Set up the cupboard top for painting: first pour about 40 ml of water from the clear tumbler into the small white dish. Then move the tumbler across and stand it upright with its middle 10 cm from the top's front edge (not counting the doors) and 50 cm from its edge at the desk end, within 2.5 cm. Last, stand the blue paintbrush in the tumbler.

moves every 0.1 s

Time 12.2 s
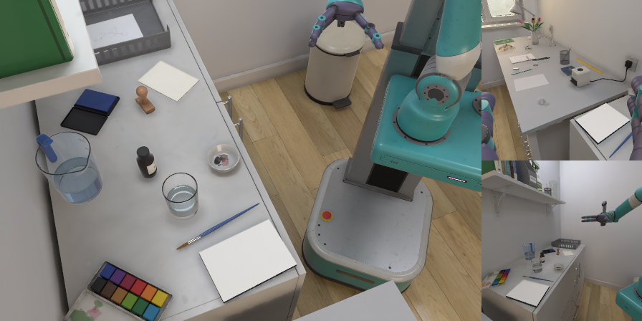C554 R549640422489507401401497511106t500437622i510562623m490562623e607611446

hold
R496502499501501499500
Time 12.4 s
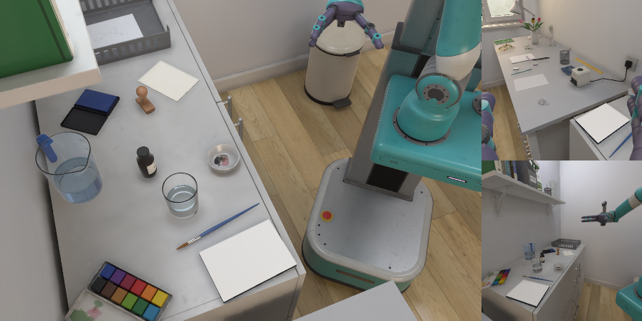C554 R549640422489507401401497511106t500437622i510562623m490562623e607611446

R491506496502503499500
R482512493505505498500
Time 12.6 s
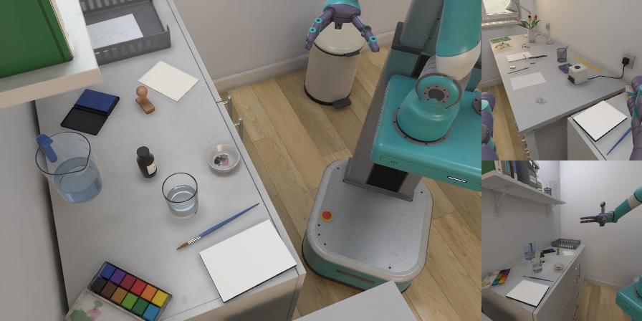C554 R546642421487509401401498513106t500437622i510562623m490562623e606611446

R473517489507507496500
R465522486509510494500
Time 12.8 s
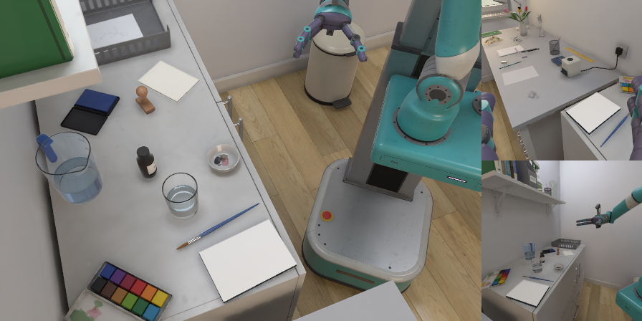C554 R539646418482515403402501518106t500437622i510562623m490562623e604611446

R459525484511512494500
R456527482512513493500
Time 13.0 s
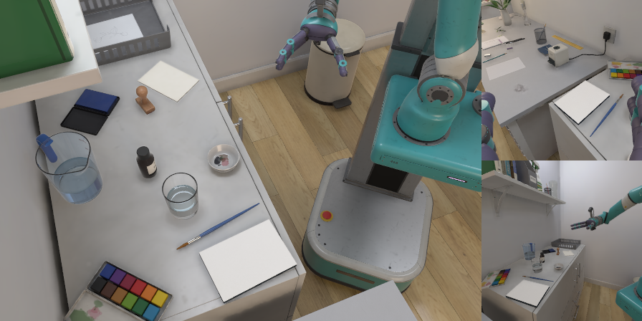C554 R530652415475524406404503527106t500437622i510562623m490562623e602612446

R454528482512514493500
R454529482512514493500
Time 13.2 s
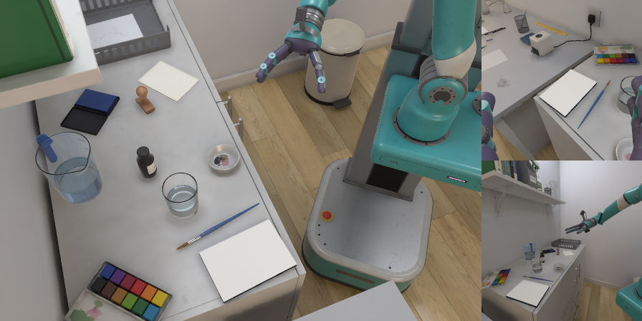C554 R523656412470531410406506534106t500437622i510562623m490562623e598613446

R454529482512514494500
R454528482512514494500
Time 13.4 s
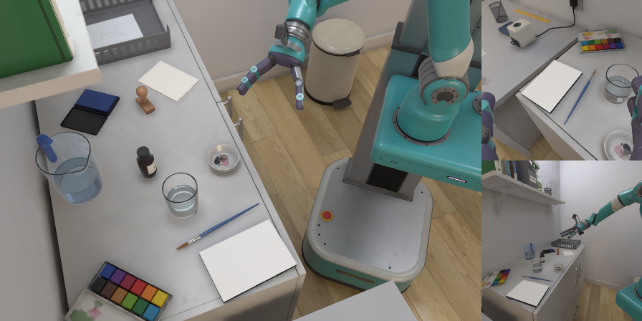C554 R513663408463540416410507543106t500437622i510562623m490562623e593614444

R455528482512514494500
R454528482513514493500
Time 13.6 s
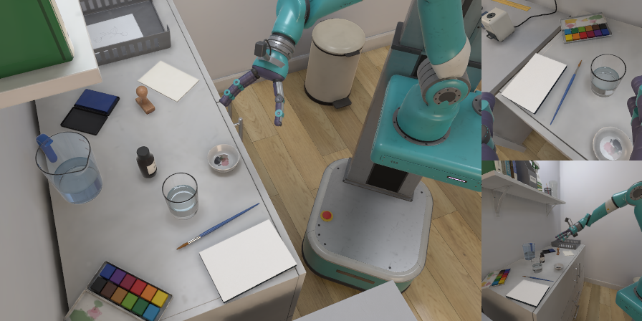C554 R501670403457551426416507554106t500437622i510562623m490562623e588616442

R454528481513513493500
R454528481512513494500
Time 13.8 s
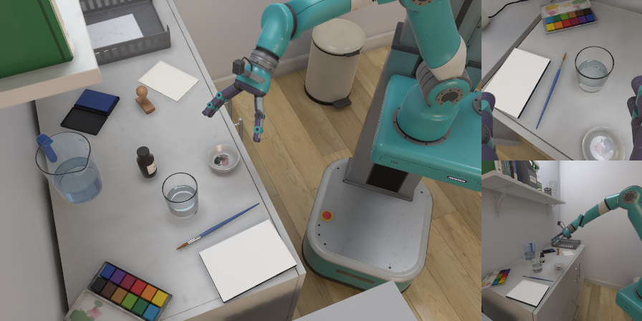C554 R491677399454560435421506561106t500437622i510562623m490562623e581619440

R454528481512514494500
R457526482511513495500
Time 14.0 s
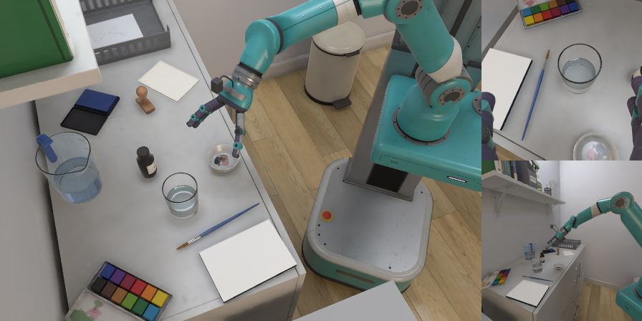C554 R482683396451568445428504569106t500437622i510562623m490562623e574624436

R462523484510511496500
R471517489508508497500
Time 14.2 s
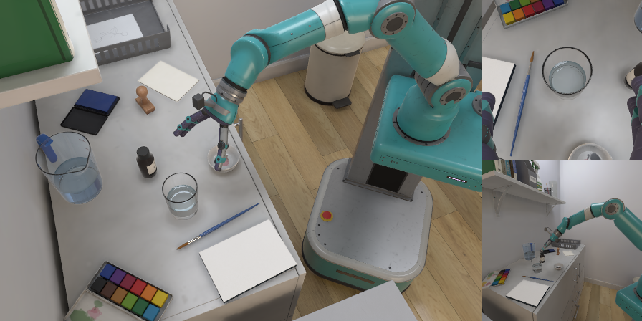C554 R474687393450573453433502574106t500437622i510562623m490562623e567629432

R480511493505506498500
R489506496503504499500
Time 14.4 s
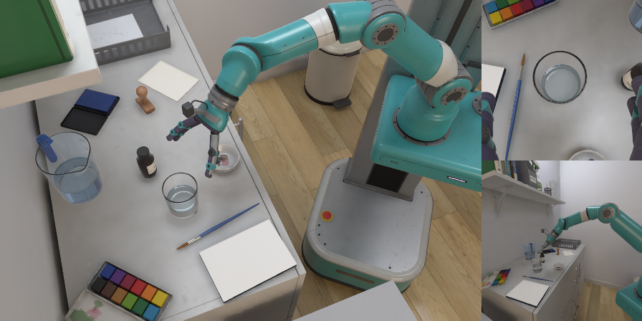C554 R471689392450574456435501576106t500437622i510562623m490562623e563634429

hold
hold
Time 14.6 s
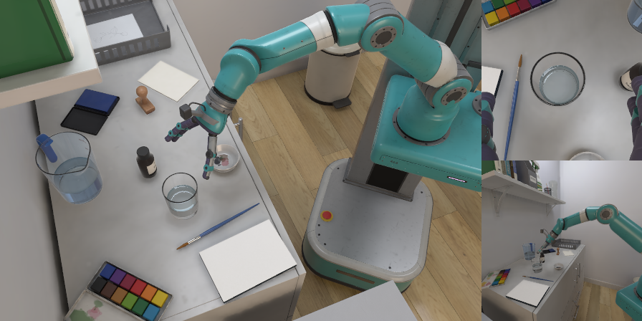C554 R470690391449575458436500577106t500437622i510562623m490562623e563635429

R500501500t500501500i500499500m500499500
R499505498t500505500i500495500m500495500
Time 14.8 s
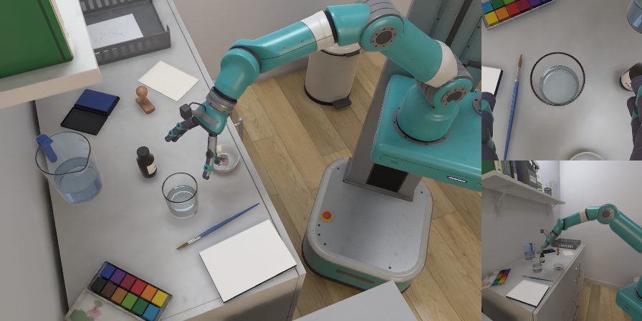C554 R470690391449575458436500577106t500437622i510562623m490562623e563635429

R498511496
R496519494t500504500i500496500m500496500
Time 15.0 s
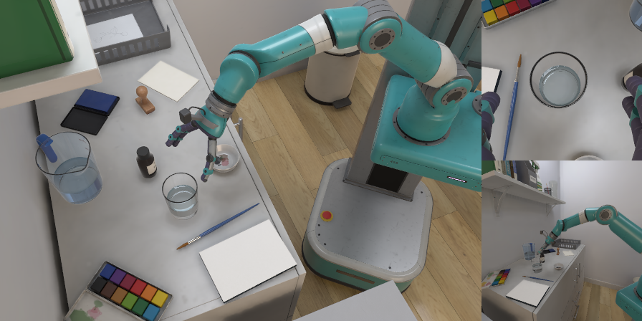C554 R470693390449575458436500577102t500441622i510558624m490558624e562636428

R493527493t500504500i500496500m500496500
R492532491i500499500m500499500
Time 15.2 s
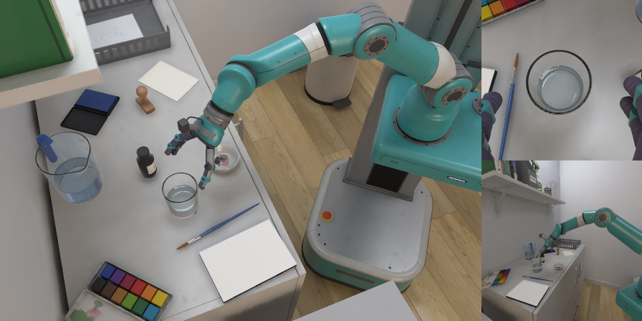C554 R468699388449575458436500577098t500443623i510555624m490555624e560638427

R492534491t500507502i500495501m500495501
R493532492t500501500i500499500m500499500
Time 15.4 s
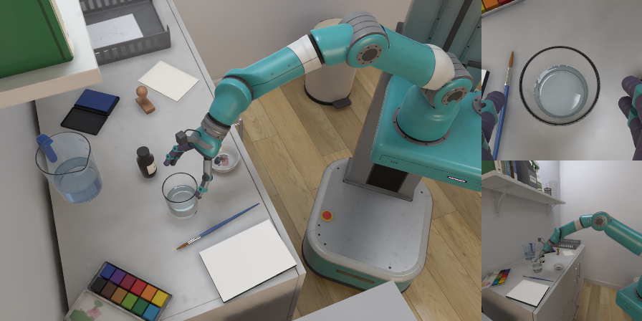C554 R467706386449575458436500577093t500446623i510554624m490554624e557642426

R494530493t500505501i500495501m500495501
R496527494t500515502i500488502m500488502
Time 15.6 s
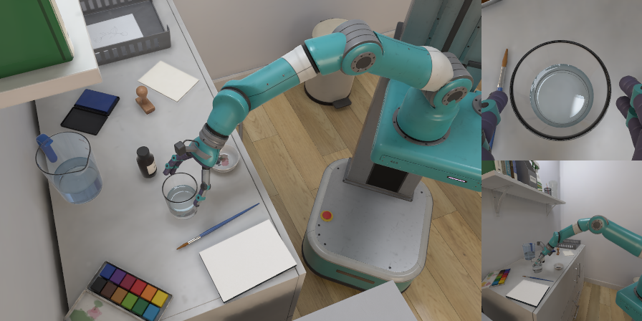C554 R466713385449575458436500577090t500448624i510552624m490552624e555646424

R496523496t500501500i500499500m500499500
R497517498t500506500i500495500m500495500
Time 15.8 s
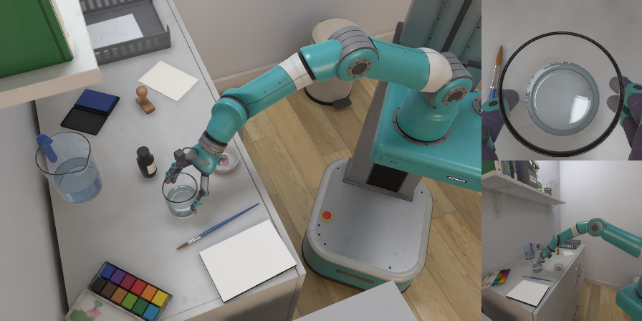C554 R465717384449575458436500577080t500453625i510548625m490548625e553650424

R498513499t500491497i500507498m500507498
R499507499
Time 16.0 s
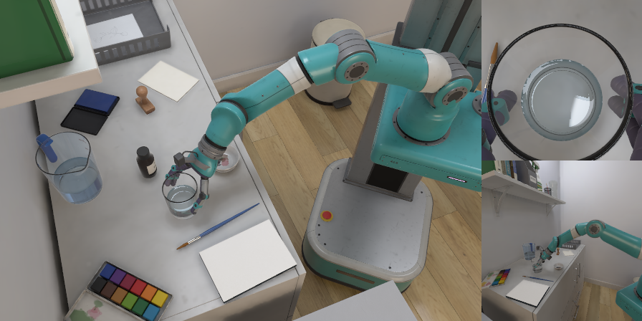C554 R464720384449575458436500577084t500451623i510550624m490550624e552651423

hold
hold
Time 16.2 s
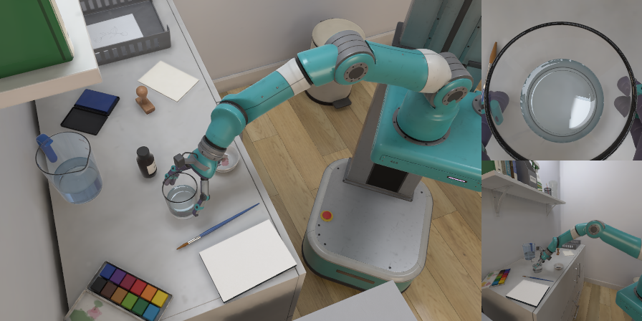C554 R464720384449575458436500577093t500446622i510553623m490553623e552652423

hold
Rt500508500i500496500m500496500
R500501500t500507500
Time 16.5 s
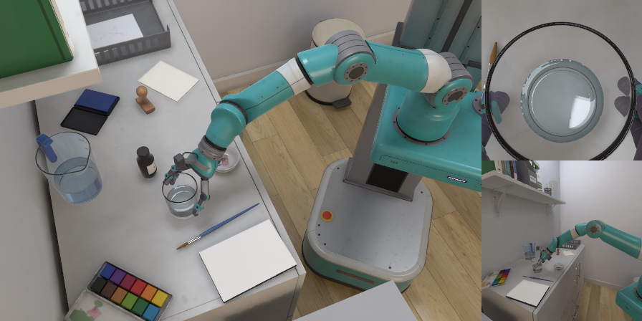C554 R464720384449575458436500577091t500447622i510553623m490553623e552652423

Ri500495500m500495500
R500502500i500495500m500495500
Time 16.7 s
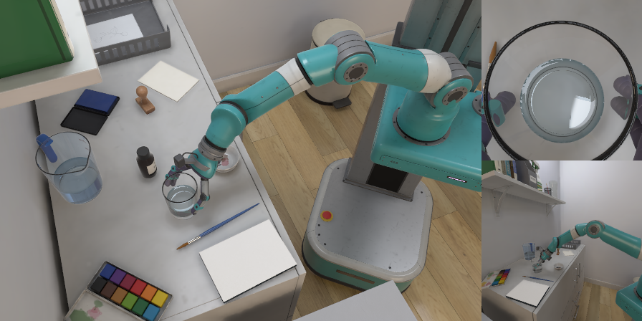C554 R464720384449575458436500577082t500453622i510549623m490549623e552652423

Ri500495500m500495500
R500501500i500495500m500495500
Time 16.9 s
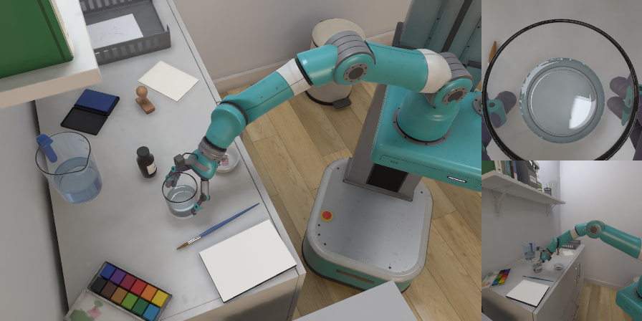C554 R464721384449575458436500577079t500453622i510546623m490546623e552652423

Rt500502500i500495500m500495500
Rt500503500i500495500m500495500
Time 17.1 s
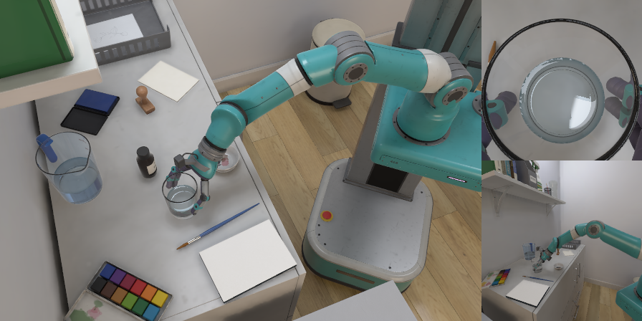C554 R464721384449575458436500577075t500454622i510543623m490543623e552652423

Rt500503500i500495500m500495500
Rt500503500i500499500m500495500
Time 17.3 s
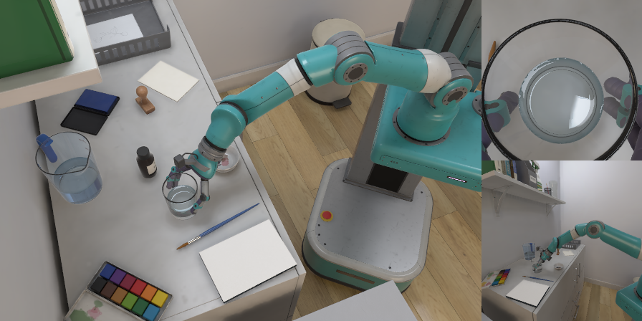C554 R464721384449575458436500577071t500456622i510542623m490540623e552652423

Rt500503500i500501500m500495500
Rt500504501i500496500m500496500
Rt500517500i500486500m500487500
Rt500529497i500477498m500478498
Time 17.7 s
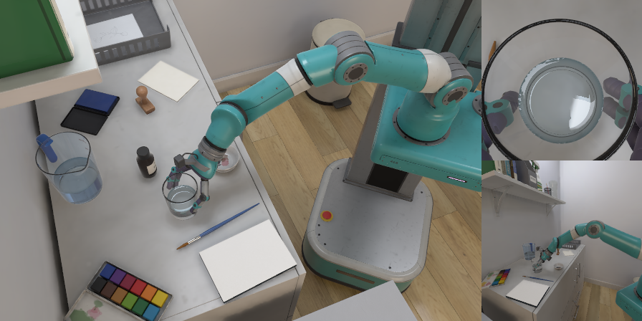C554 R464721384449575458436500577069t500457622i510541623m490540623e552652423

Rt500532494i500475497m500475496
Rt500533493i500474496m500474495
R501499501
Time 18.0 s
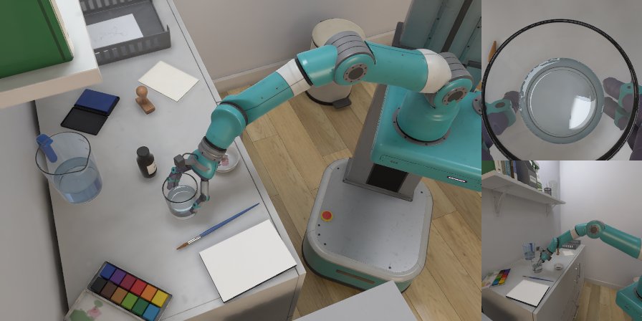C554 R464721384449575458436500577067t500459622i510540623m490539623e552652423

R501493502m500473496
R502485505
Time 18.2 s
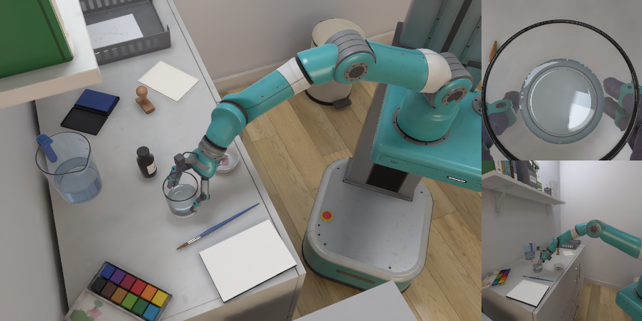C554 R465719384449575458436500577066t500459622i510540623m490539623e552651423

R506475511501500500500
R511470519502500500500
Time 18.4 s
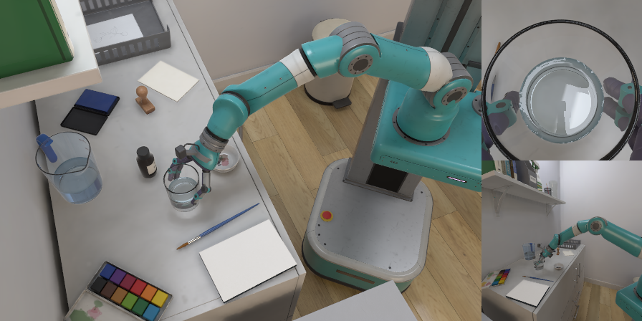C554 R466714387449576459436499577066t500459622i510540623m490539623e554648425

R516475528504500499500
R519483536507500499500
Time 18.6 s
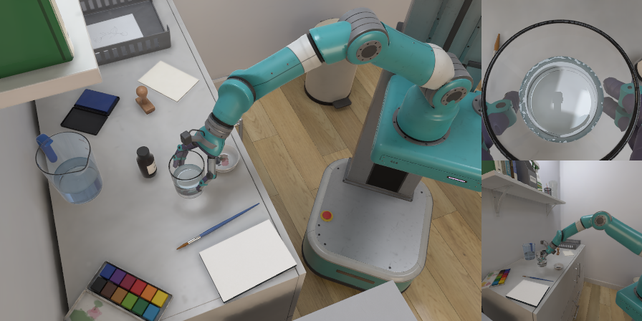C554 R470709394449577462436497577066t500459622i510540623m490539623e557642427

R521492541509500499500
R523496543509500499500
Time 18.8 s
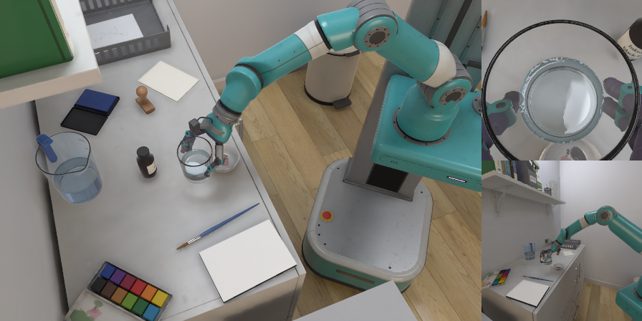C554 R473708401449579465436493577066t500459622i510540623m490539623e561636431

R524498543509500499500
R523499543510500499500
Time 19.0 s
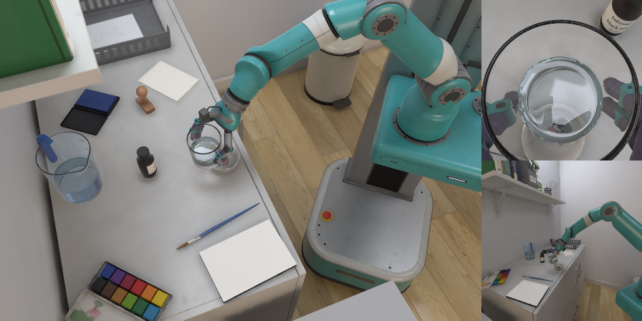C554 R479708412450582472436487576066t500459622i510540623m490539623e565632434

R523499543510500498500
R523500542510500498500
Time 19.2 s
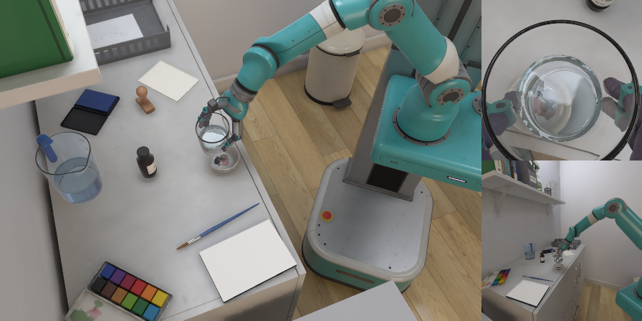C554 R483708421451584478436482575066t500459622i510540623m490539623e568628437

R520502536512500498500
R515505528515500498500
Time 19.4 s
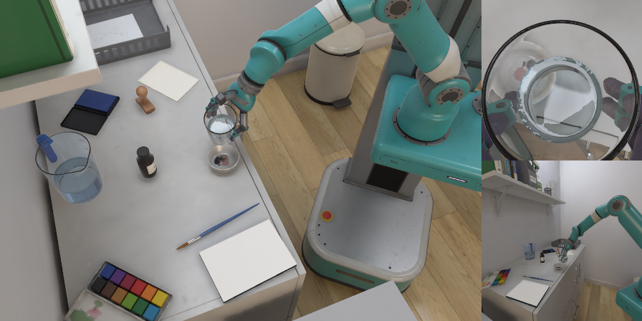C554 R487708429452586485436476573066t500459622i510540623m490539623e571626439

R508508516516500498500
R503509507515501498500
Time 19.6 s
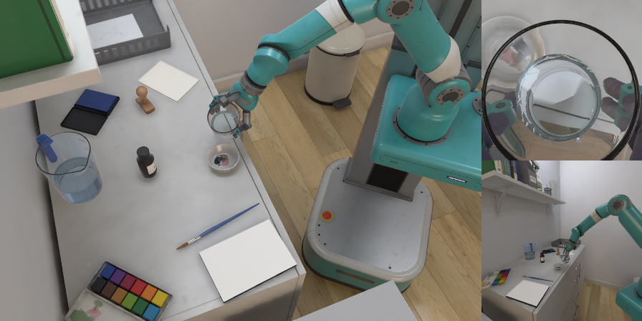C554 R489711432453588495436469570066t500459622i510540623m490539623e571625438

R500509502514501499500
R500508501514500499500
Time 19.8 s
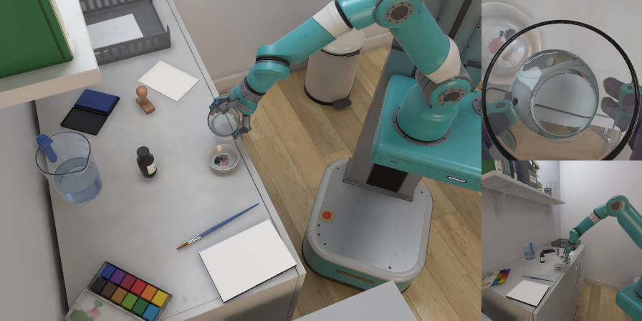C554 R489713432453588504436463567066t500459622i510540623m490539623e570626436

R500506501511500499500
R500503501507500499500
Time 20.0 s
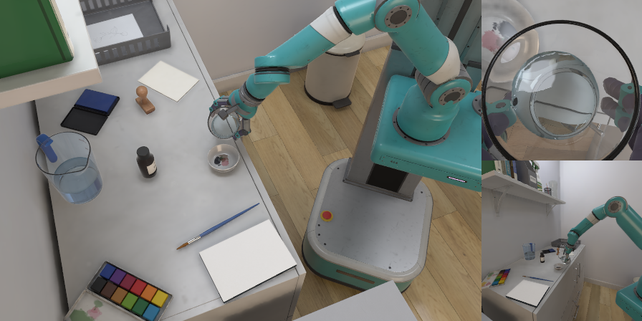C554 R489714433454588511436458564066t500459622i510540623m490539623e569627434

hold
hold
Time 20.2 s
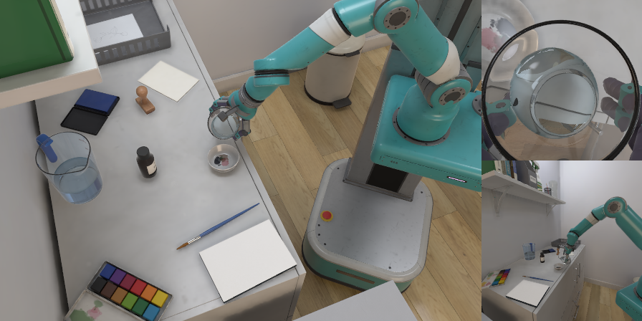C554 R489714433454588512435458564066t500459622i510540623m490539623e569628434

hold
hold
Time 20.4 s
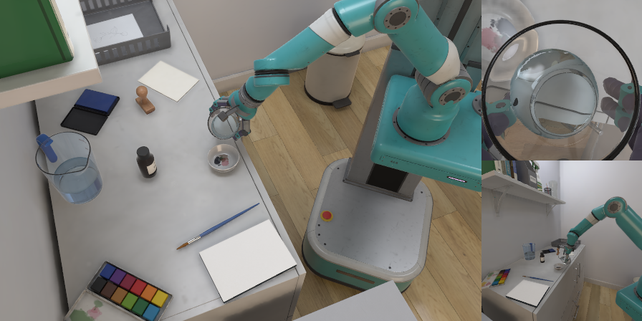C554 R489714433454588512435458563066t500459622i510540623m490539623e569628434

hold
hold
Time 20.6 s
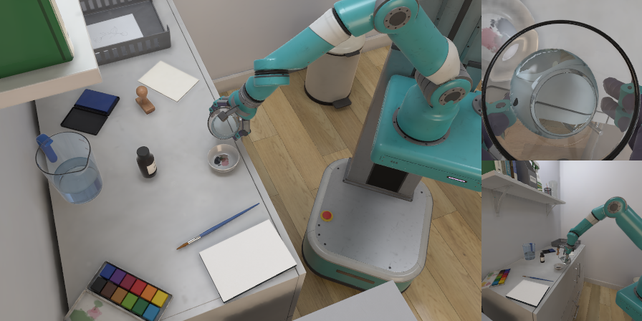C554 R489714433454588512435458563066t500459622i510540623m490539623e569628434

hold
hold
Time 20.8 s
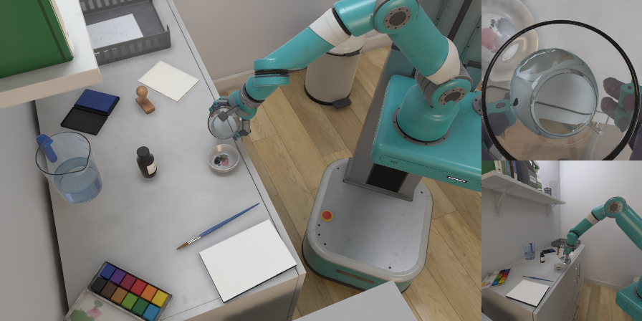C554 R489714433454588512435458563066t500459622i510540623m490539623e569628434

hold
hold
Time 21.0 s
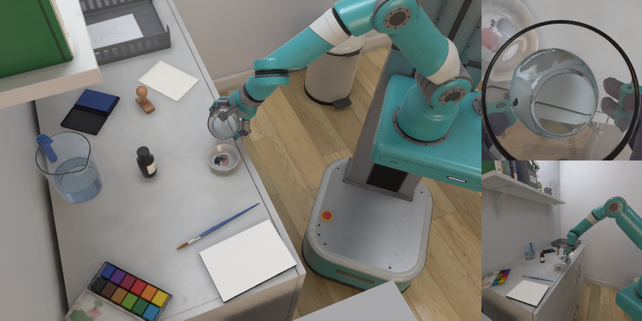C554 R489714433454588512435458563066t500459622i510540623m490539623e569628434

hold
hold
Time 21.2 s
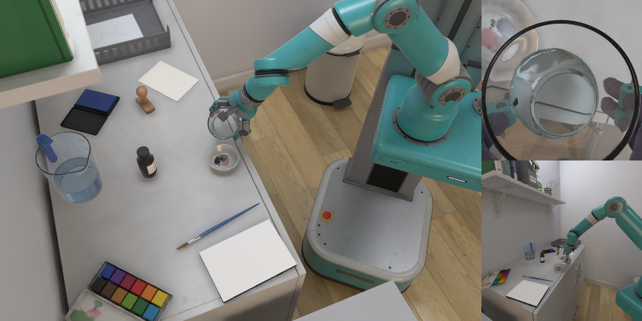C554 R489714433454588512435458563066t500459622i510540623m490539623e569628434

hold
hold
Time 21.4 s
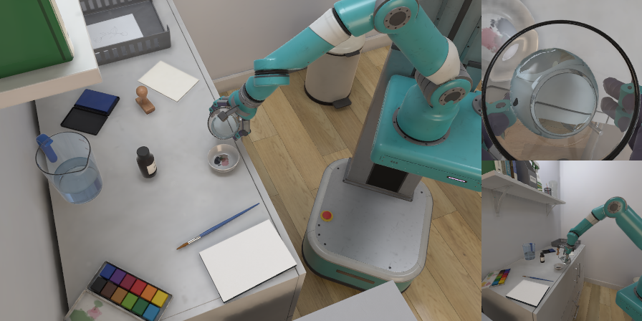C554 R489714433454588512435458563066t500459622i510540623m490539623e569628434

hold
hold
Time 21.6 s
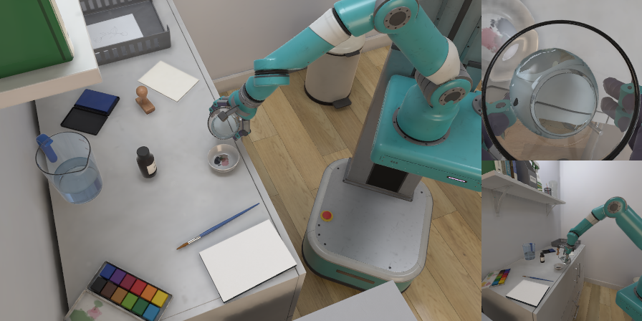C554 R489714433454588512435458563066t500459622i510540623m490539623e569628434

hold
hold
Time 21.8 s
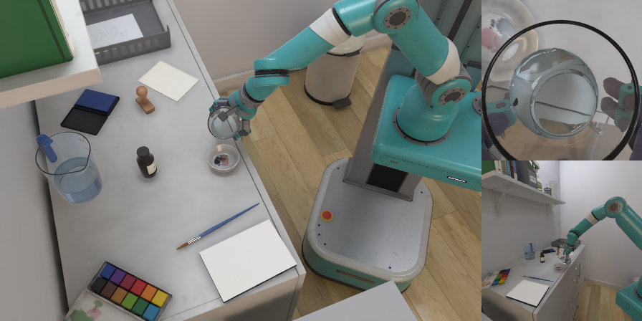C554 R489714433454588512435458563066t500459622i510540623m490539623e569628434

R501503499505500499500
R501507499509501498500
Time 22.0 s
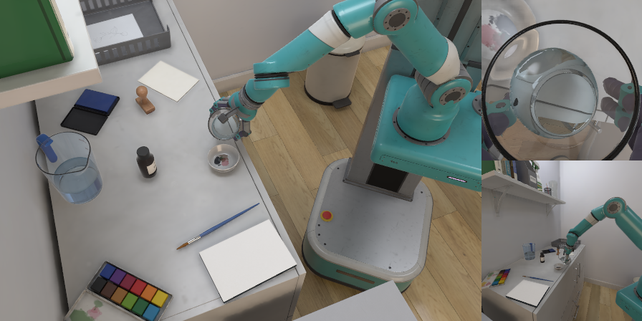C554 R489715433455588516435456562066t500459622i510540623m490539623e568628433

R500505498512501498500
R500502499515500499500
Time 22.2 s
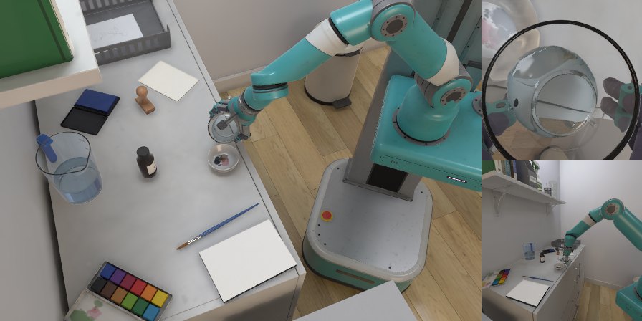C554 R489717433457587522435453559066t500459622i510540623m490539623e567630431

R500500499516500499500
R500500498516500499500
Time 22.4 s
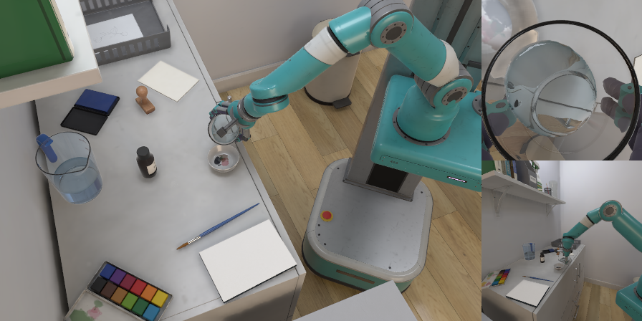C554 R489717433457584534434445552066t500459622i510540623m490539623e566632428

R500500498516500498500
R500500498515500499500
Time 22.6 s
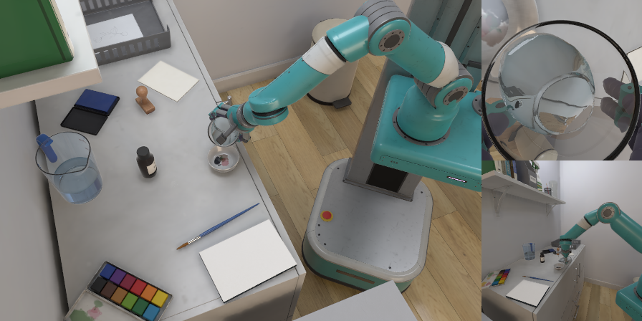C554 R489717433458580544433440545066t500459622i510540623m490539623e564634425

R500499498510500499500
R500498498506500500500
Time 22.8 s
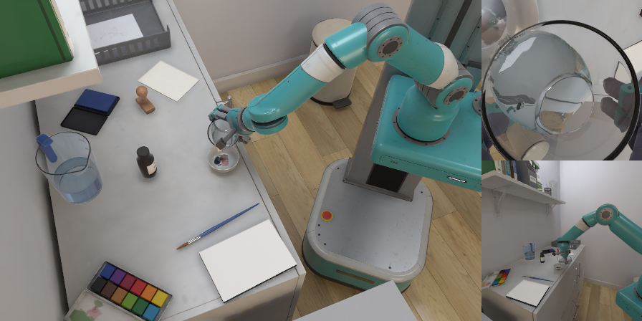C554 R489717432459577549433438541066t500459622i510540623m490539623e564635422

R501499499504500500500
R501499499503500500500
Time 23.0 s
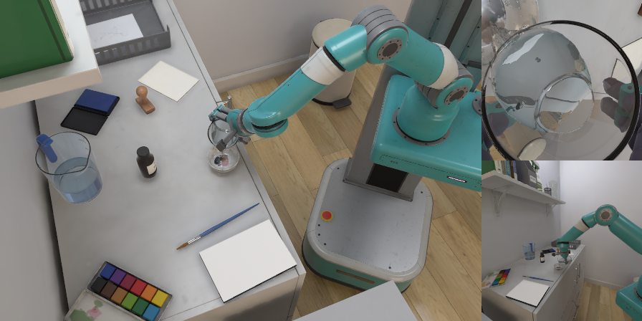C554 R489717432458575551433437539066t500459622i510540623m490539623e563636421

R500499499502500499500
R500498499502500499500
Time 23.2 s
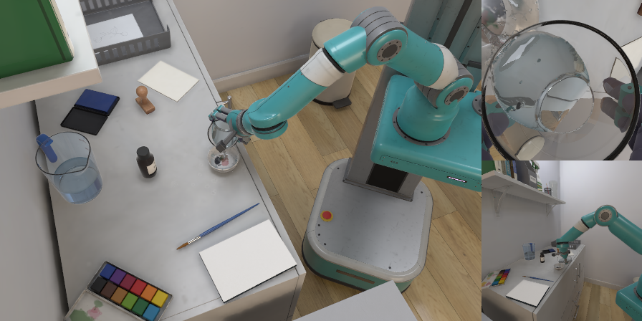C554 R489717432459575552433437538066t500459622i510540623m490539623e563637421

R500499499503500500500
R501499500503500500500
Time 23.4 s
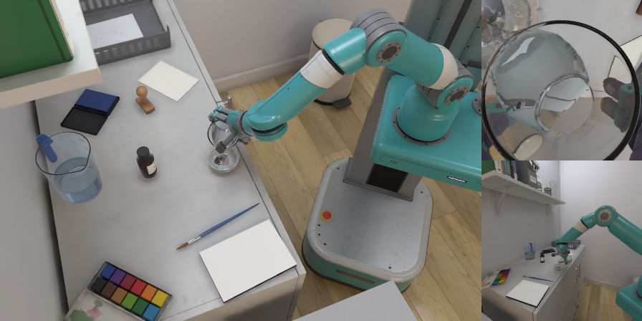C554 R489717432459574554433436537066t500459622i510540623m490539623e563637420

R500499500503500500500
R500499499503500500500
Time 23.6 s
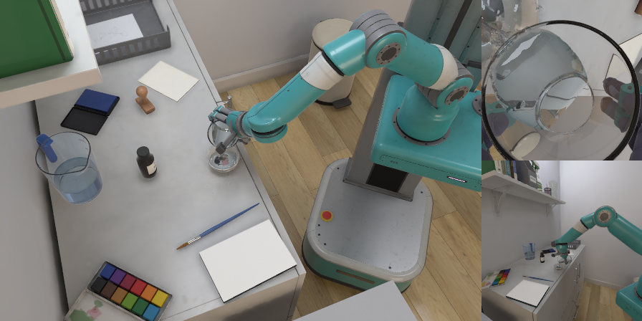C554 R489717432459573555433435536066t500459622i510540623m490539623e563638420

R500499499503500500500
R500498499502500500500
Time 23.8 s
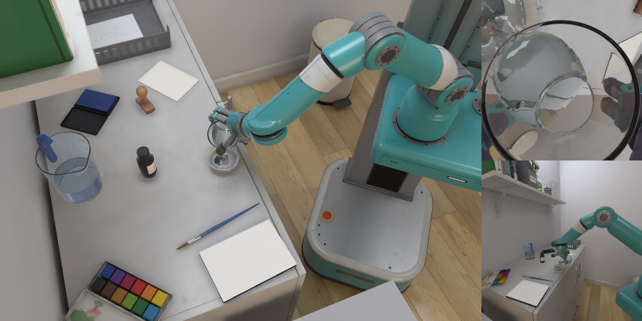C554 R488716432459572557433434534066t500459622i510540623m490539623e562638419

R501498499495500500500
R501499499488500501500
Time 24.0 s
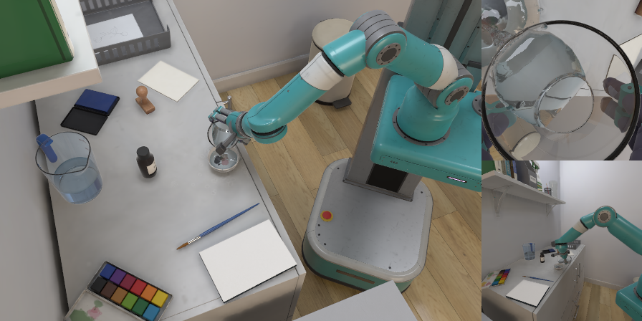C554 R489716431459574553433436538066t500459622i510540623m490539623e563638420

R501498500483500502500
R500498501481500502500
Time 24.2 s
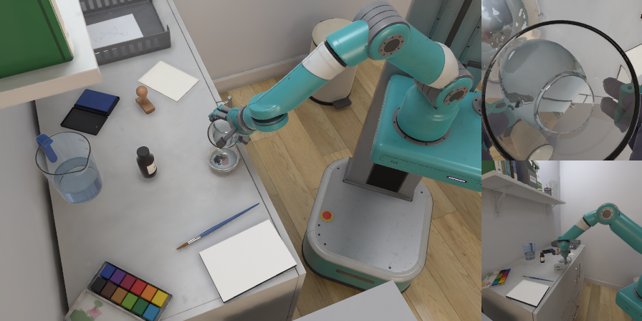C554 R489716431458580543434441546066t500459622i510540623m490539623e564635423

R500496501481500502500
R501494501483500502500
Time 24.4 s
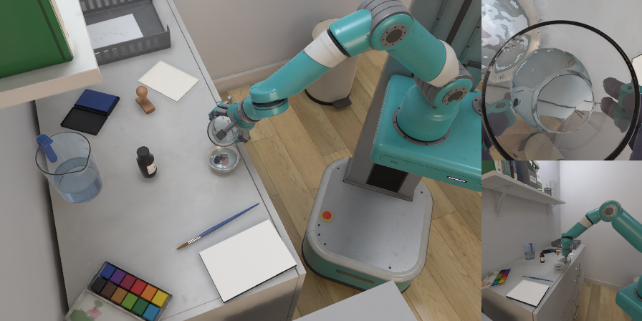C554 R489716431457585531435447554066t500459622i510540623m490539623e566632426

R501493501486500501500
R500493501490500501500
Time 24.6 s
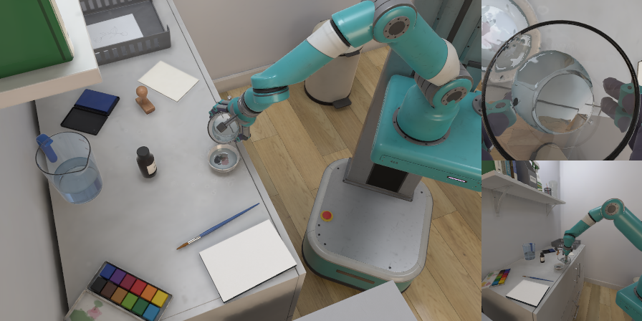C554 R489715431456587523435452559066t500459622i510540623m490539623e567630429

R500495501495500501500
hold
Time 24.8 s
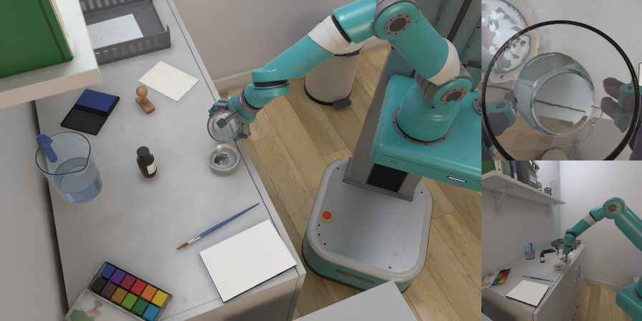C554 R489714431456587521435453560066t500459622i510540623m490539623e568629430

hold
hold
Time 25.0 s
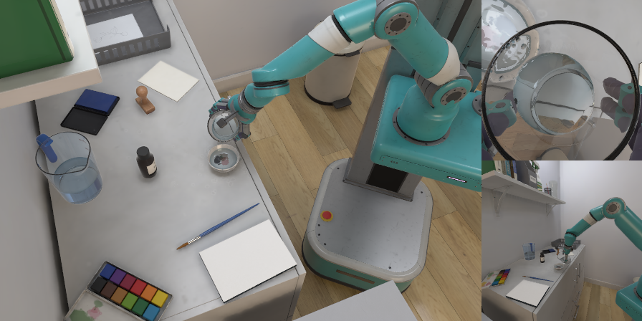C554 R489714431456587521435453560066t500459622i510540623m490539623e568629431

hold
hold
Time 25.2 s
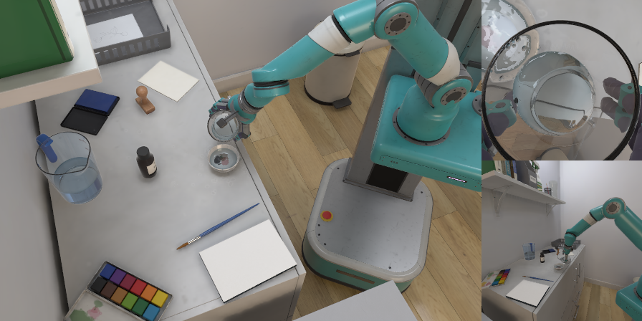C554 R489714431456587521435453560066t500459622i510540623m490539623e568629430

hold
hold
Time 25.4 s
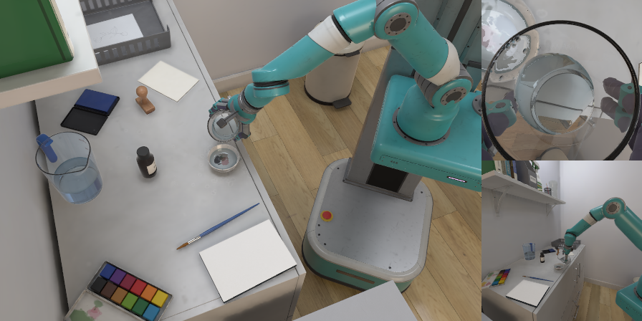C554 R489714431456587521435453560066t500459622i510540623m490539623e568629430

hold
hold
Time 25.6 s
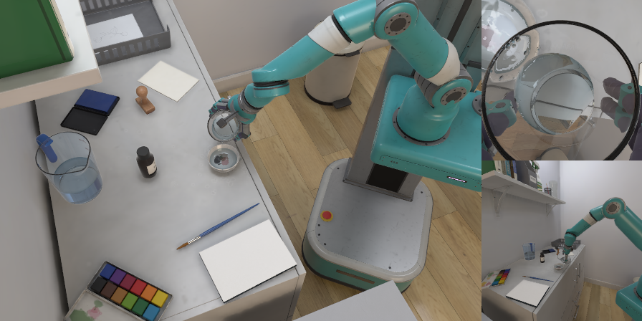C554 R489714431456587521435453560066t500459622i510540623m490539623e568629430

R498497501497501500500
R495496504495502501500
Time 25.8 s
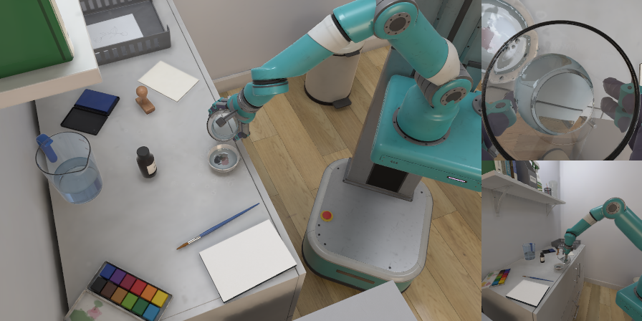C554 R488713432456588519436454562066t500459622i510540623m490539623e568629431

R491494507491503501500
R487492510488504502500
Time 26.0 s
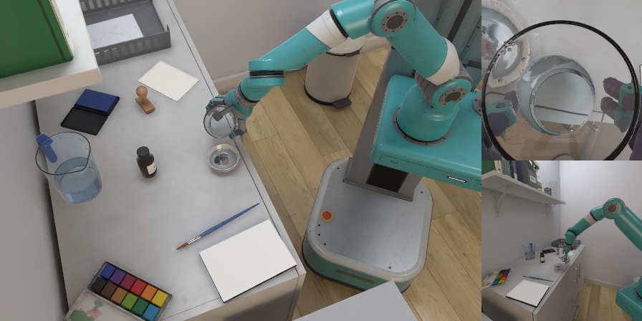C554 R486713433456588515437457565066t500459622i510540623m490539623e568629433

R484491512486506503500
R482491514484506503500
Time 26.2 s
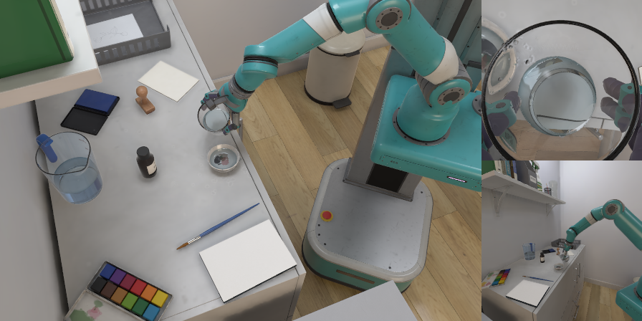C554 R482711436454589506442465573066t500459622i510540623m490539623e567630436

R480493515483506503500
R478496516483505504500
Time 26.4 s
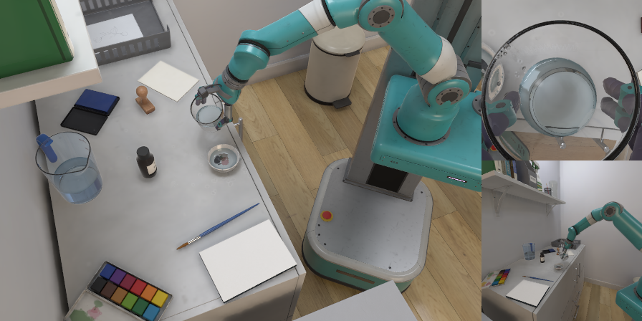C554 R477710439452588497446474580066t500459622i510540623m490539623e565631439

R477499516484505504500
R477502516484505505500
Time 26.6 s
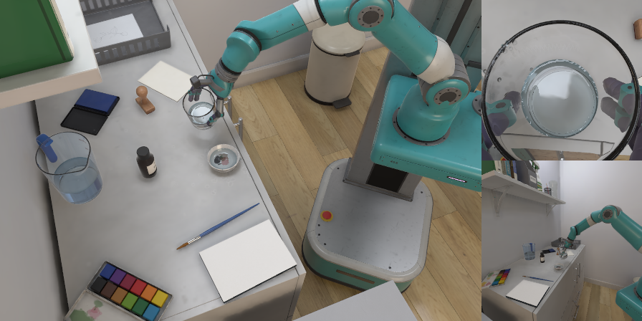C554 R472710442450586488449482584066t500459622i510540623m490539623e562634443

R476505516483505505500
R477509516484504505500
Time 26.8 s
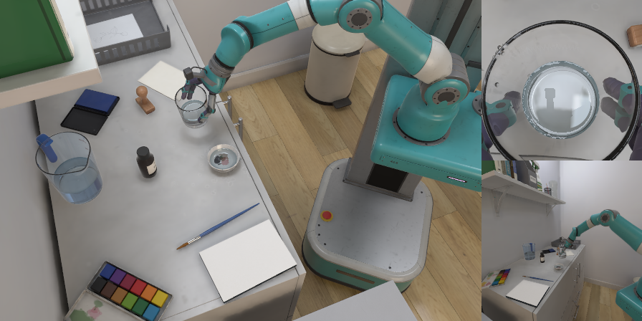C554 R467711445446582480453491588066t500459622i510540623m490539623e559638447

R481516514487503504500
R486521510491502503500
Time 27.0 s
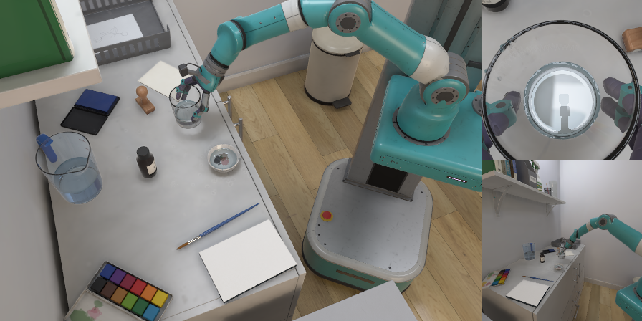C554 R463715448444578474454497589066t500459622i510540623m490539623e555644451

R493520505495501502500
R498516502498501501500
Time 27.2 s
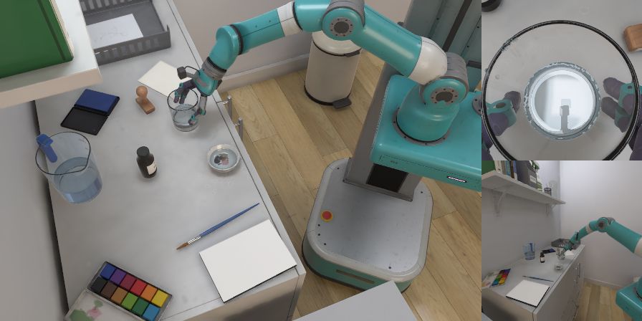C554 R462719449443577472455499589066t500459622i510540623m490539623e553648453

R501509500
hold
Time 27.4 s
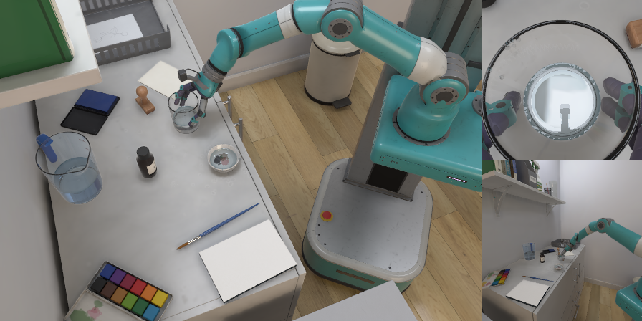C554 R462721449443577472455499589066t500459622i510540623m490539623e553649453

hold
hold
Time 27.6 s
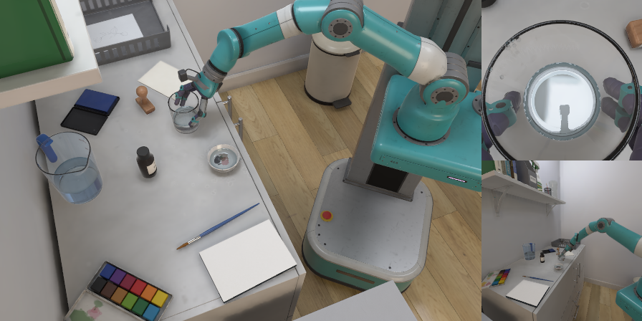C554 R462721449443577472455499589066t500459622i510540623m490539623e553649453

R500500499t500527495i500478497m500477497
Rt500520498i500483499m500482499
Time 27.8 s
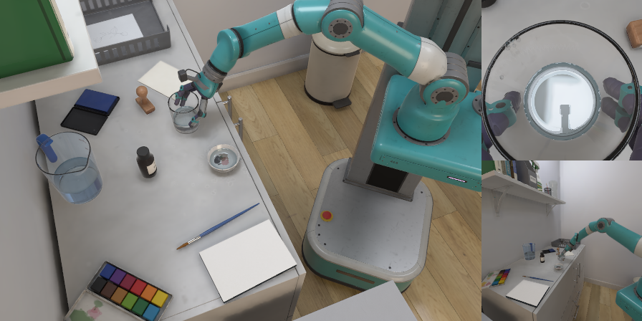C554 R462721449443577472455499589067t500459622i510540623m490539623e553649453

Rt500506503i500495503m500495503
Rt500489504i500511503m500511503
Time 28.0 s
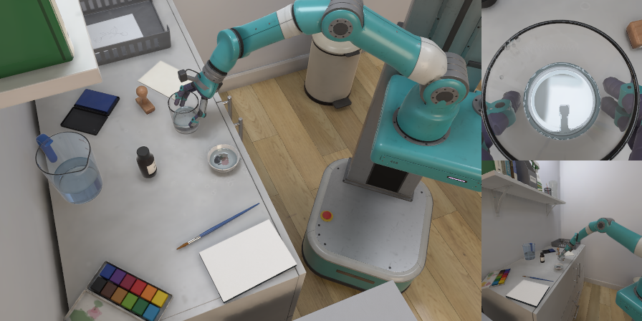C554 R462720448443577472455499589069t500457623i510541625m490541625e553649453

Rt500482501i500517500m500518500
Rt500481498i500520498m500521498
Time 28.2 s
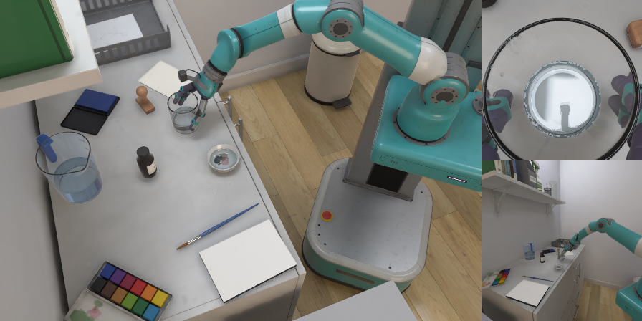C554 R462721448443577472455499589092t500446625i510552626m490552626e553649453

hold
R500500500t500494498
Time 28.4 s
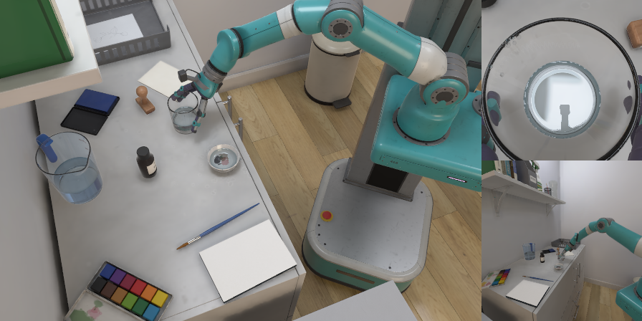C554 R462721448443577472455499589106t500438623i510562624m490562624e553649453

Rt500497499i500502499m500502499
R500499500t500503500i500496500m500496500
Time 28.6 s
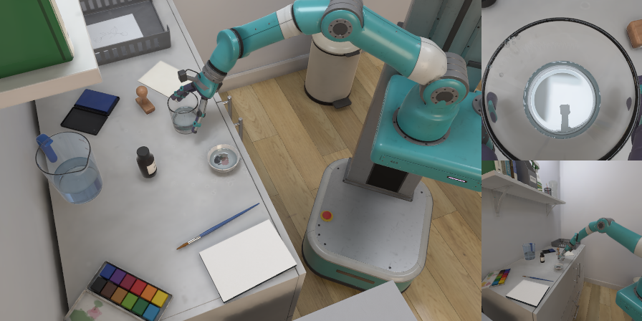C554 R462721449443577472455499589106t500437622i510562623m490562623e553649453

R501493501t500504500i500495500m500495500
R502485501t500504500
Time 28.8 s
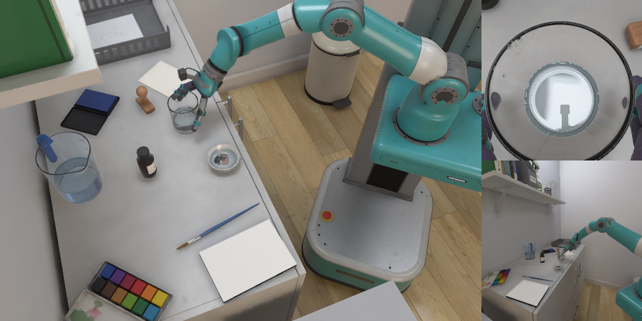C554 R462719449443577472455499589103t500441623i510558624m490558624e553648453

R503474502t500504499i500497499m500497499
R505465502i500496499m500496499
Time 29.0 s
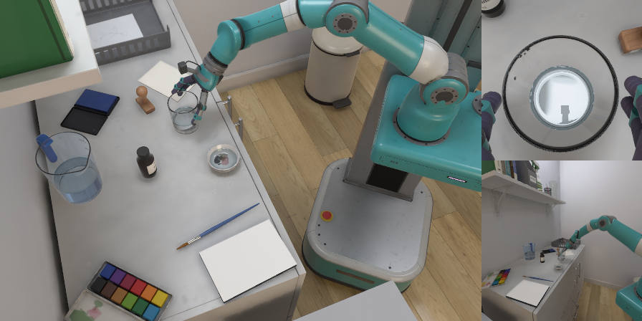C554 R462715449443577472455499589100t500442623i510557624m490557624e555646453

R507458500t500503500i500496500m500496500
R510456495500500499500i500498501m500498501
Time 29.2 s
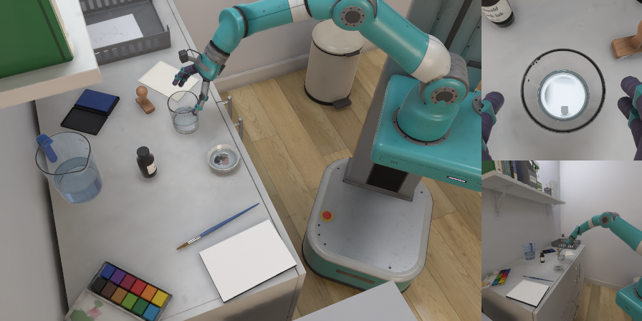C554 R464703449443577472455499589095t500444622i510554623m490554623e557641452

R515466479501499496500t500510502i500492502m500492502
R521481463502498494500t500501500i500499500m500499500
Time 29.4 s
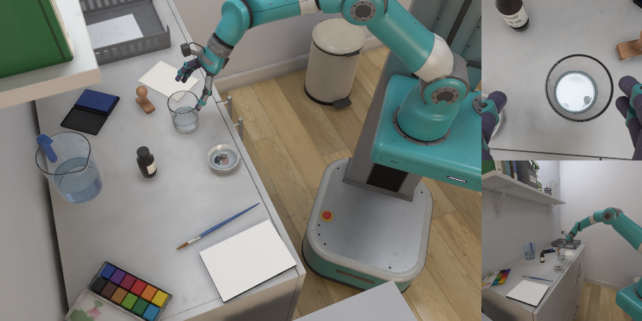C554 R468697444445579472455500589088t500449623i510551624m490551624e561636450

R523494454503497493500t500507502i500493501m500493501
R523501451504497493500t500497499i500503499m500503499
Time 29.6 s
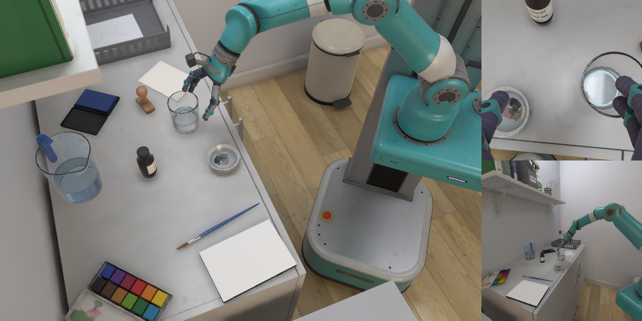C554 R473697433450582473453500588085t500450624i510549624m490549624e564632445

R523505450503497493500
R523508451503498493500
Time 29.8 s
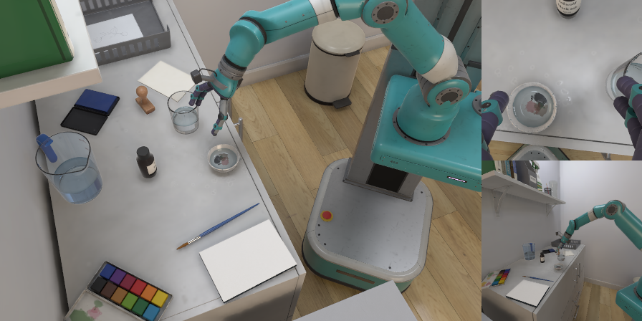C554 R478698423454585475451500587090t500447623i510552624m490552624e566630440

R523511452503498493500
R523513452503497493500
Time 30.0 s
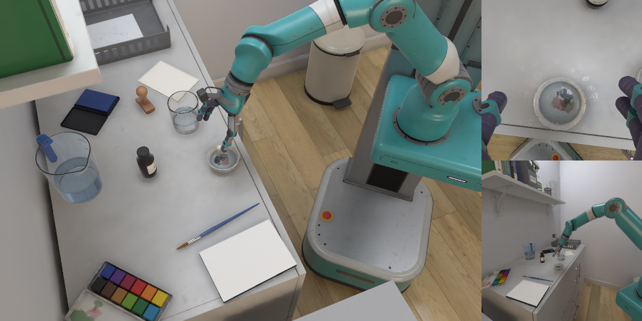C554 R484701413459588476450500587091t500447623i510553624m490553624e568628435

R522516453503497493500
R522519453503498493500
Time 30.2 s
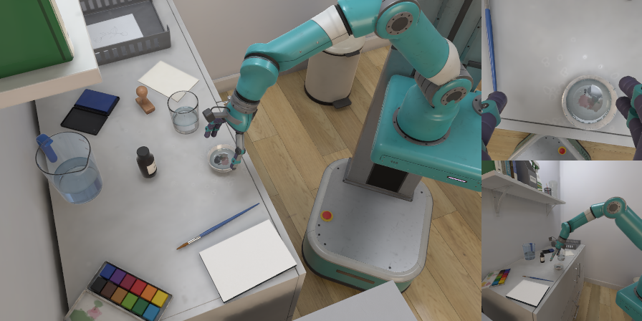C554 R487703405463590477449500586092t500447622i510553624m490553624e569628430

R522521454503498493500
R521522456503497494500
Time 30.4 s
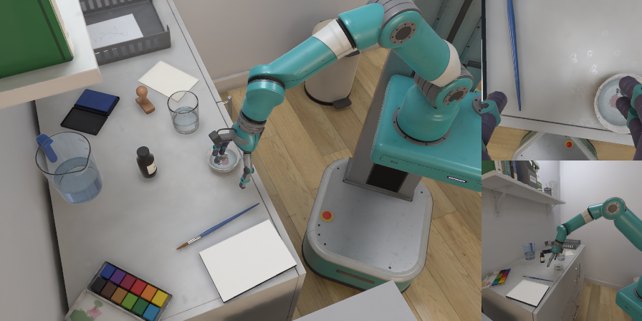C554 R493709393469593480447501585092t500447622i510553624m490553624e569630425

R518520461502498495500
R515517468501498495500
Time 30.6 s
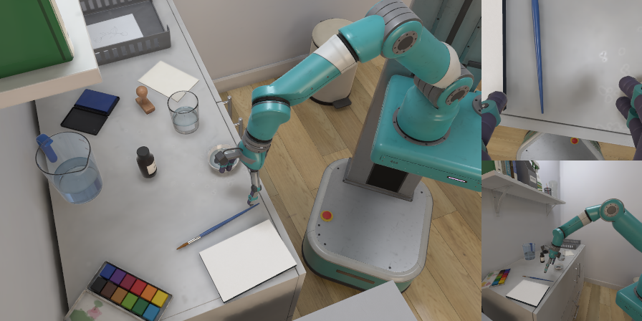C554 R497713385472594481446501584092t500447622i510553624m490553624e568632420

R511512477501499496500
R507508486501499498500
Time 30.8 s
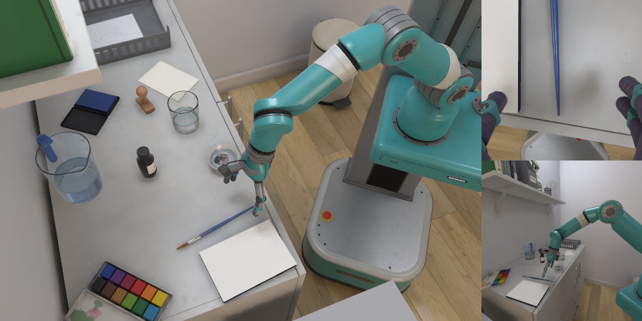C554 R499715381475595482445502584092t500447622i510553624m490553624e568633417

R503503493
R501501498
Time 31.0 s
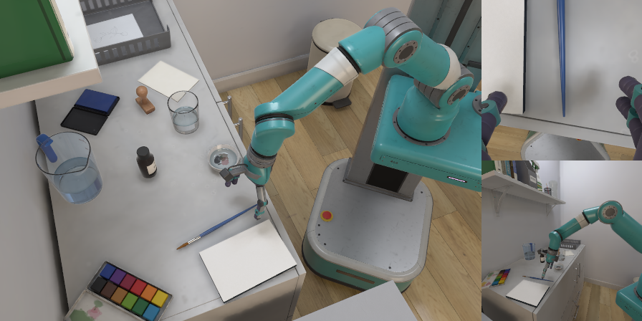C554 R500716380475595482445502583092t500447622i510553623m490553624e568634416

hold
hold
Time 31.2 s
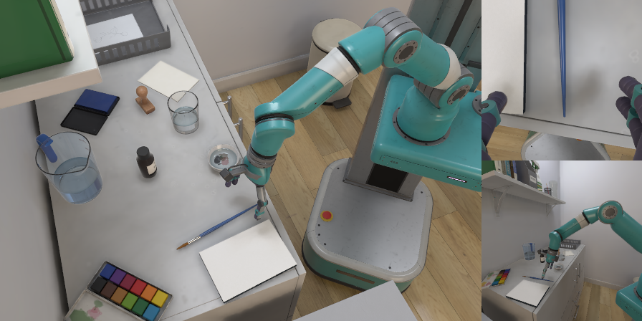C554 R500716380475595482445502583092t500447622i510553623m490553624e568634416

R499502500501500498500t500505500i500497500m500497500
R498505499502500496500t500513497i500489499m500489499
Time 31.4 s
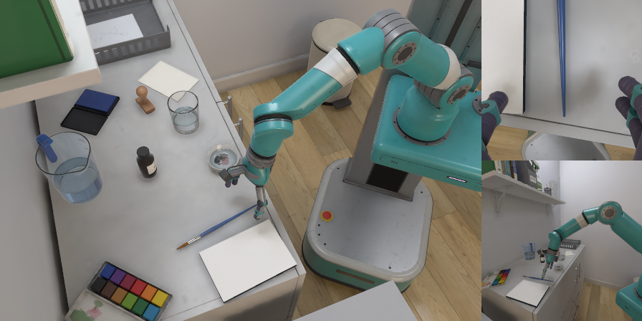C554 R500717380477596482445502584088t500449622i510551623m490551624e567634416

R497507498502500496500t500512496i500489498m500489498
R497507498502500496500t500508496i500489494m500489494
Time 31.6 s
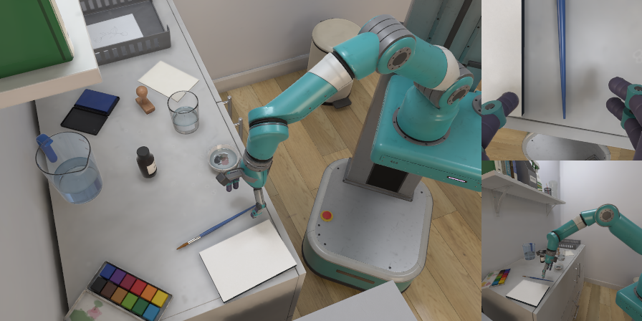C554 R499718379480597484445502584070t500458620i510542622m490543622e565637415

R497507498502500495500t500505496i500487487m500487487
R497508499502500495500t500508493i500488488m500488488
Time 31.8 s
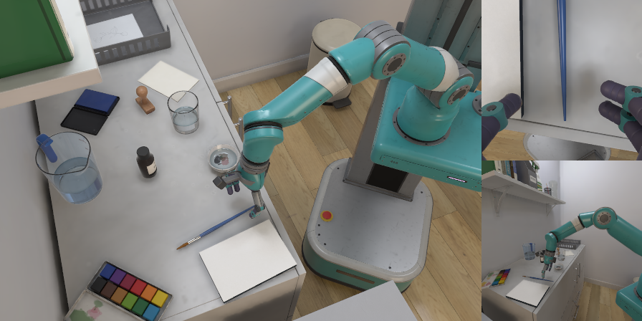C554 R499720379483598485445503584058t500461618i510534615m490534615e563639414

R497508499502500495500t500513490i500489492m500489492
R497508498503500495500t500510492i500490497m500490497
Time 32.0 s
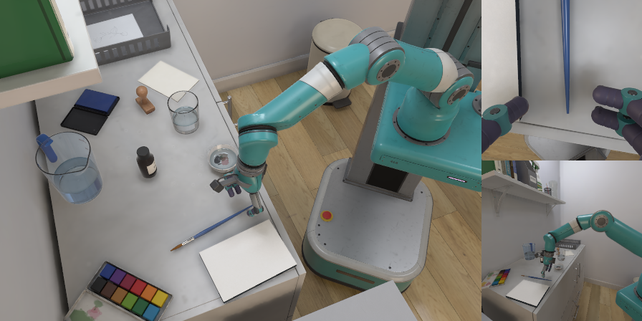C554 R498721379487598487445504584044t500469612i510528610m490528610e562642413

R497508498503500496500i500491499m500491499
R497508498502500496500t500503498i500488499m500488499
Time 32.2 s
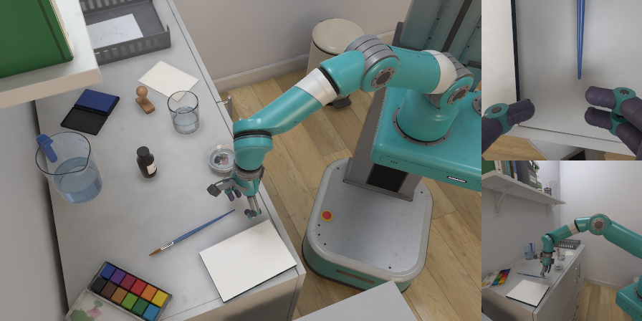C554 R498723378490599489445504584035t500473608i510522610m490522610e560646412

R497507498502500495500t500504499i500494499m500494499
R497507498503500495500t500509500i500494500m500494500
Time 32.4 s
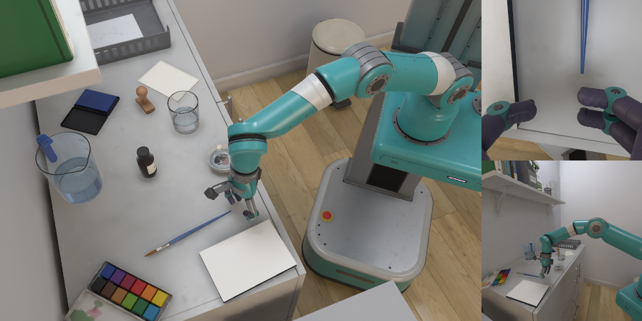C554 R497725378494599491446504584028t500475608i510518609m490518609e558649411

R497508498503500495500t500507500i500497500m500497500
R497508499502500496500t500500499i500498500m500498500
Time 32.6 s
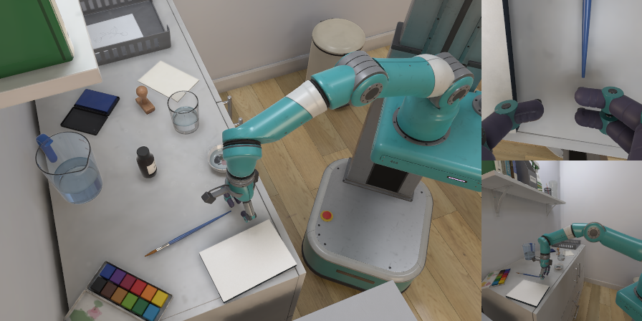C554 R496726378497600493446504584021t500480608i510516609m490516609e556654410

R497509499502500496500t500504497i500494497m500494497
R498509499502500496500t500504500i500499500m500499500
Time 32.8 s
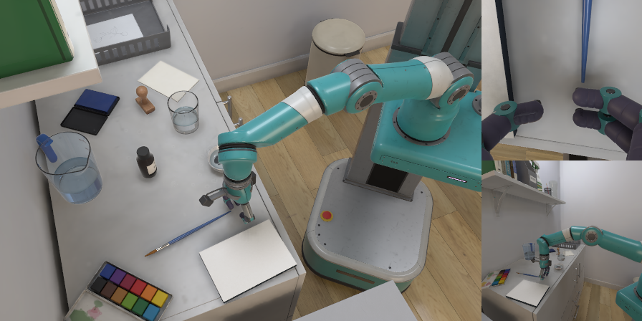C554 R496728378500600495446505584019t500480607i510513608m490513608e554658409

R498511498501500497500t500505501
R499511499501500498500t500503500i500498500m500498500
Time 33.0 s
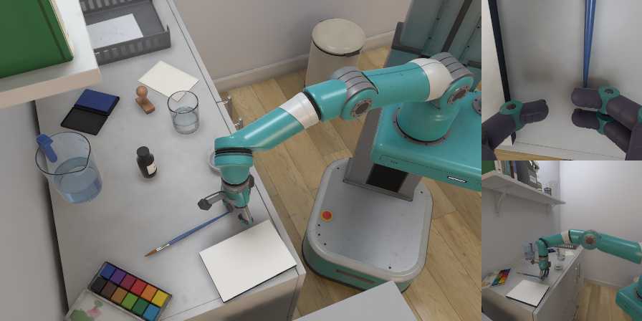C554 R496731377502600495446505584016t500483608i510514609m490514609e553663409

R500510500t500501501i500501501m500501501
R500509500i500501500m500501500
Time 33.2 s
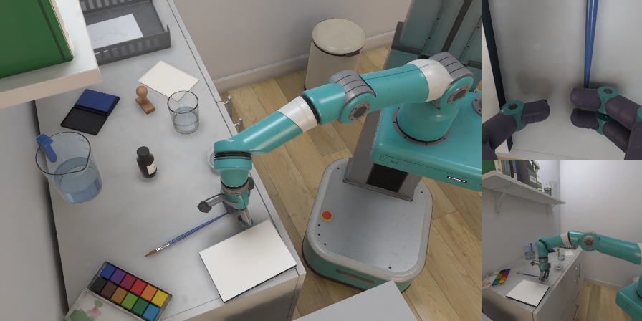C554 R496733377503600496446505584015t500484608i510513609m490513609e552665408

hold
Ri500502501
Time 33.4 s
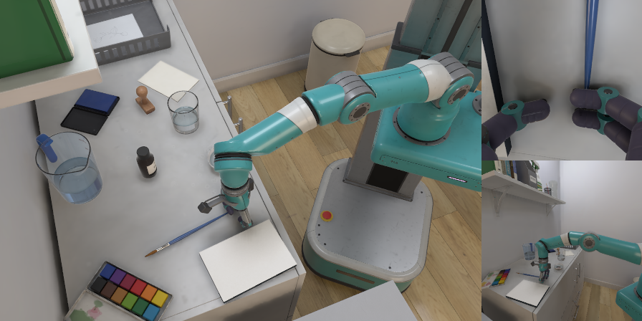C554 R496733377503600496446505584015t500484608i510513608m490514609e552665408

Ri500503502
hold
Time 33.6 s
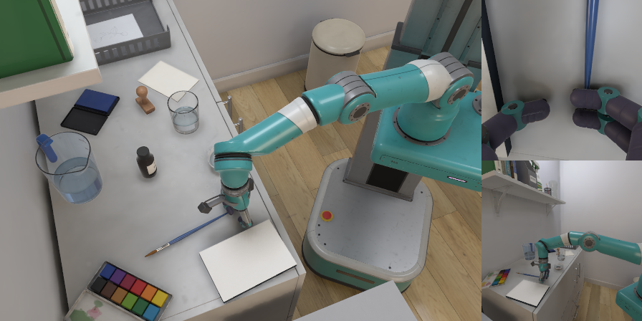C554 R496733377503600496446505584015t500484608i510513608m490514609e552665408

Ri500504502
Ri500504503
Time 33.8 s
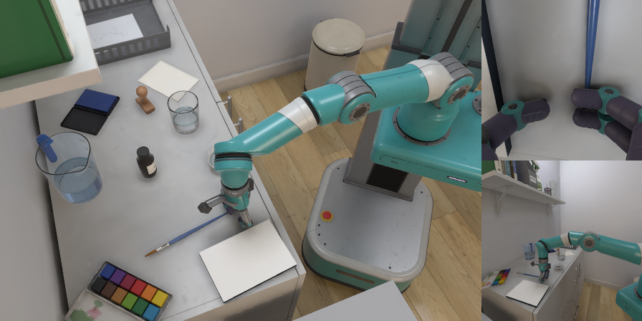C554 R496733377502600496446505584016t500484608i510514608m490514609e552665408

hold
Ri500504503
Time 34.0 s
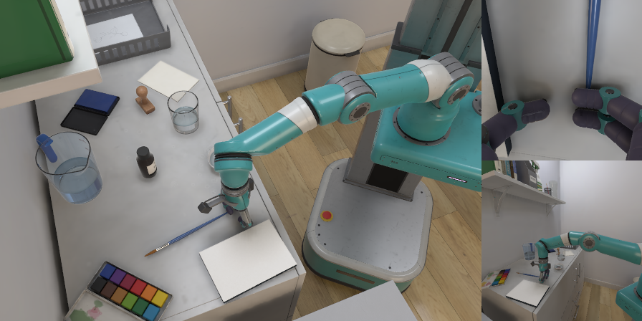C554 R496733377502600496446505584016t500484608i510514608m490514609e552665408

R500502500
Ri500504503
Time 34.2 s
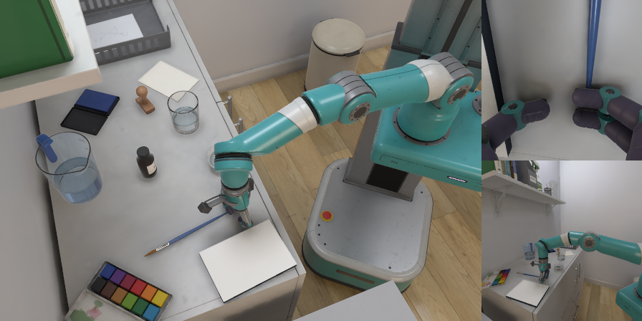C554 R496733377502600496446505584016t500484608i510514608m490514609e552665408

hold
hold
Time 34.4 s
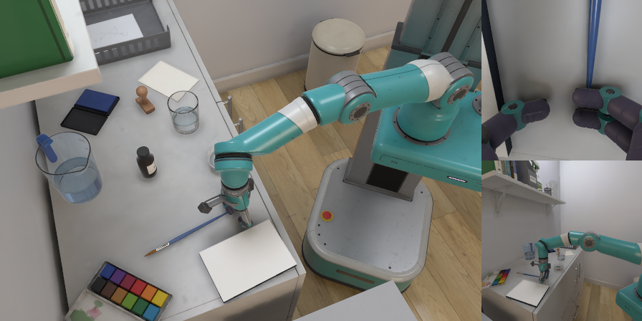C554 R496733377502600496446505584016t500484608i510514608m490514609e552665408

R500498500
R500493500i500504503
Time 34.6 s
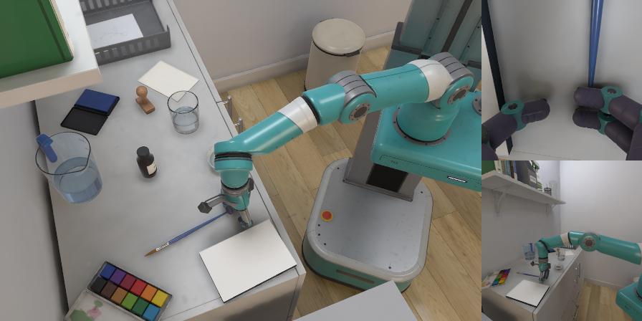C554 R496732377503600496446505584017t500484608i510516610m490514609e552665408

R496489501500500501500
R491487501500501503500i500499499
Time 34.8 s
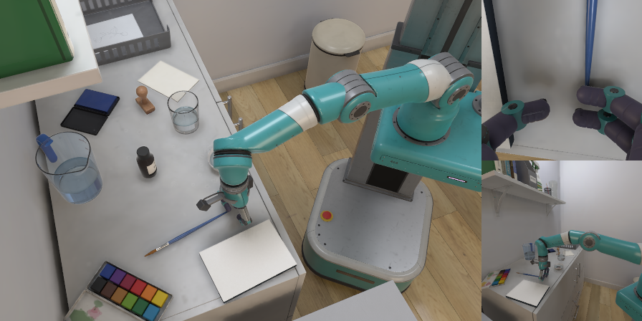C554 R494730377501600496446504584018t500484608i510518611m490514609e552664408

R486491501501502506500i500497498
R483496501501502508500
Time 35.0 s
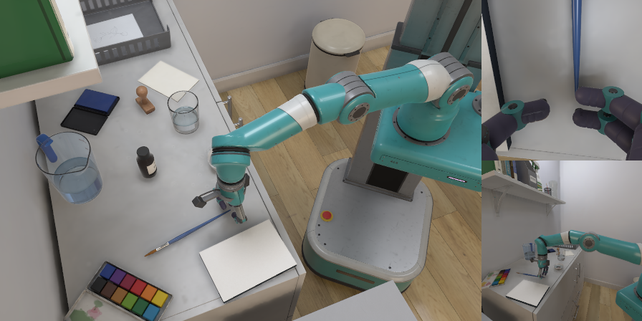C554 R491728378496600497447501585017t500484608i510516610m490514609e552665408

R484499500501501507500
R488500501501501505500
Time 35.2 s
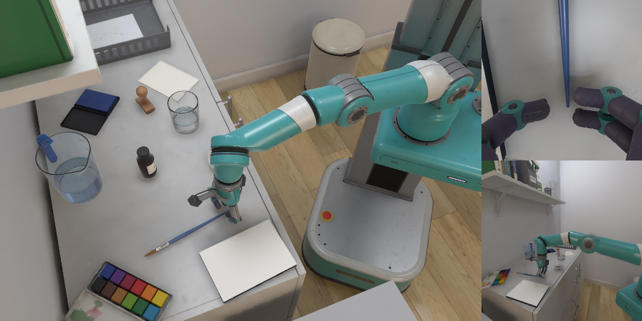C554 R488728378492600497448498585017t500484608i510515609m490514609e552667408

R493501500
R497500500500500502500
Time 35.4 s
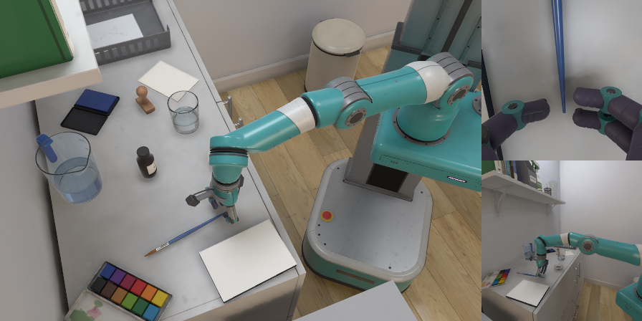C554 R487728378490599498448497586016t500484608i510515609m490514609e551669408

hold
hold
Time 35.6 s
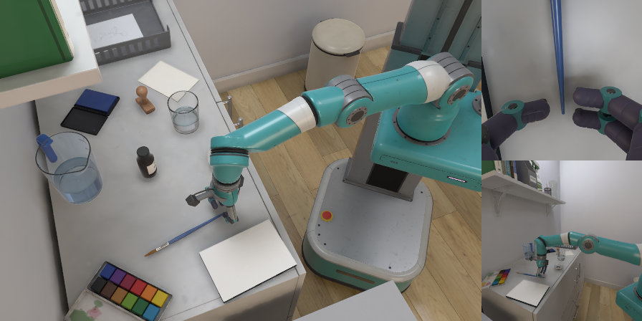C554 R487728378489599498448496585016t500484608i510515609m490514609e552668408

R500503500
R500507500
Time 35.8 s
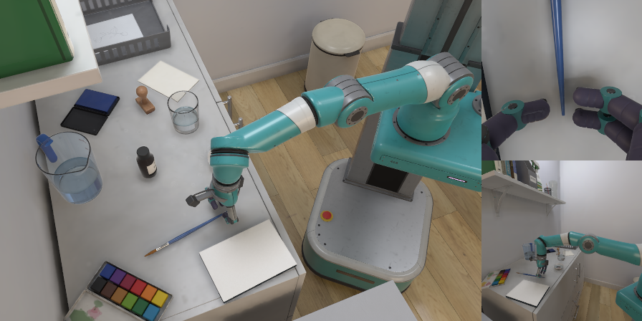C554 R487729378489599498448496585016t500484608i510515609m490514609e552668408

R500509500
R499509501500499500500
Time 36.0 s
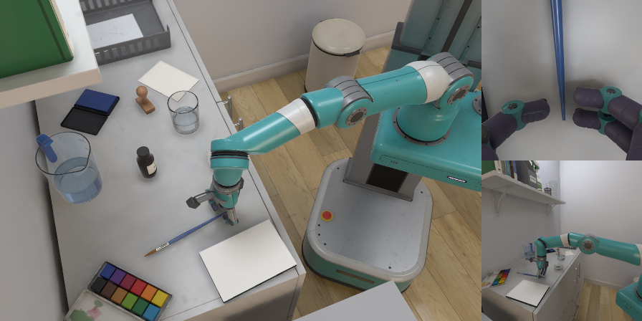C554 R486731378489599498448497585016t500484608i510515609m490514609e551668408

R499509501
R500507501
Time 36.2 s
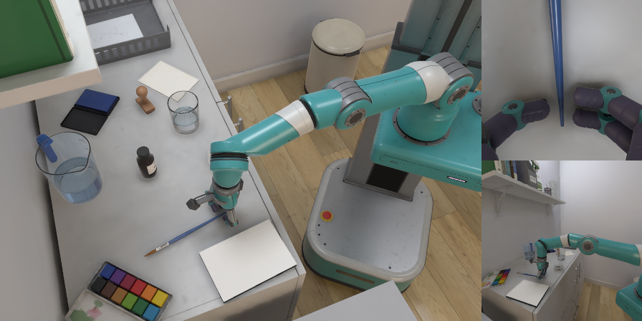C554 R486733378490599498447497585016t500484608i510515609m490514609e551669408

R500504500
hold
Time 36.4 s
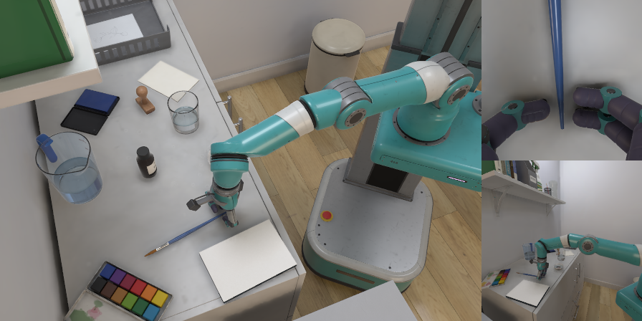C554 R486733378489599498447496585016t500484608i510515609m490514609e551669408

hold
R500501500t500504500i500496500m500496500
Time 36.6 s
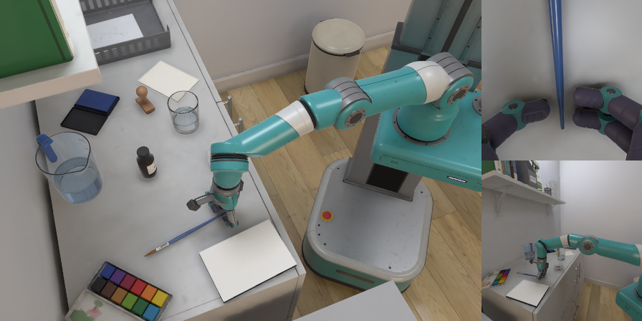C554 R486733378489599497447497585016t500484608i510515609m490514609e551669408

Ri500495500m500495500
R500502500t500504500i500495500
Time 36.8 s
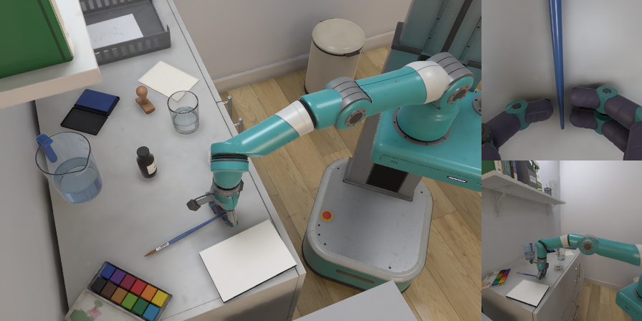C554 R486733378489599497447497585010t500487608i510512609m490511609e551669408

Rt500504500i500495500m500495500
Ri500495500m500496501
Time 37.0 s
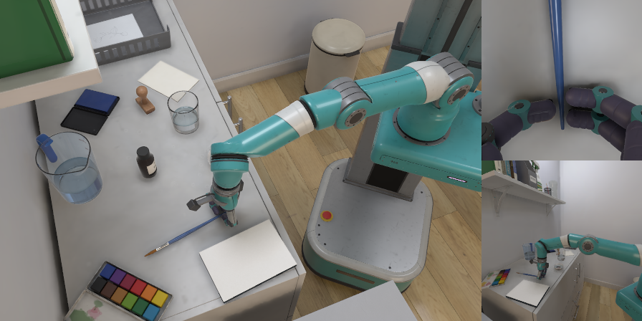C554 R486733378489599497447497585005t500489608i510509609m490509608e551669408

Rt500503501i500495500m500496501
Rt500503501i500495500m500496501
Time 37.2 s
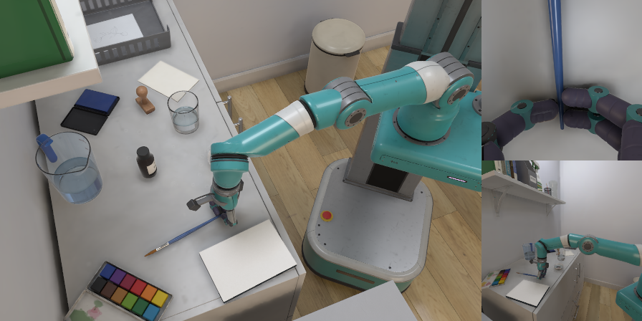C554 R486733378489599497447497585001t500491608i510506610m490507609e551669408

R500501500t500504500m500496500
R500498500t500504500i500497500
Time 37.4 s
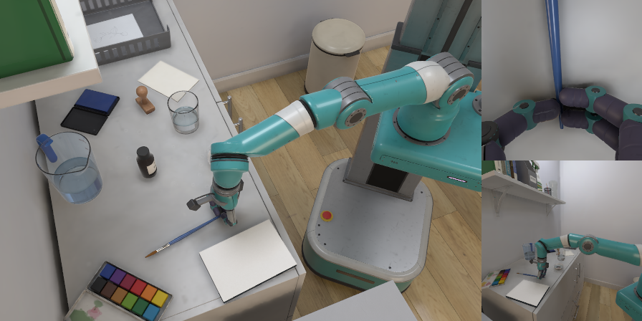C554 R486733378489599498447497585000t500492609i510505610m490505609e551669408

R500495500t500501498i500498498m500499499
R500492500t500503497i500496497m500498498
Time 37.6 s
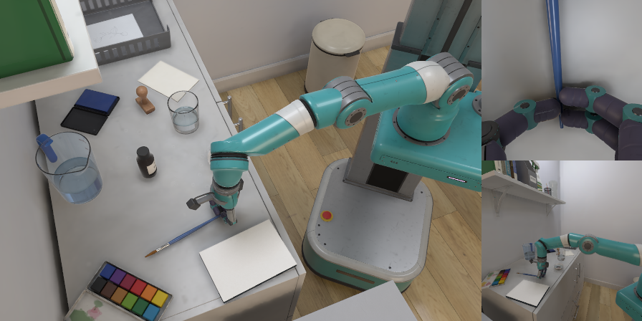C554 R486732378489599498447497585000t500492609i510505610m490505609e551669408

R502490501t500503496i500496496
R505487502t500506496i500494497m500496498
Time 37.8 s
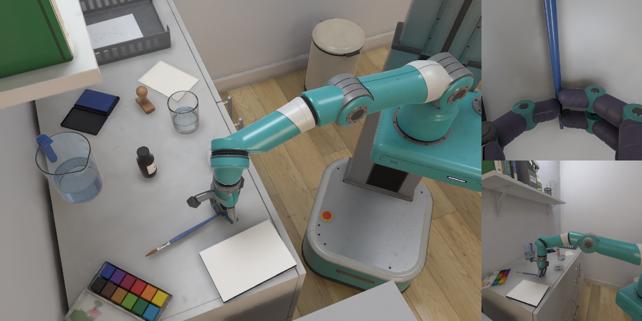C554 R487730378489599498447497585000t500491608i510505609m490505609e552667408

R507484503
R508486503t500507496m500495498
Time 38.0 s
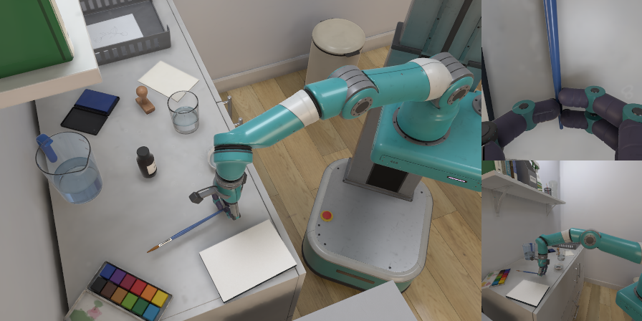C554 R488727379489599497448497585000t500491608i510505610m490505609e553662409

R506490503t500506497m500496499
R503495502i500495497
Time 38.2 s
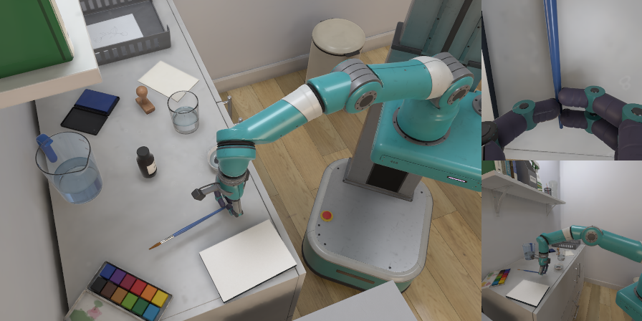C554 R490725380489599497447497585000t500491609i510505610m490505609e554658410

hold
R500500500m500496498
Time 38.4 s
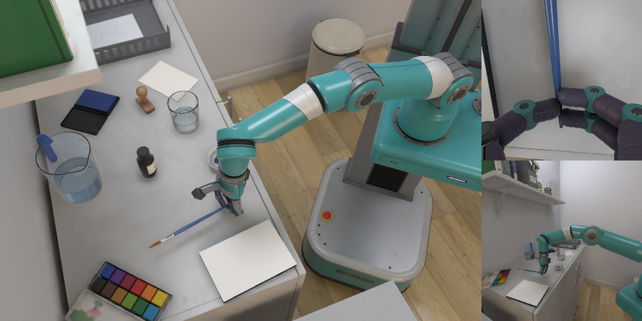C554 R490724380489599497447497585000t500491609i510505610m490505609e554658410

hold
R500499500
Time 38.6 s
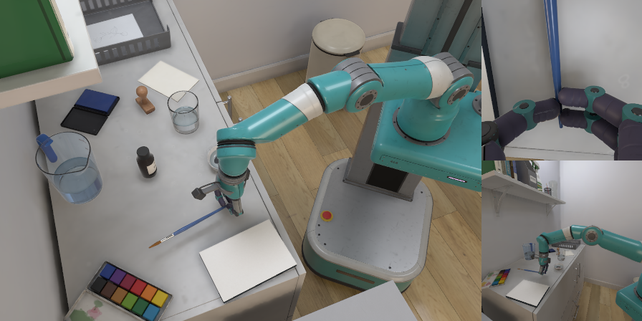C554 R490724380489599498447497585000t500491609i510505610m490505609e554658410

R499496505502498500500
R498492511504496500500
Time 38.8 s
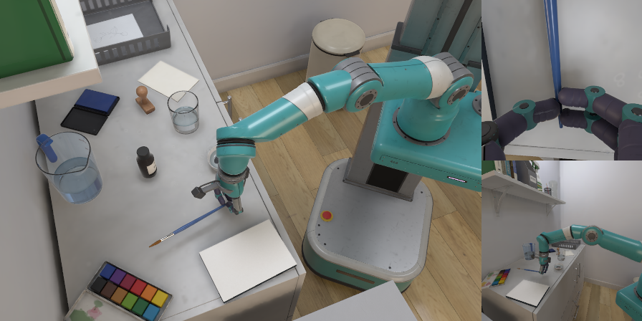C554 R489723381489599499446495584000t500491609i510505610m490505609e554657410

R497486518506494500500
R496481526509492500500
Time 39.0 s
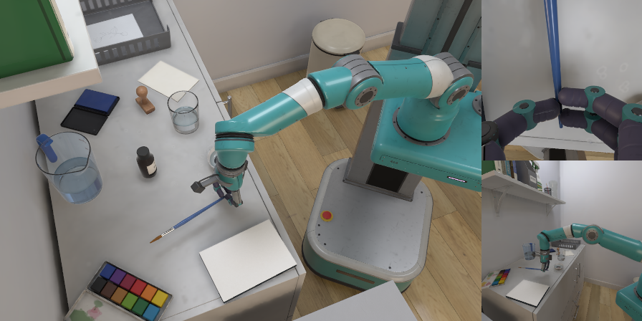C554 R489721384489599502443492582000t500491609i510505610m490505609e554657411

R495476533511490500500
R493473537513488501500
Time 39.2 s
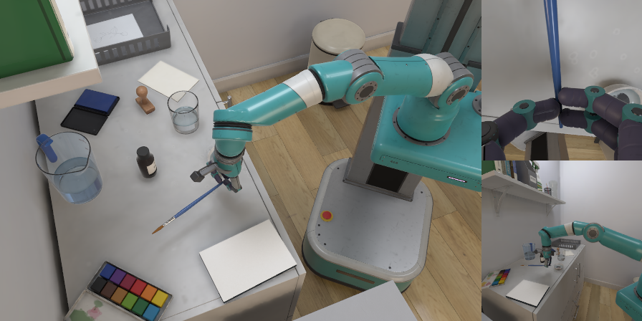C554 R487715393488599511436484575000t500491609i510505610m490505609e554655413

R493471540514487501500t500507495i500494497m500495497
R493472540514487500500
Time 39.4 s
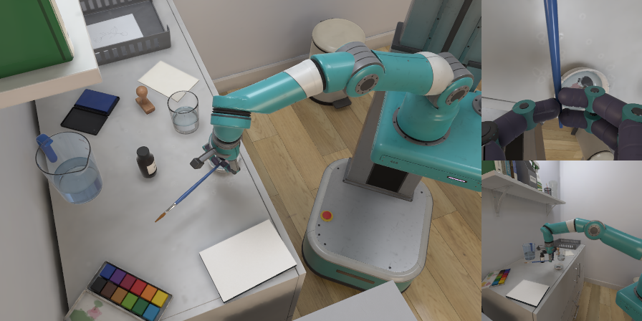C554 R486710400486598517430478568000t500491609i510505610m490505609e555652415

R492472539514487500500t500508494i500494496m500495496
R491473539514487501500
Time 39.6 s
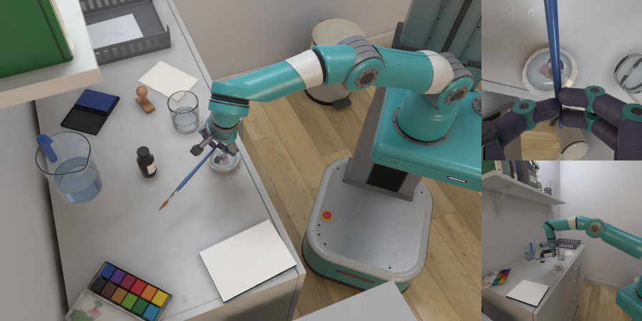C554 R484703410483595528423470556000t500491609i510505610m490505609e555650417

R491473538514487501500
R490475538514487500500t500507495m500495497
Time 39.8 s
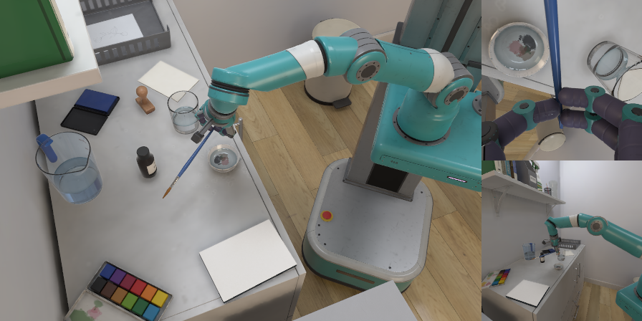C554 R482697419480591535418464545000t500491609i510505610m490505609e555648419

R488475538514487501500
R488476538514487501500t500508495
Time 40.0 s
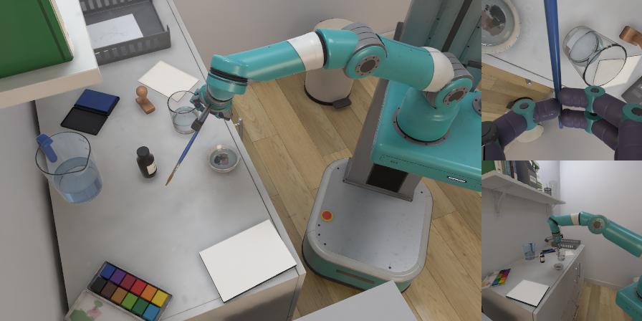C554 R479692427475587542415460533000t500491609i510505610m490505609e556646422

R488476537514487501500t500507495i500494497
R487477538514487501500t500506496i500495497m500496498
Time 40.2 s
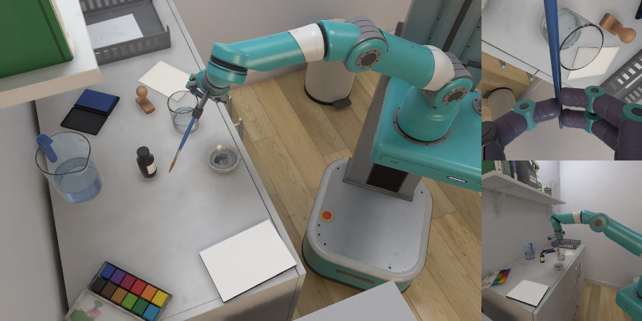C554 R476686435470583548412457521000t500491609i510505610m490505609e556644424

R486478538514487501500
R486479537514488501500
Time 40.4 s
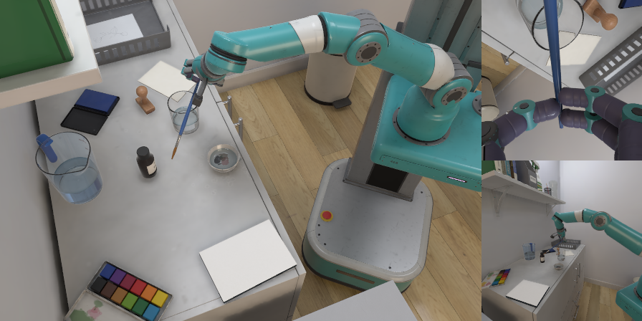C554 R473682444465577553411455508000t500491609i510505610m490505609e557642427

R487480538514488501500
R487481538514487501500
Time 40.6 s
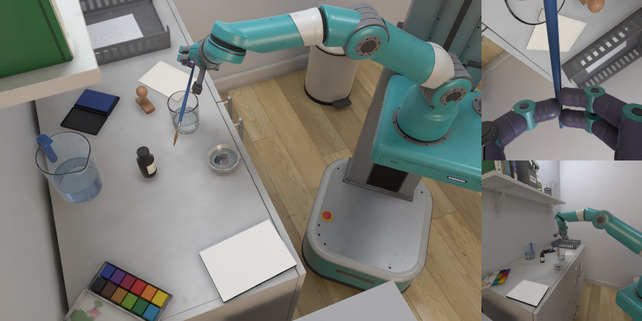C554 R470677452460572557411454495000t500491609i510505610m490505609e557641430

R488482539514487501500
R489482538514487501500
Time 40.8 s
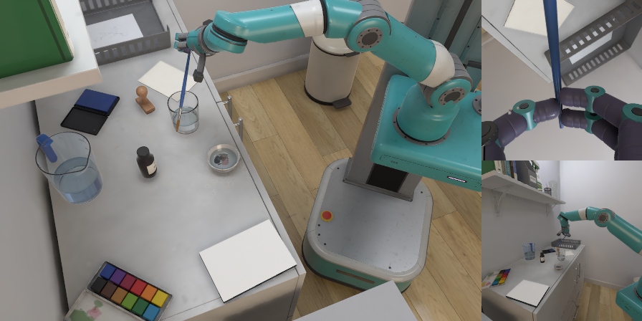C554 R467674460454566560413455482000t500491609i510505610m490505609e559639433

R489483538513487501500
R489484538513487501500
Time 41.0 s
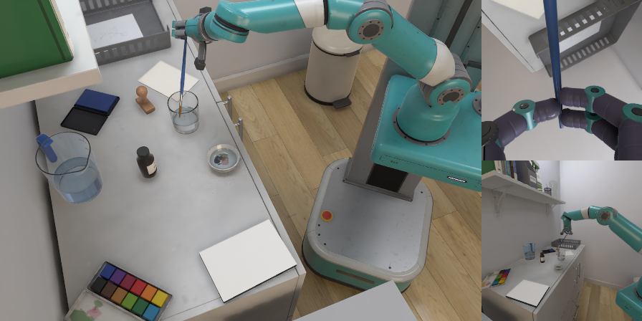C554 R465670468447559561415457469000t500491609i510505610m490505609e560637436

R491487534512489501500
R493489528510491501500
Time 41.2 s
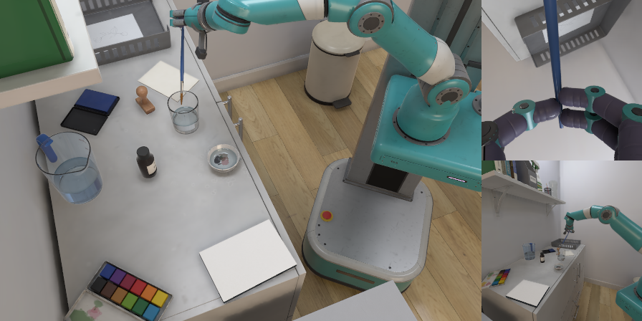C554 R463667475442554561418459459000t500491609i510505610m490505609e561635440

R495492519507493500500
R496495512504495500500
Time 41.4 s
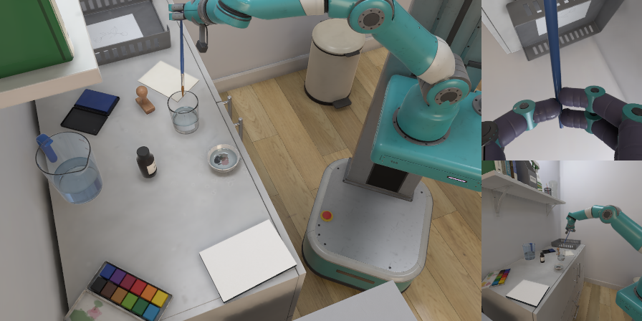C554 R462665479439551561420461453000t500491609i510505610m490505609e562635442

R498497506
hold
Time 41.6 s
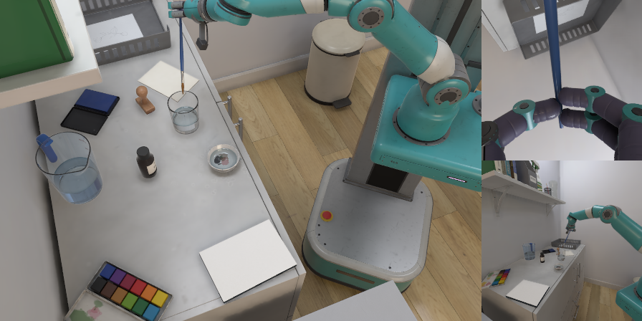C554 R461665480439551561421461452000t500491609i510505610m490505609e562634443

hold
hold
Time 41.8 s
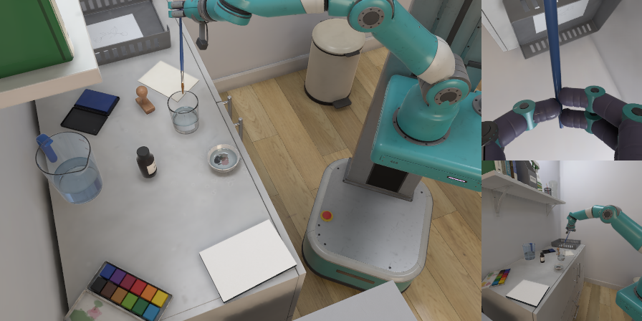C554 R461665480439551561421461452000t500491609i510505610m490505609e562634443

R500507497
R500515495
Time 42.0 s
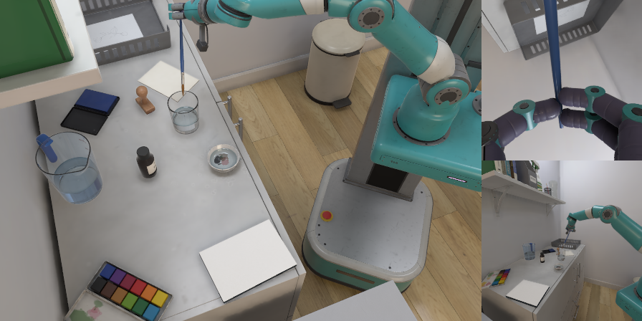C554 R461667479439551561421461453000t500491609i510505610m490505609e562634442

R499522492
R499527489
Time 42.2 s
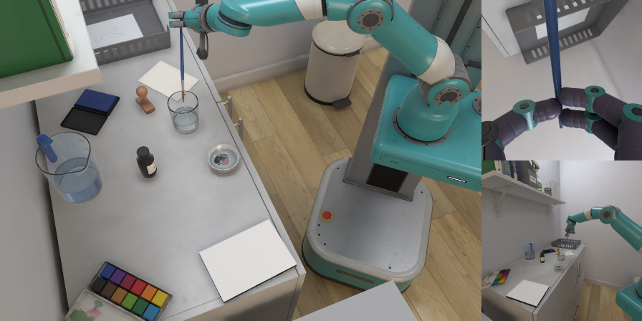C554 R461672477439551561421461452000t500491609i510505610m490505609e561635442

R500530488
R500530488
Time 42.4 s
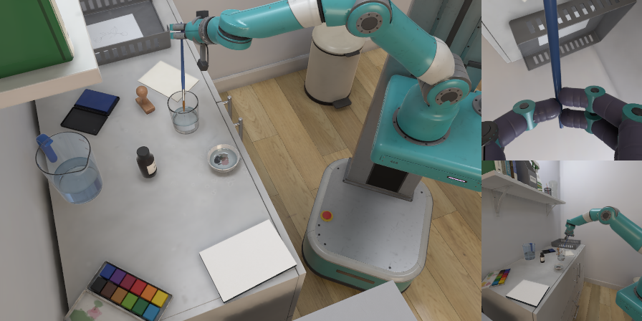C554 R461678475439551561421461453000t500491609i510505610m490505609e560636441

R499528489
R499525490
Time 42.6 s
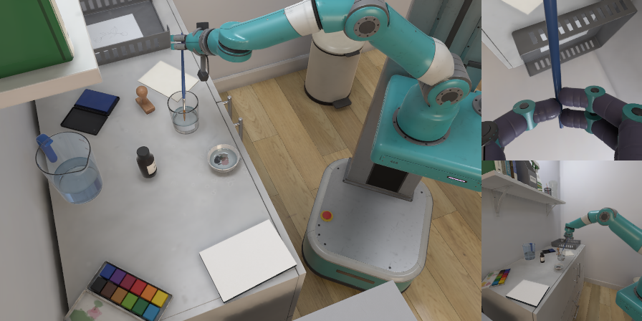C554 R461684473439551561421461453000t500491609i510505610m490505609e559637439

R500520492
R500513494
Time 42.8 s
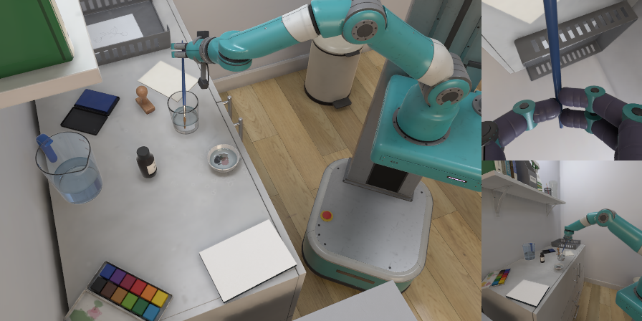C554 R461688471439551561421461453000t500491609i510505610m490505609e558639439

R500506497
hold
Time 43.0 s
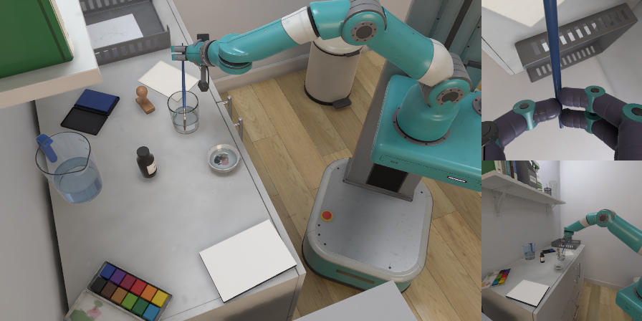C554 R461689470439551561421461453000t500491609i510505610m490505609e558639438

hold
hold
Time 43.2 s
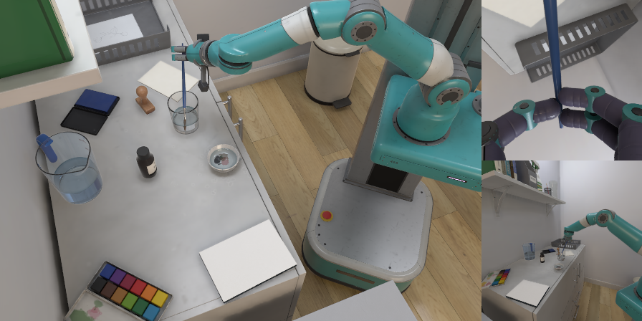C554 R461689470439551561421461453000t500491609i510505610m490505609e558639438

Rt500503498i500498499m500498499
R501499500t500501500i500499500m500499500
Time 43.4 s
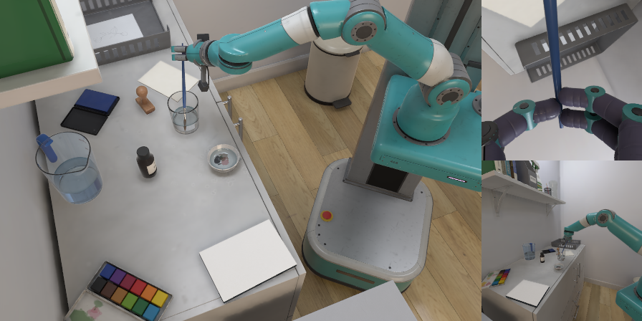C554 R461689470439551561421461453000t500491609i510505610m490505609e558639438

R501499499t500498500i500502500m500502500
R502499498t500497500i500503500m500503500
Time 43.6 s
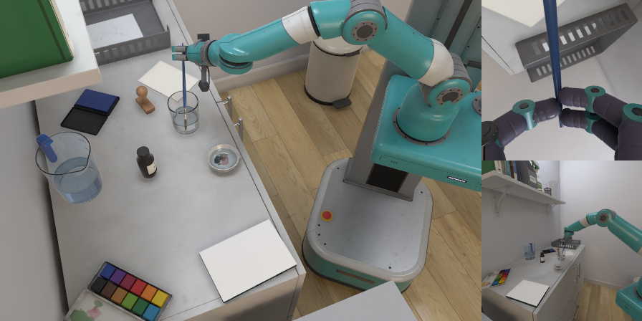C554 R461689470439551561421461453000t500491609i510505610m490505609e558639438

R504496495t500495500i500505500m500505500
R507491493t500489500i500513500m500512500
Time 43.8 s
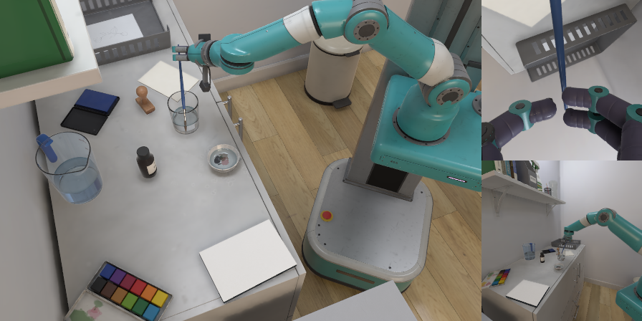C554 R462688469439551561421461452006t500488609i510508610m490508609e559638438

R511485489t500483500i500519499m500517500
R514480486t500480503i500523504m500524505
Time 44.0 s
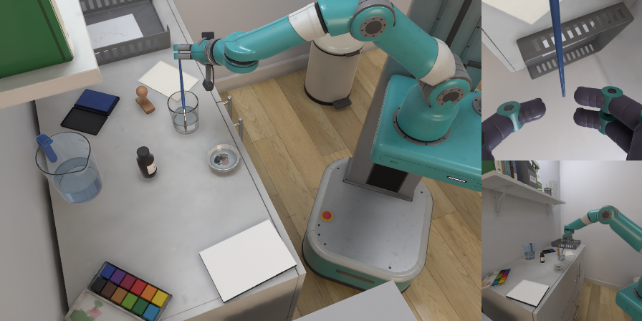C554 R465684467439551561421461452027t500477609i510519610m490518610e561635437

R516472484t500480509i500524512m500525512
R516466484t500474512i500528512m500528512
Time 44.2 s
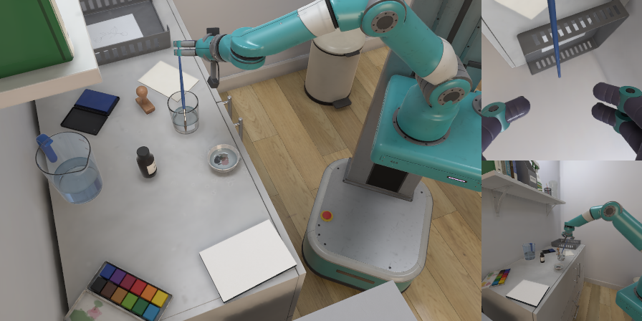C554 R468678463439551560421461452055t500465615i510535618m490535618e565631435

R514465485t500471509i500528508m500528508
R511469488t500479506i500521504m500521504
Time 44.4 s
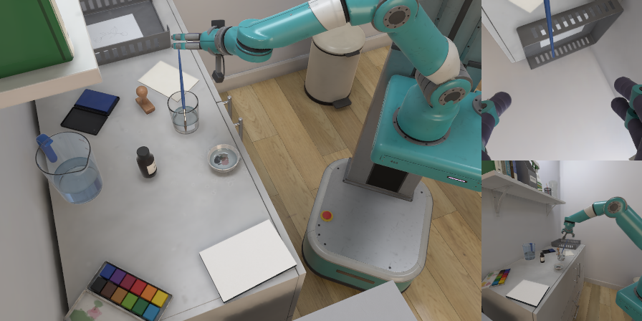C554 R471670460439551560421461452092t500446622i510553623m490553623e569628434

R508478492t500488501i500511501
R505486495t500494500i500506500m500507500
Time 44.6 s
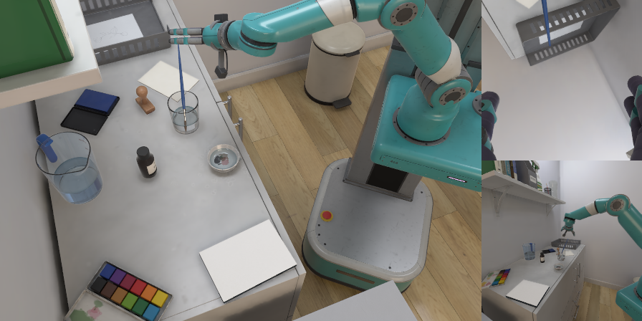C554 R472667459439551560421461452106t500440623i510560624m490560624e571626434

R502493498
R501498499
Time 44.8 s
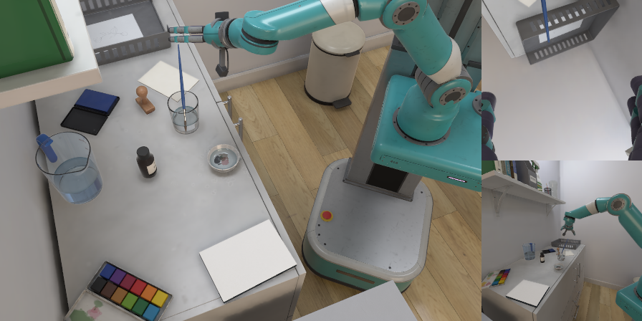C554 R473665458439551561421461453106t500437622i510562623m490563623e572625434

R500500500i500501500
hold
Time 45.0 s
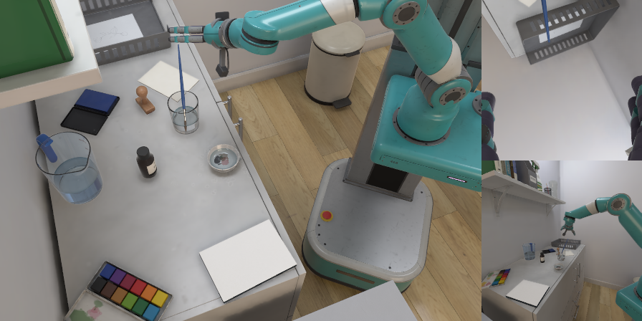C554 R473665458439551561421461453106t500436622i510563623m490563623e572625434

hold
hold
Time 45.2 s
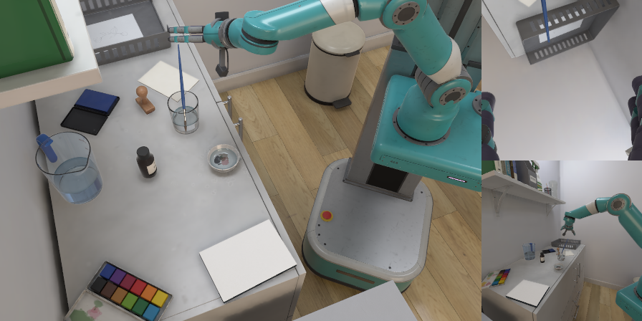C554 R473665458439551561421461453106t500436622i510563623m490563623e572625434

hold
hold
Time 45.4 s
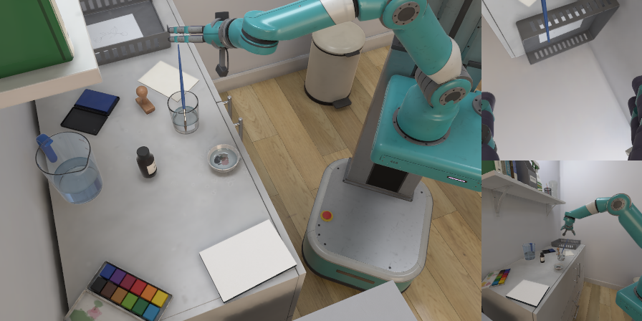C554 R473665458439551561421461453106t500436622i510563623m490563623e572625434

hold
hold
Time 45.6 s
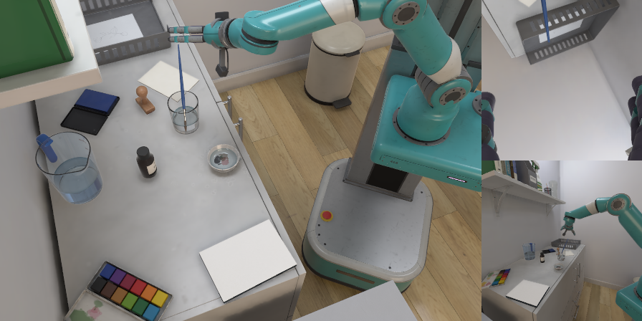C554 R473665458439551561421461453106t500436622i510563623m490563623e572625434

hold
hold
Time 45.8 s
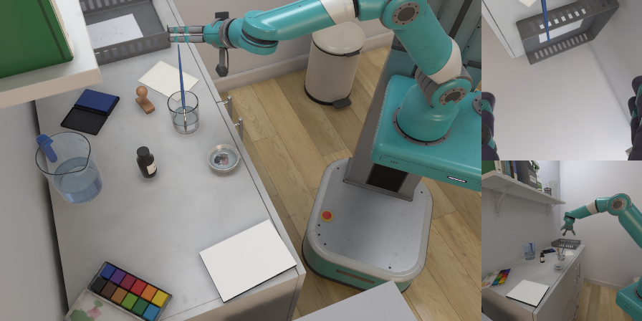C554 R473665458439551561421461453106t500436622i510563623m490563623e572625434

hold
hold
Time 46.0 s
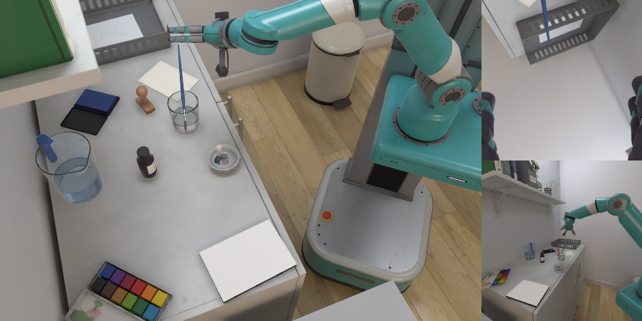C554 R473665458439551561421461453106t500436622i510563623m490563623e572625434

hold
hold
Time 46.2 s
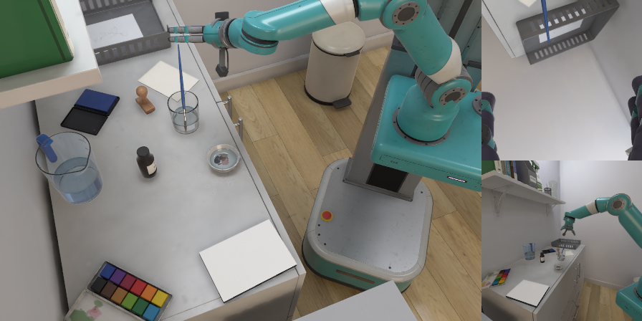C554 R473665458439551561421461453106t500436622i510563623m490563623e572625434

done
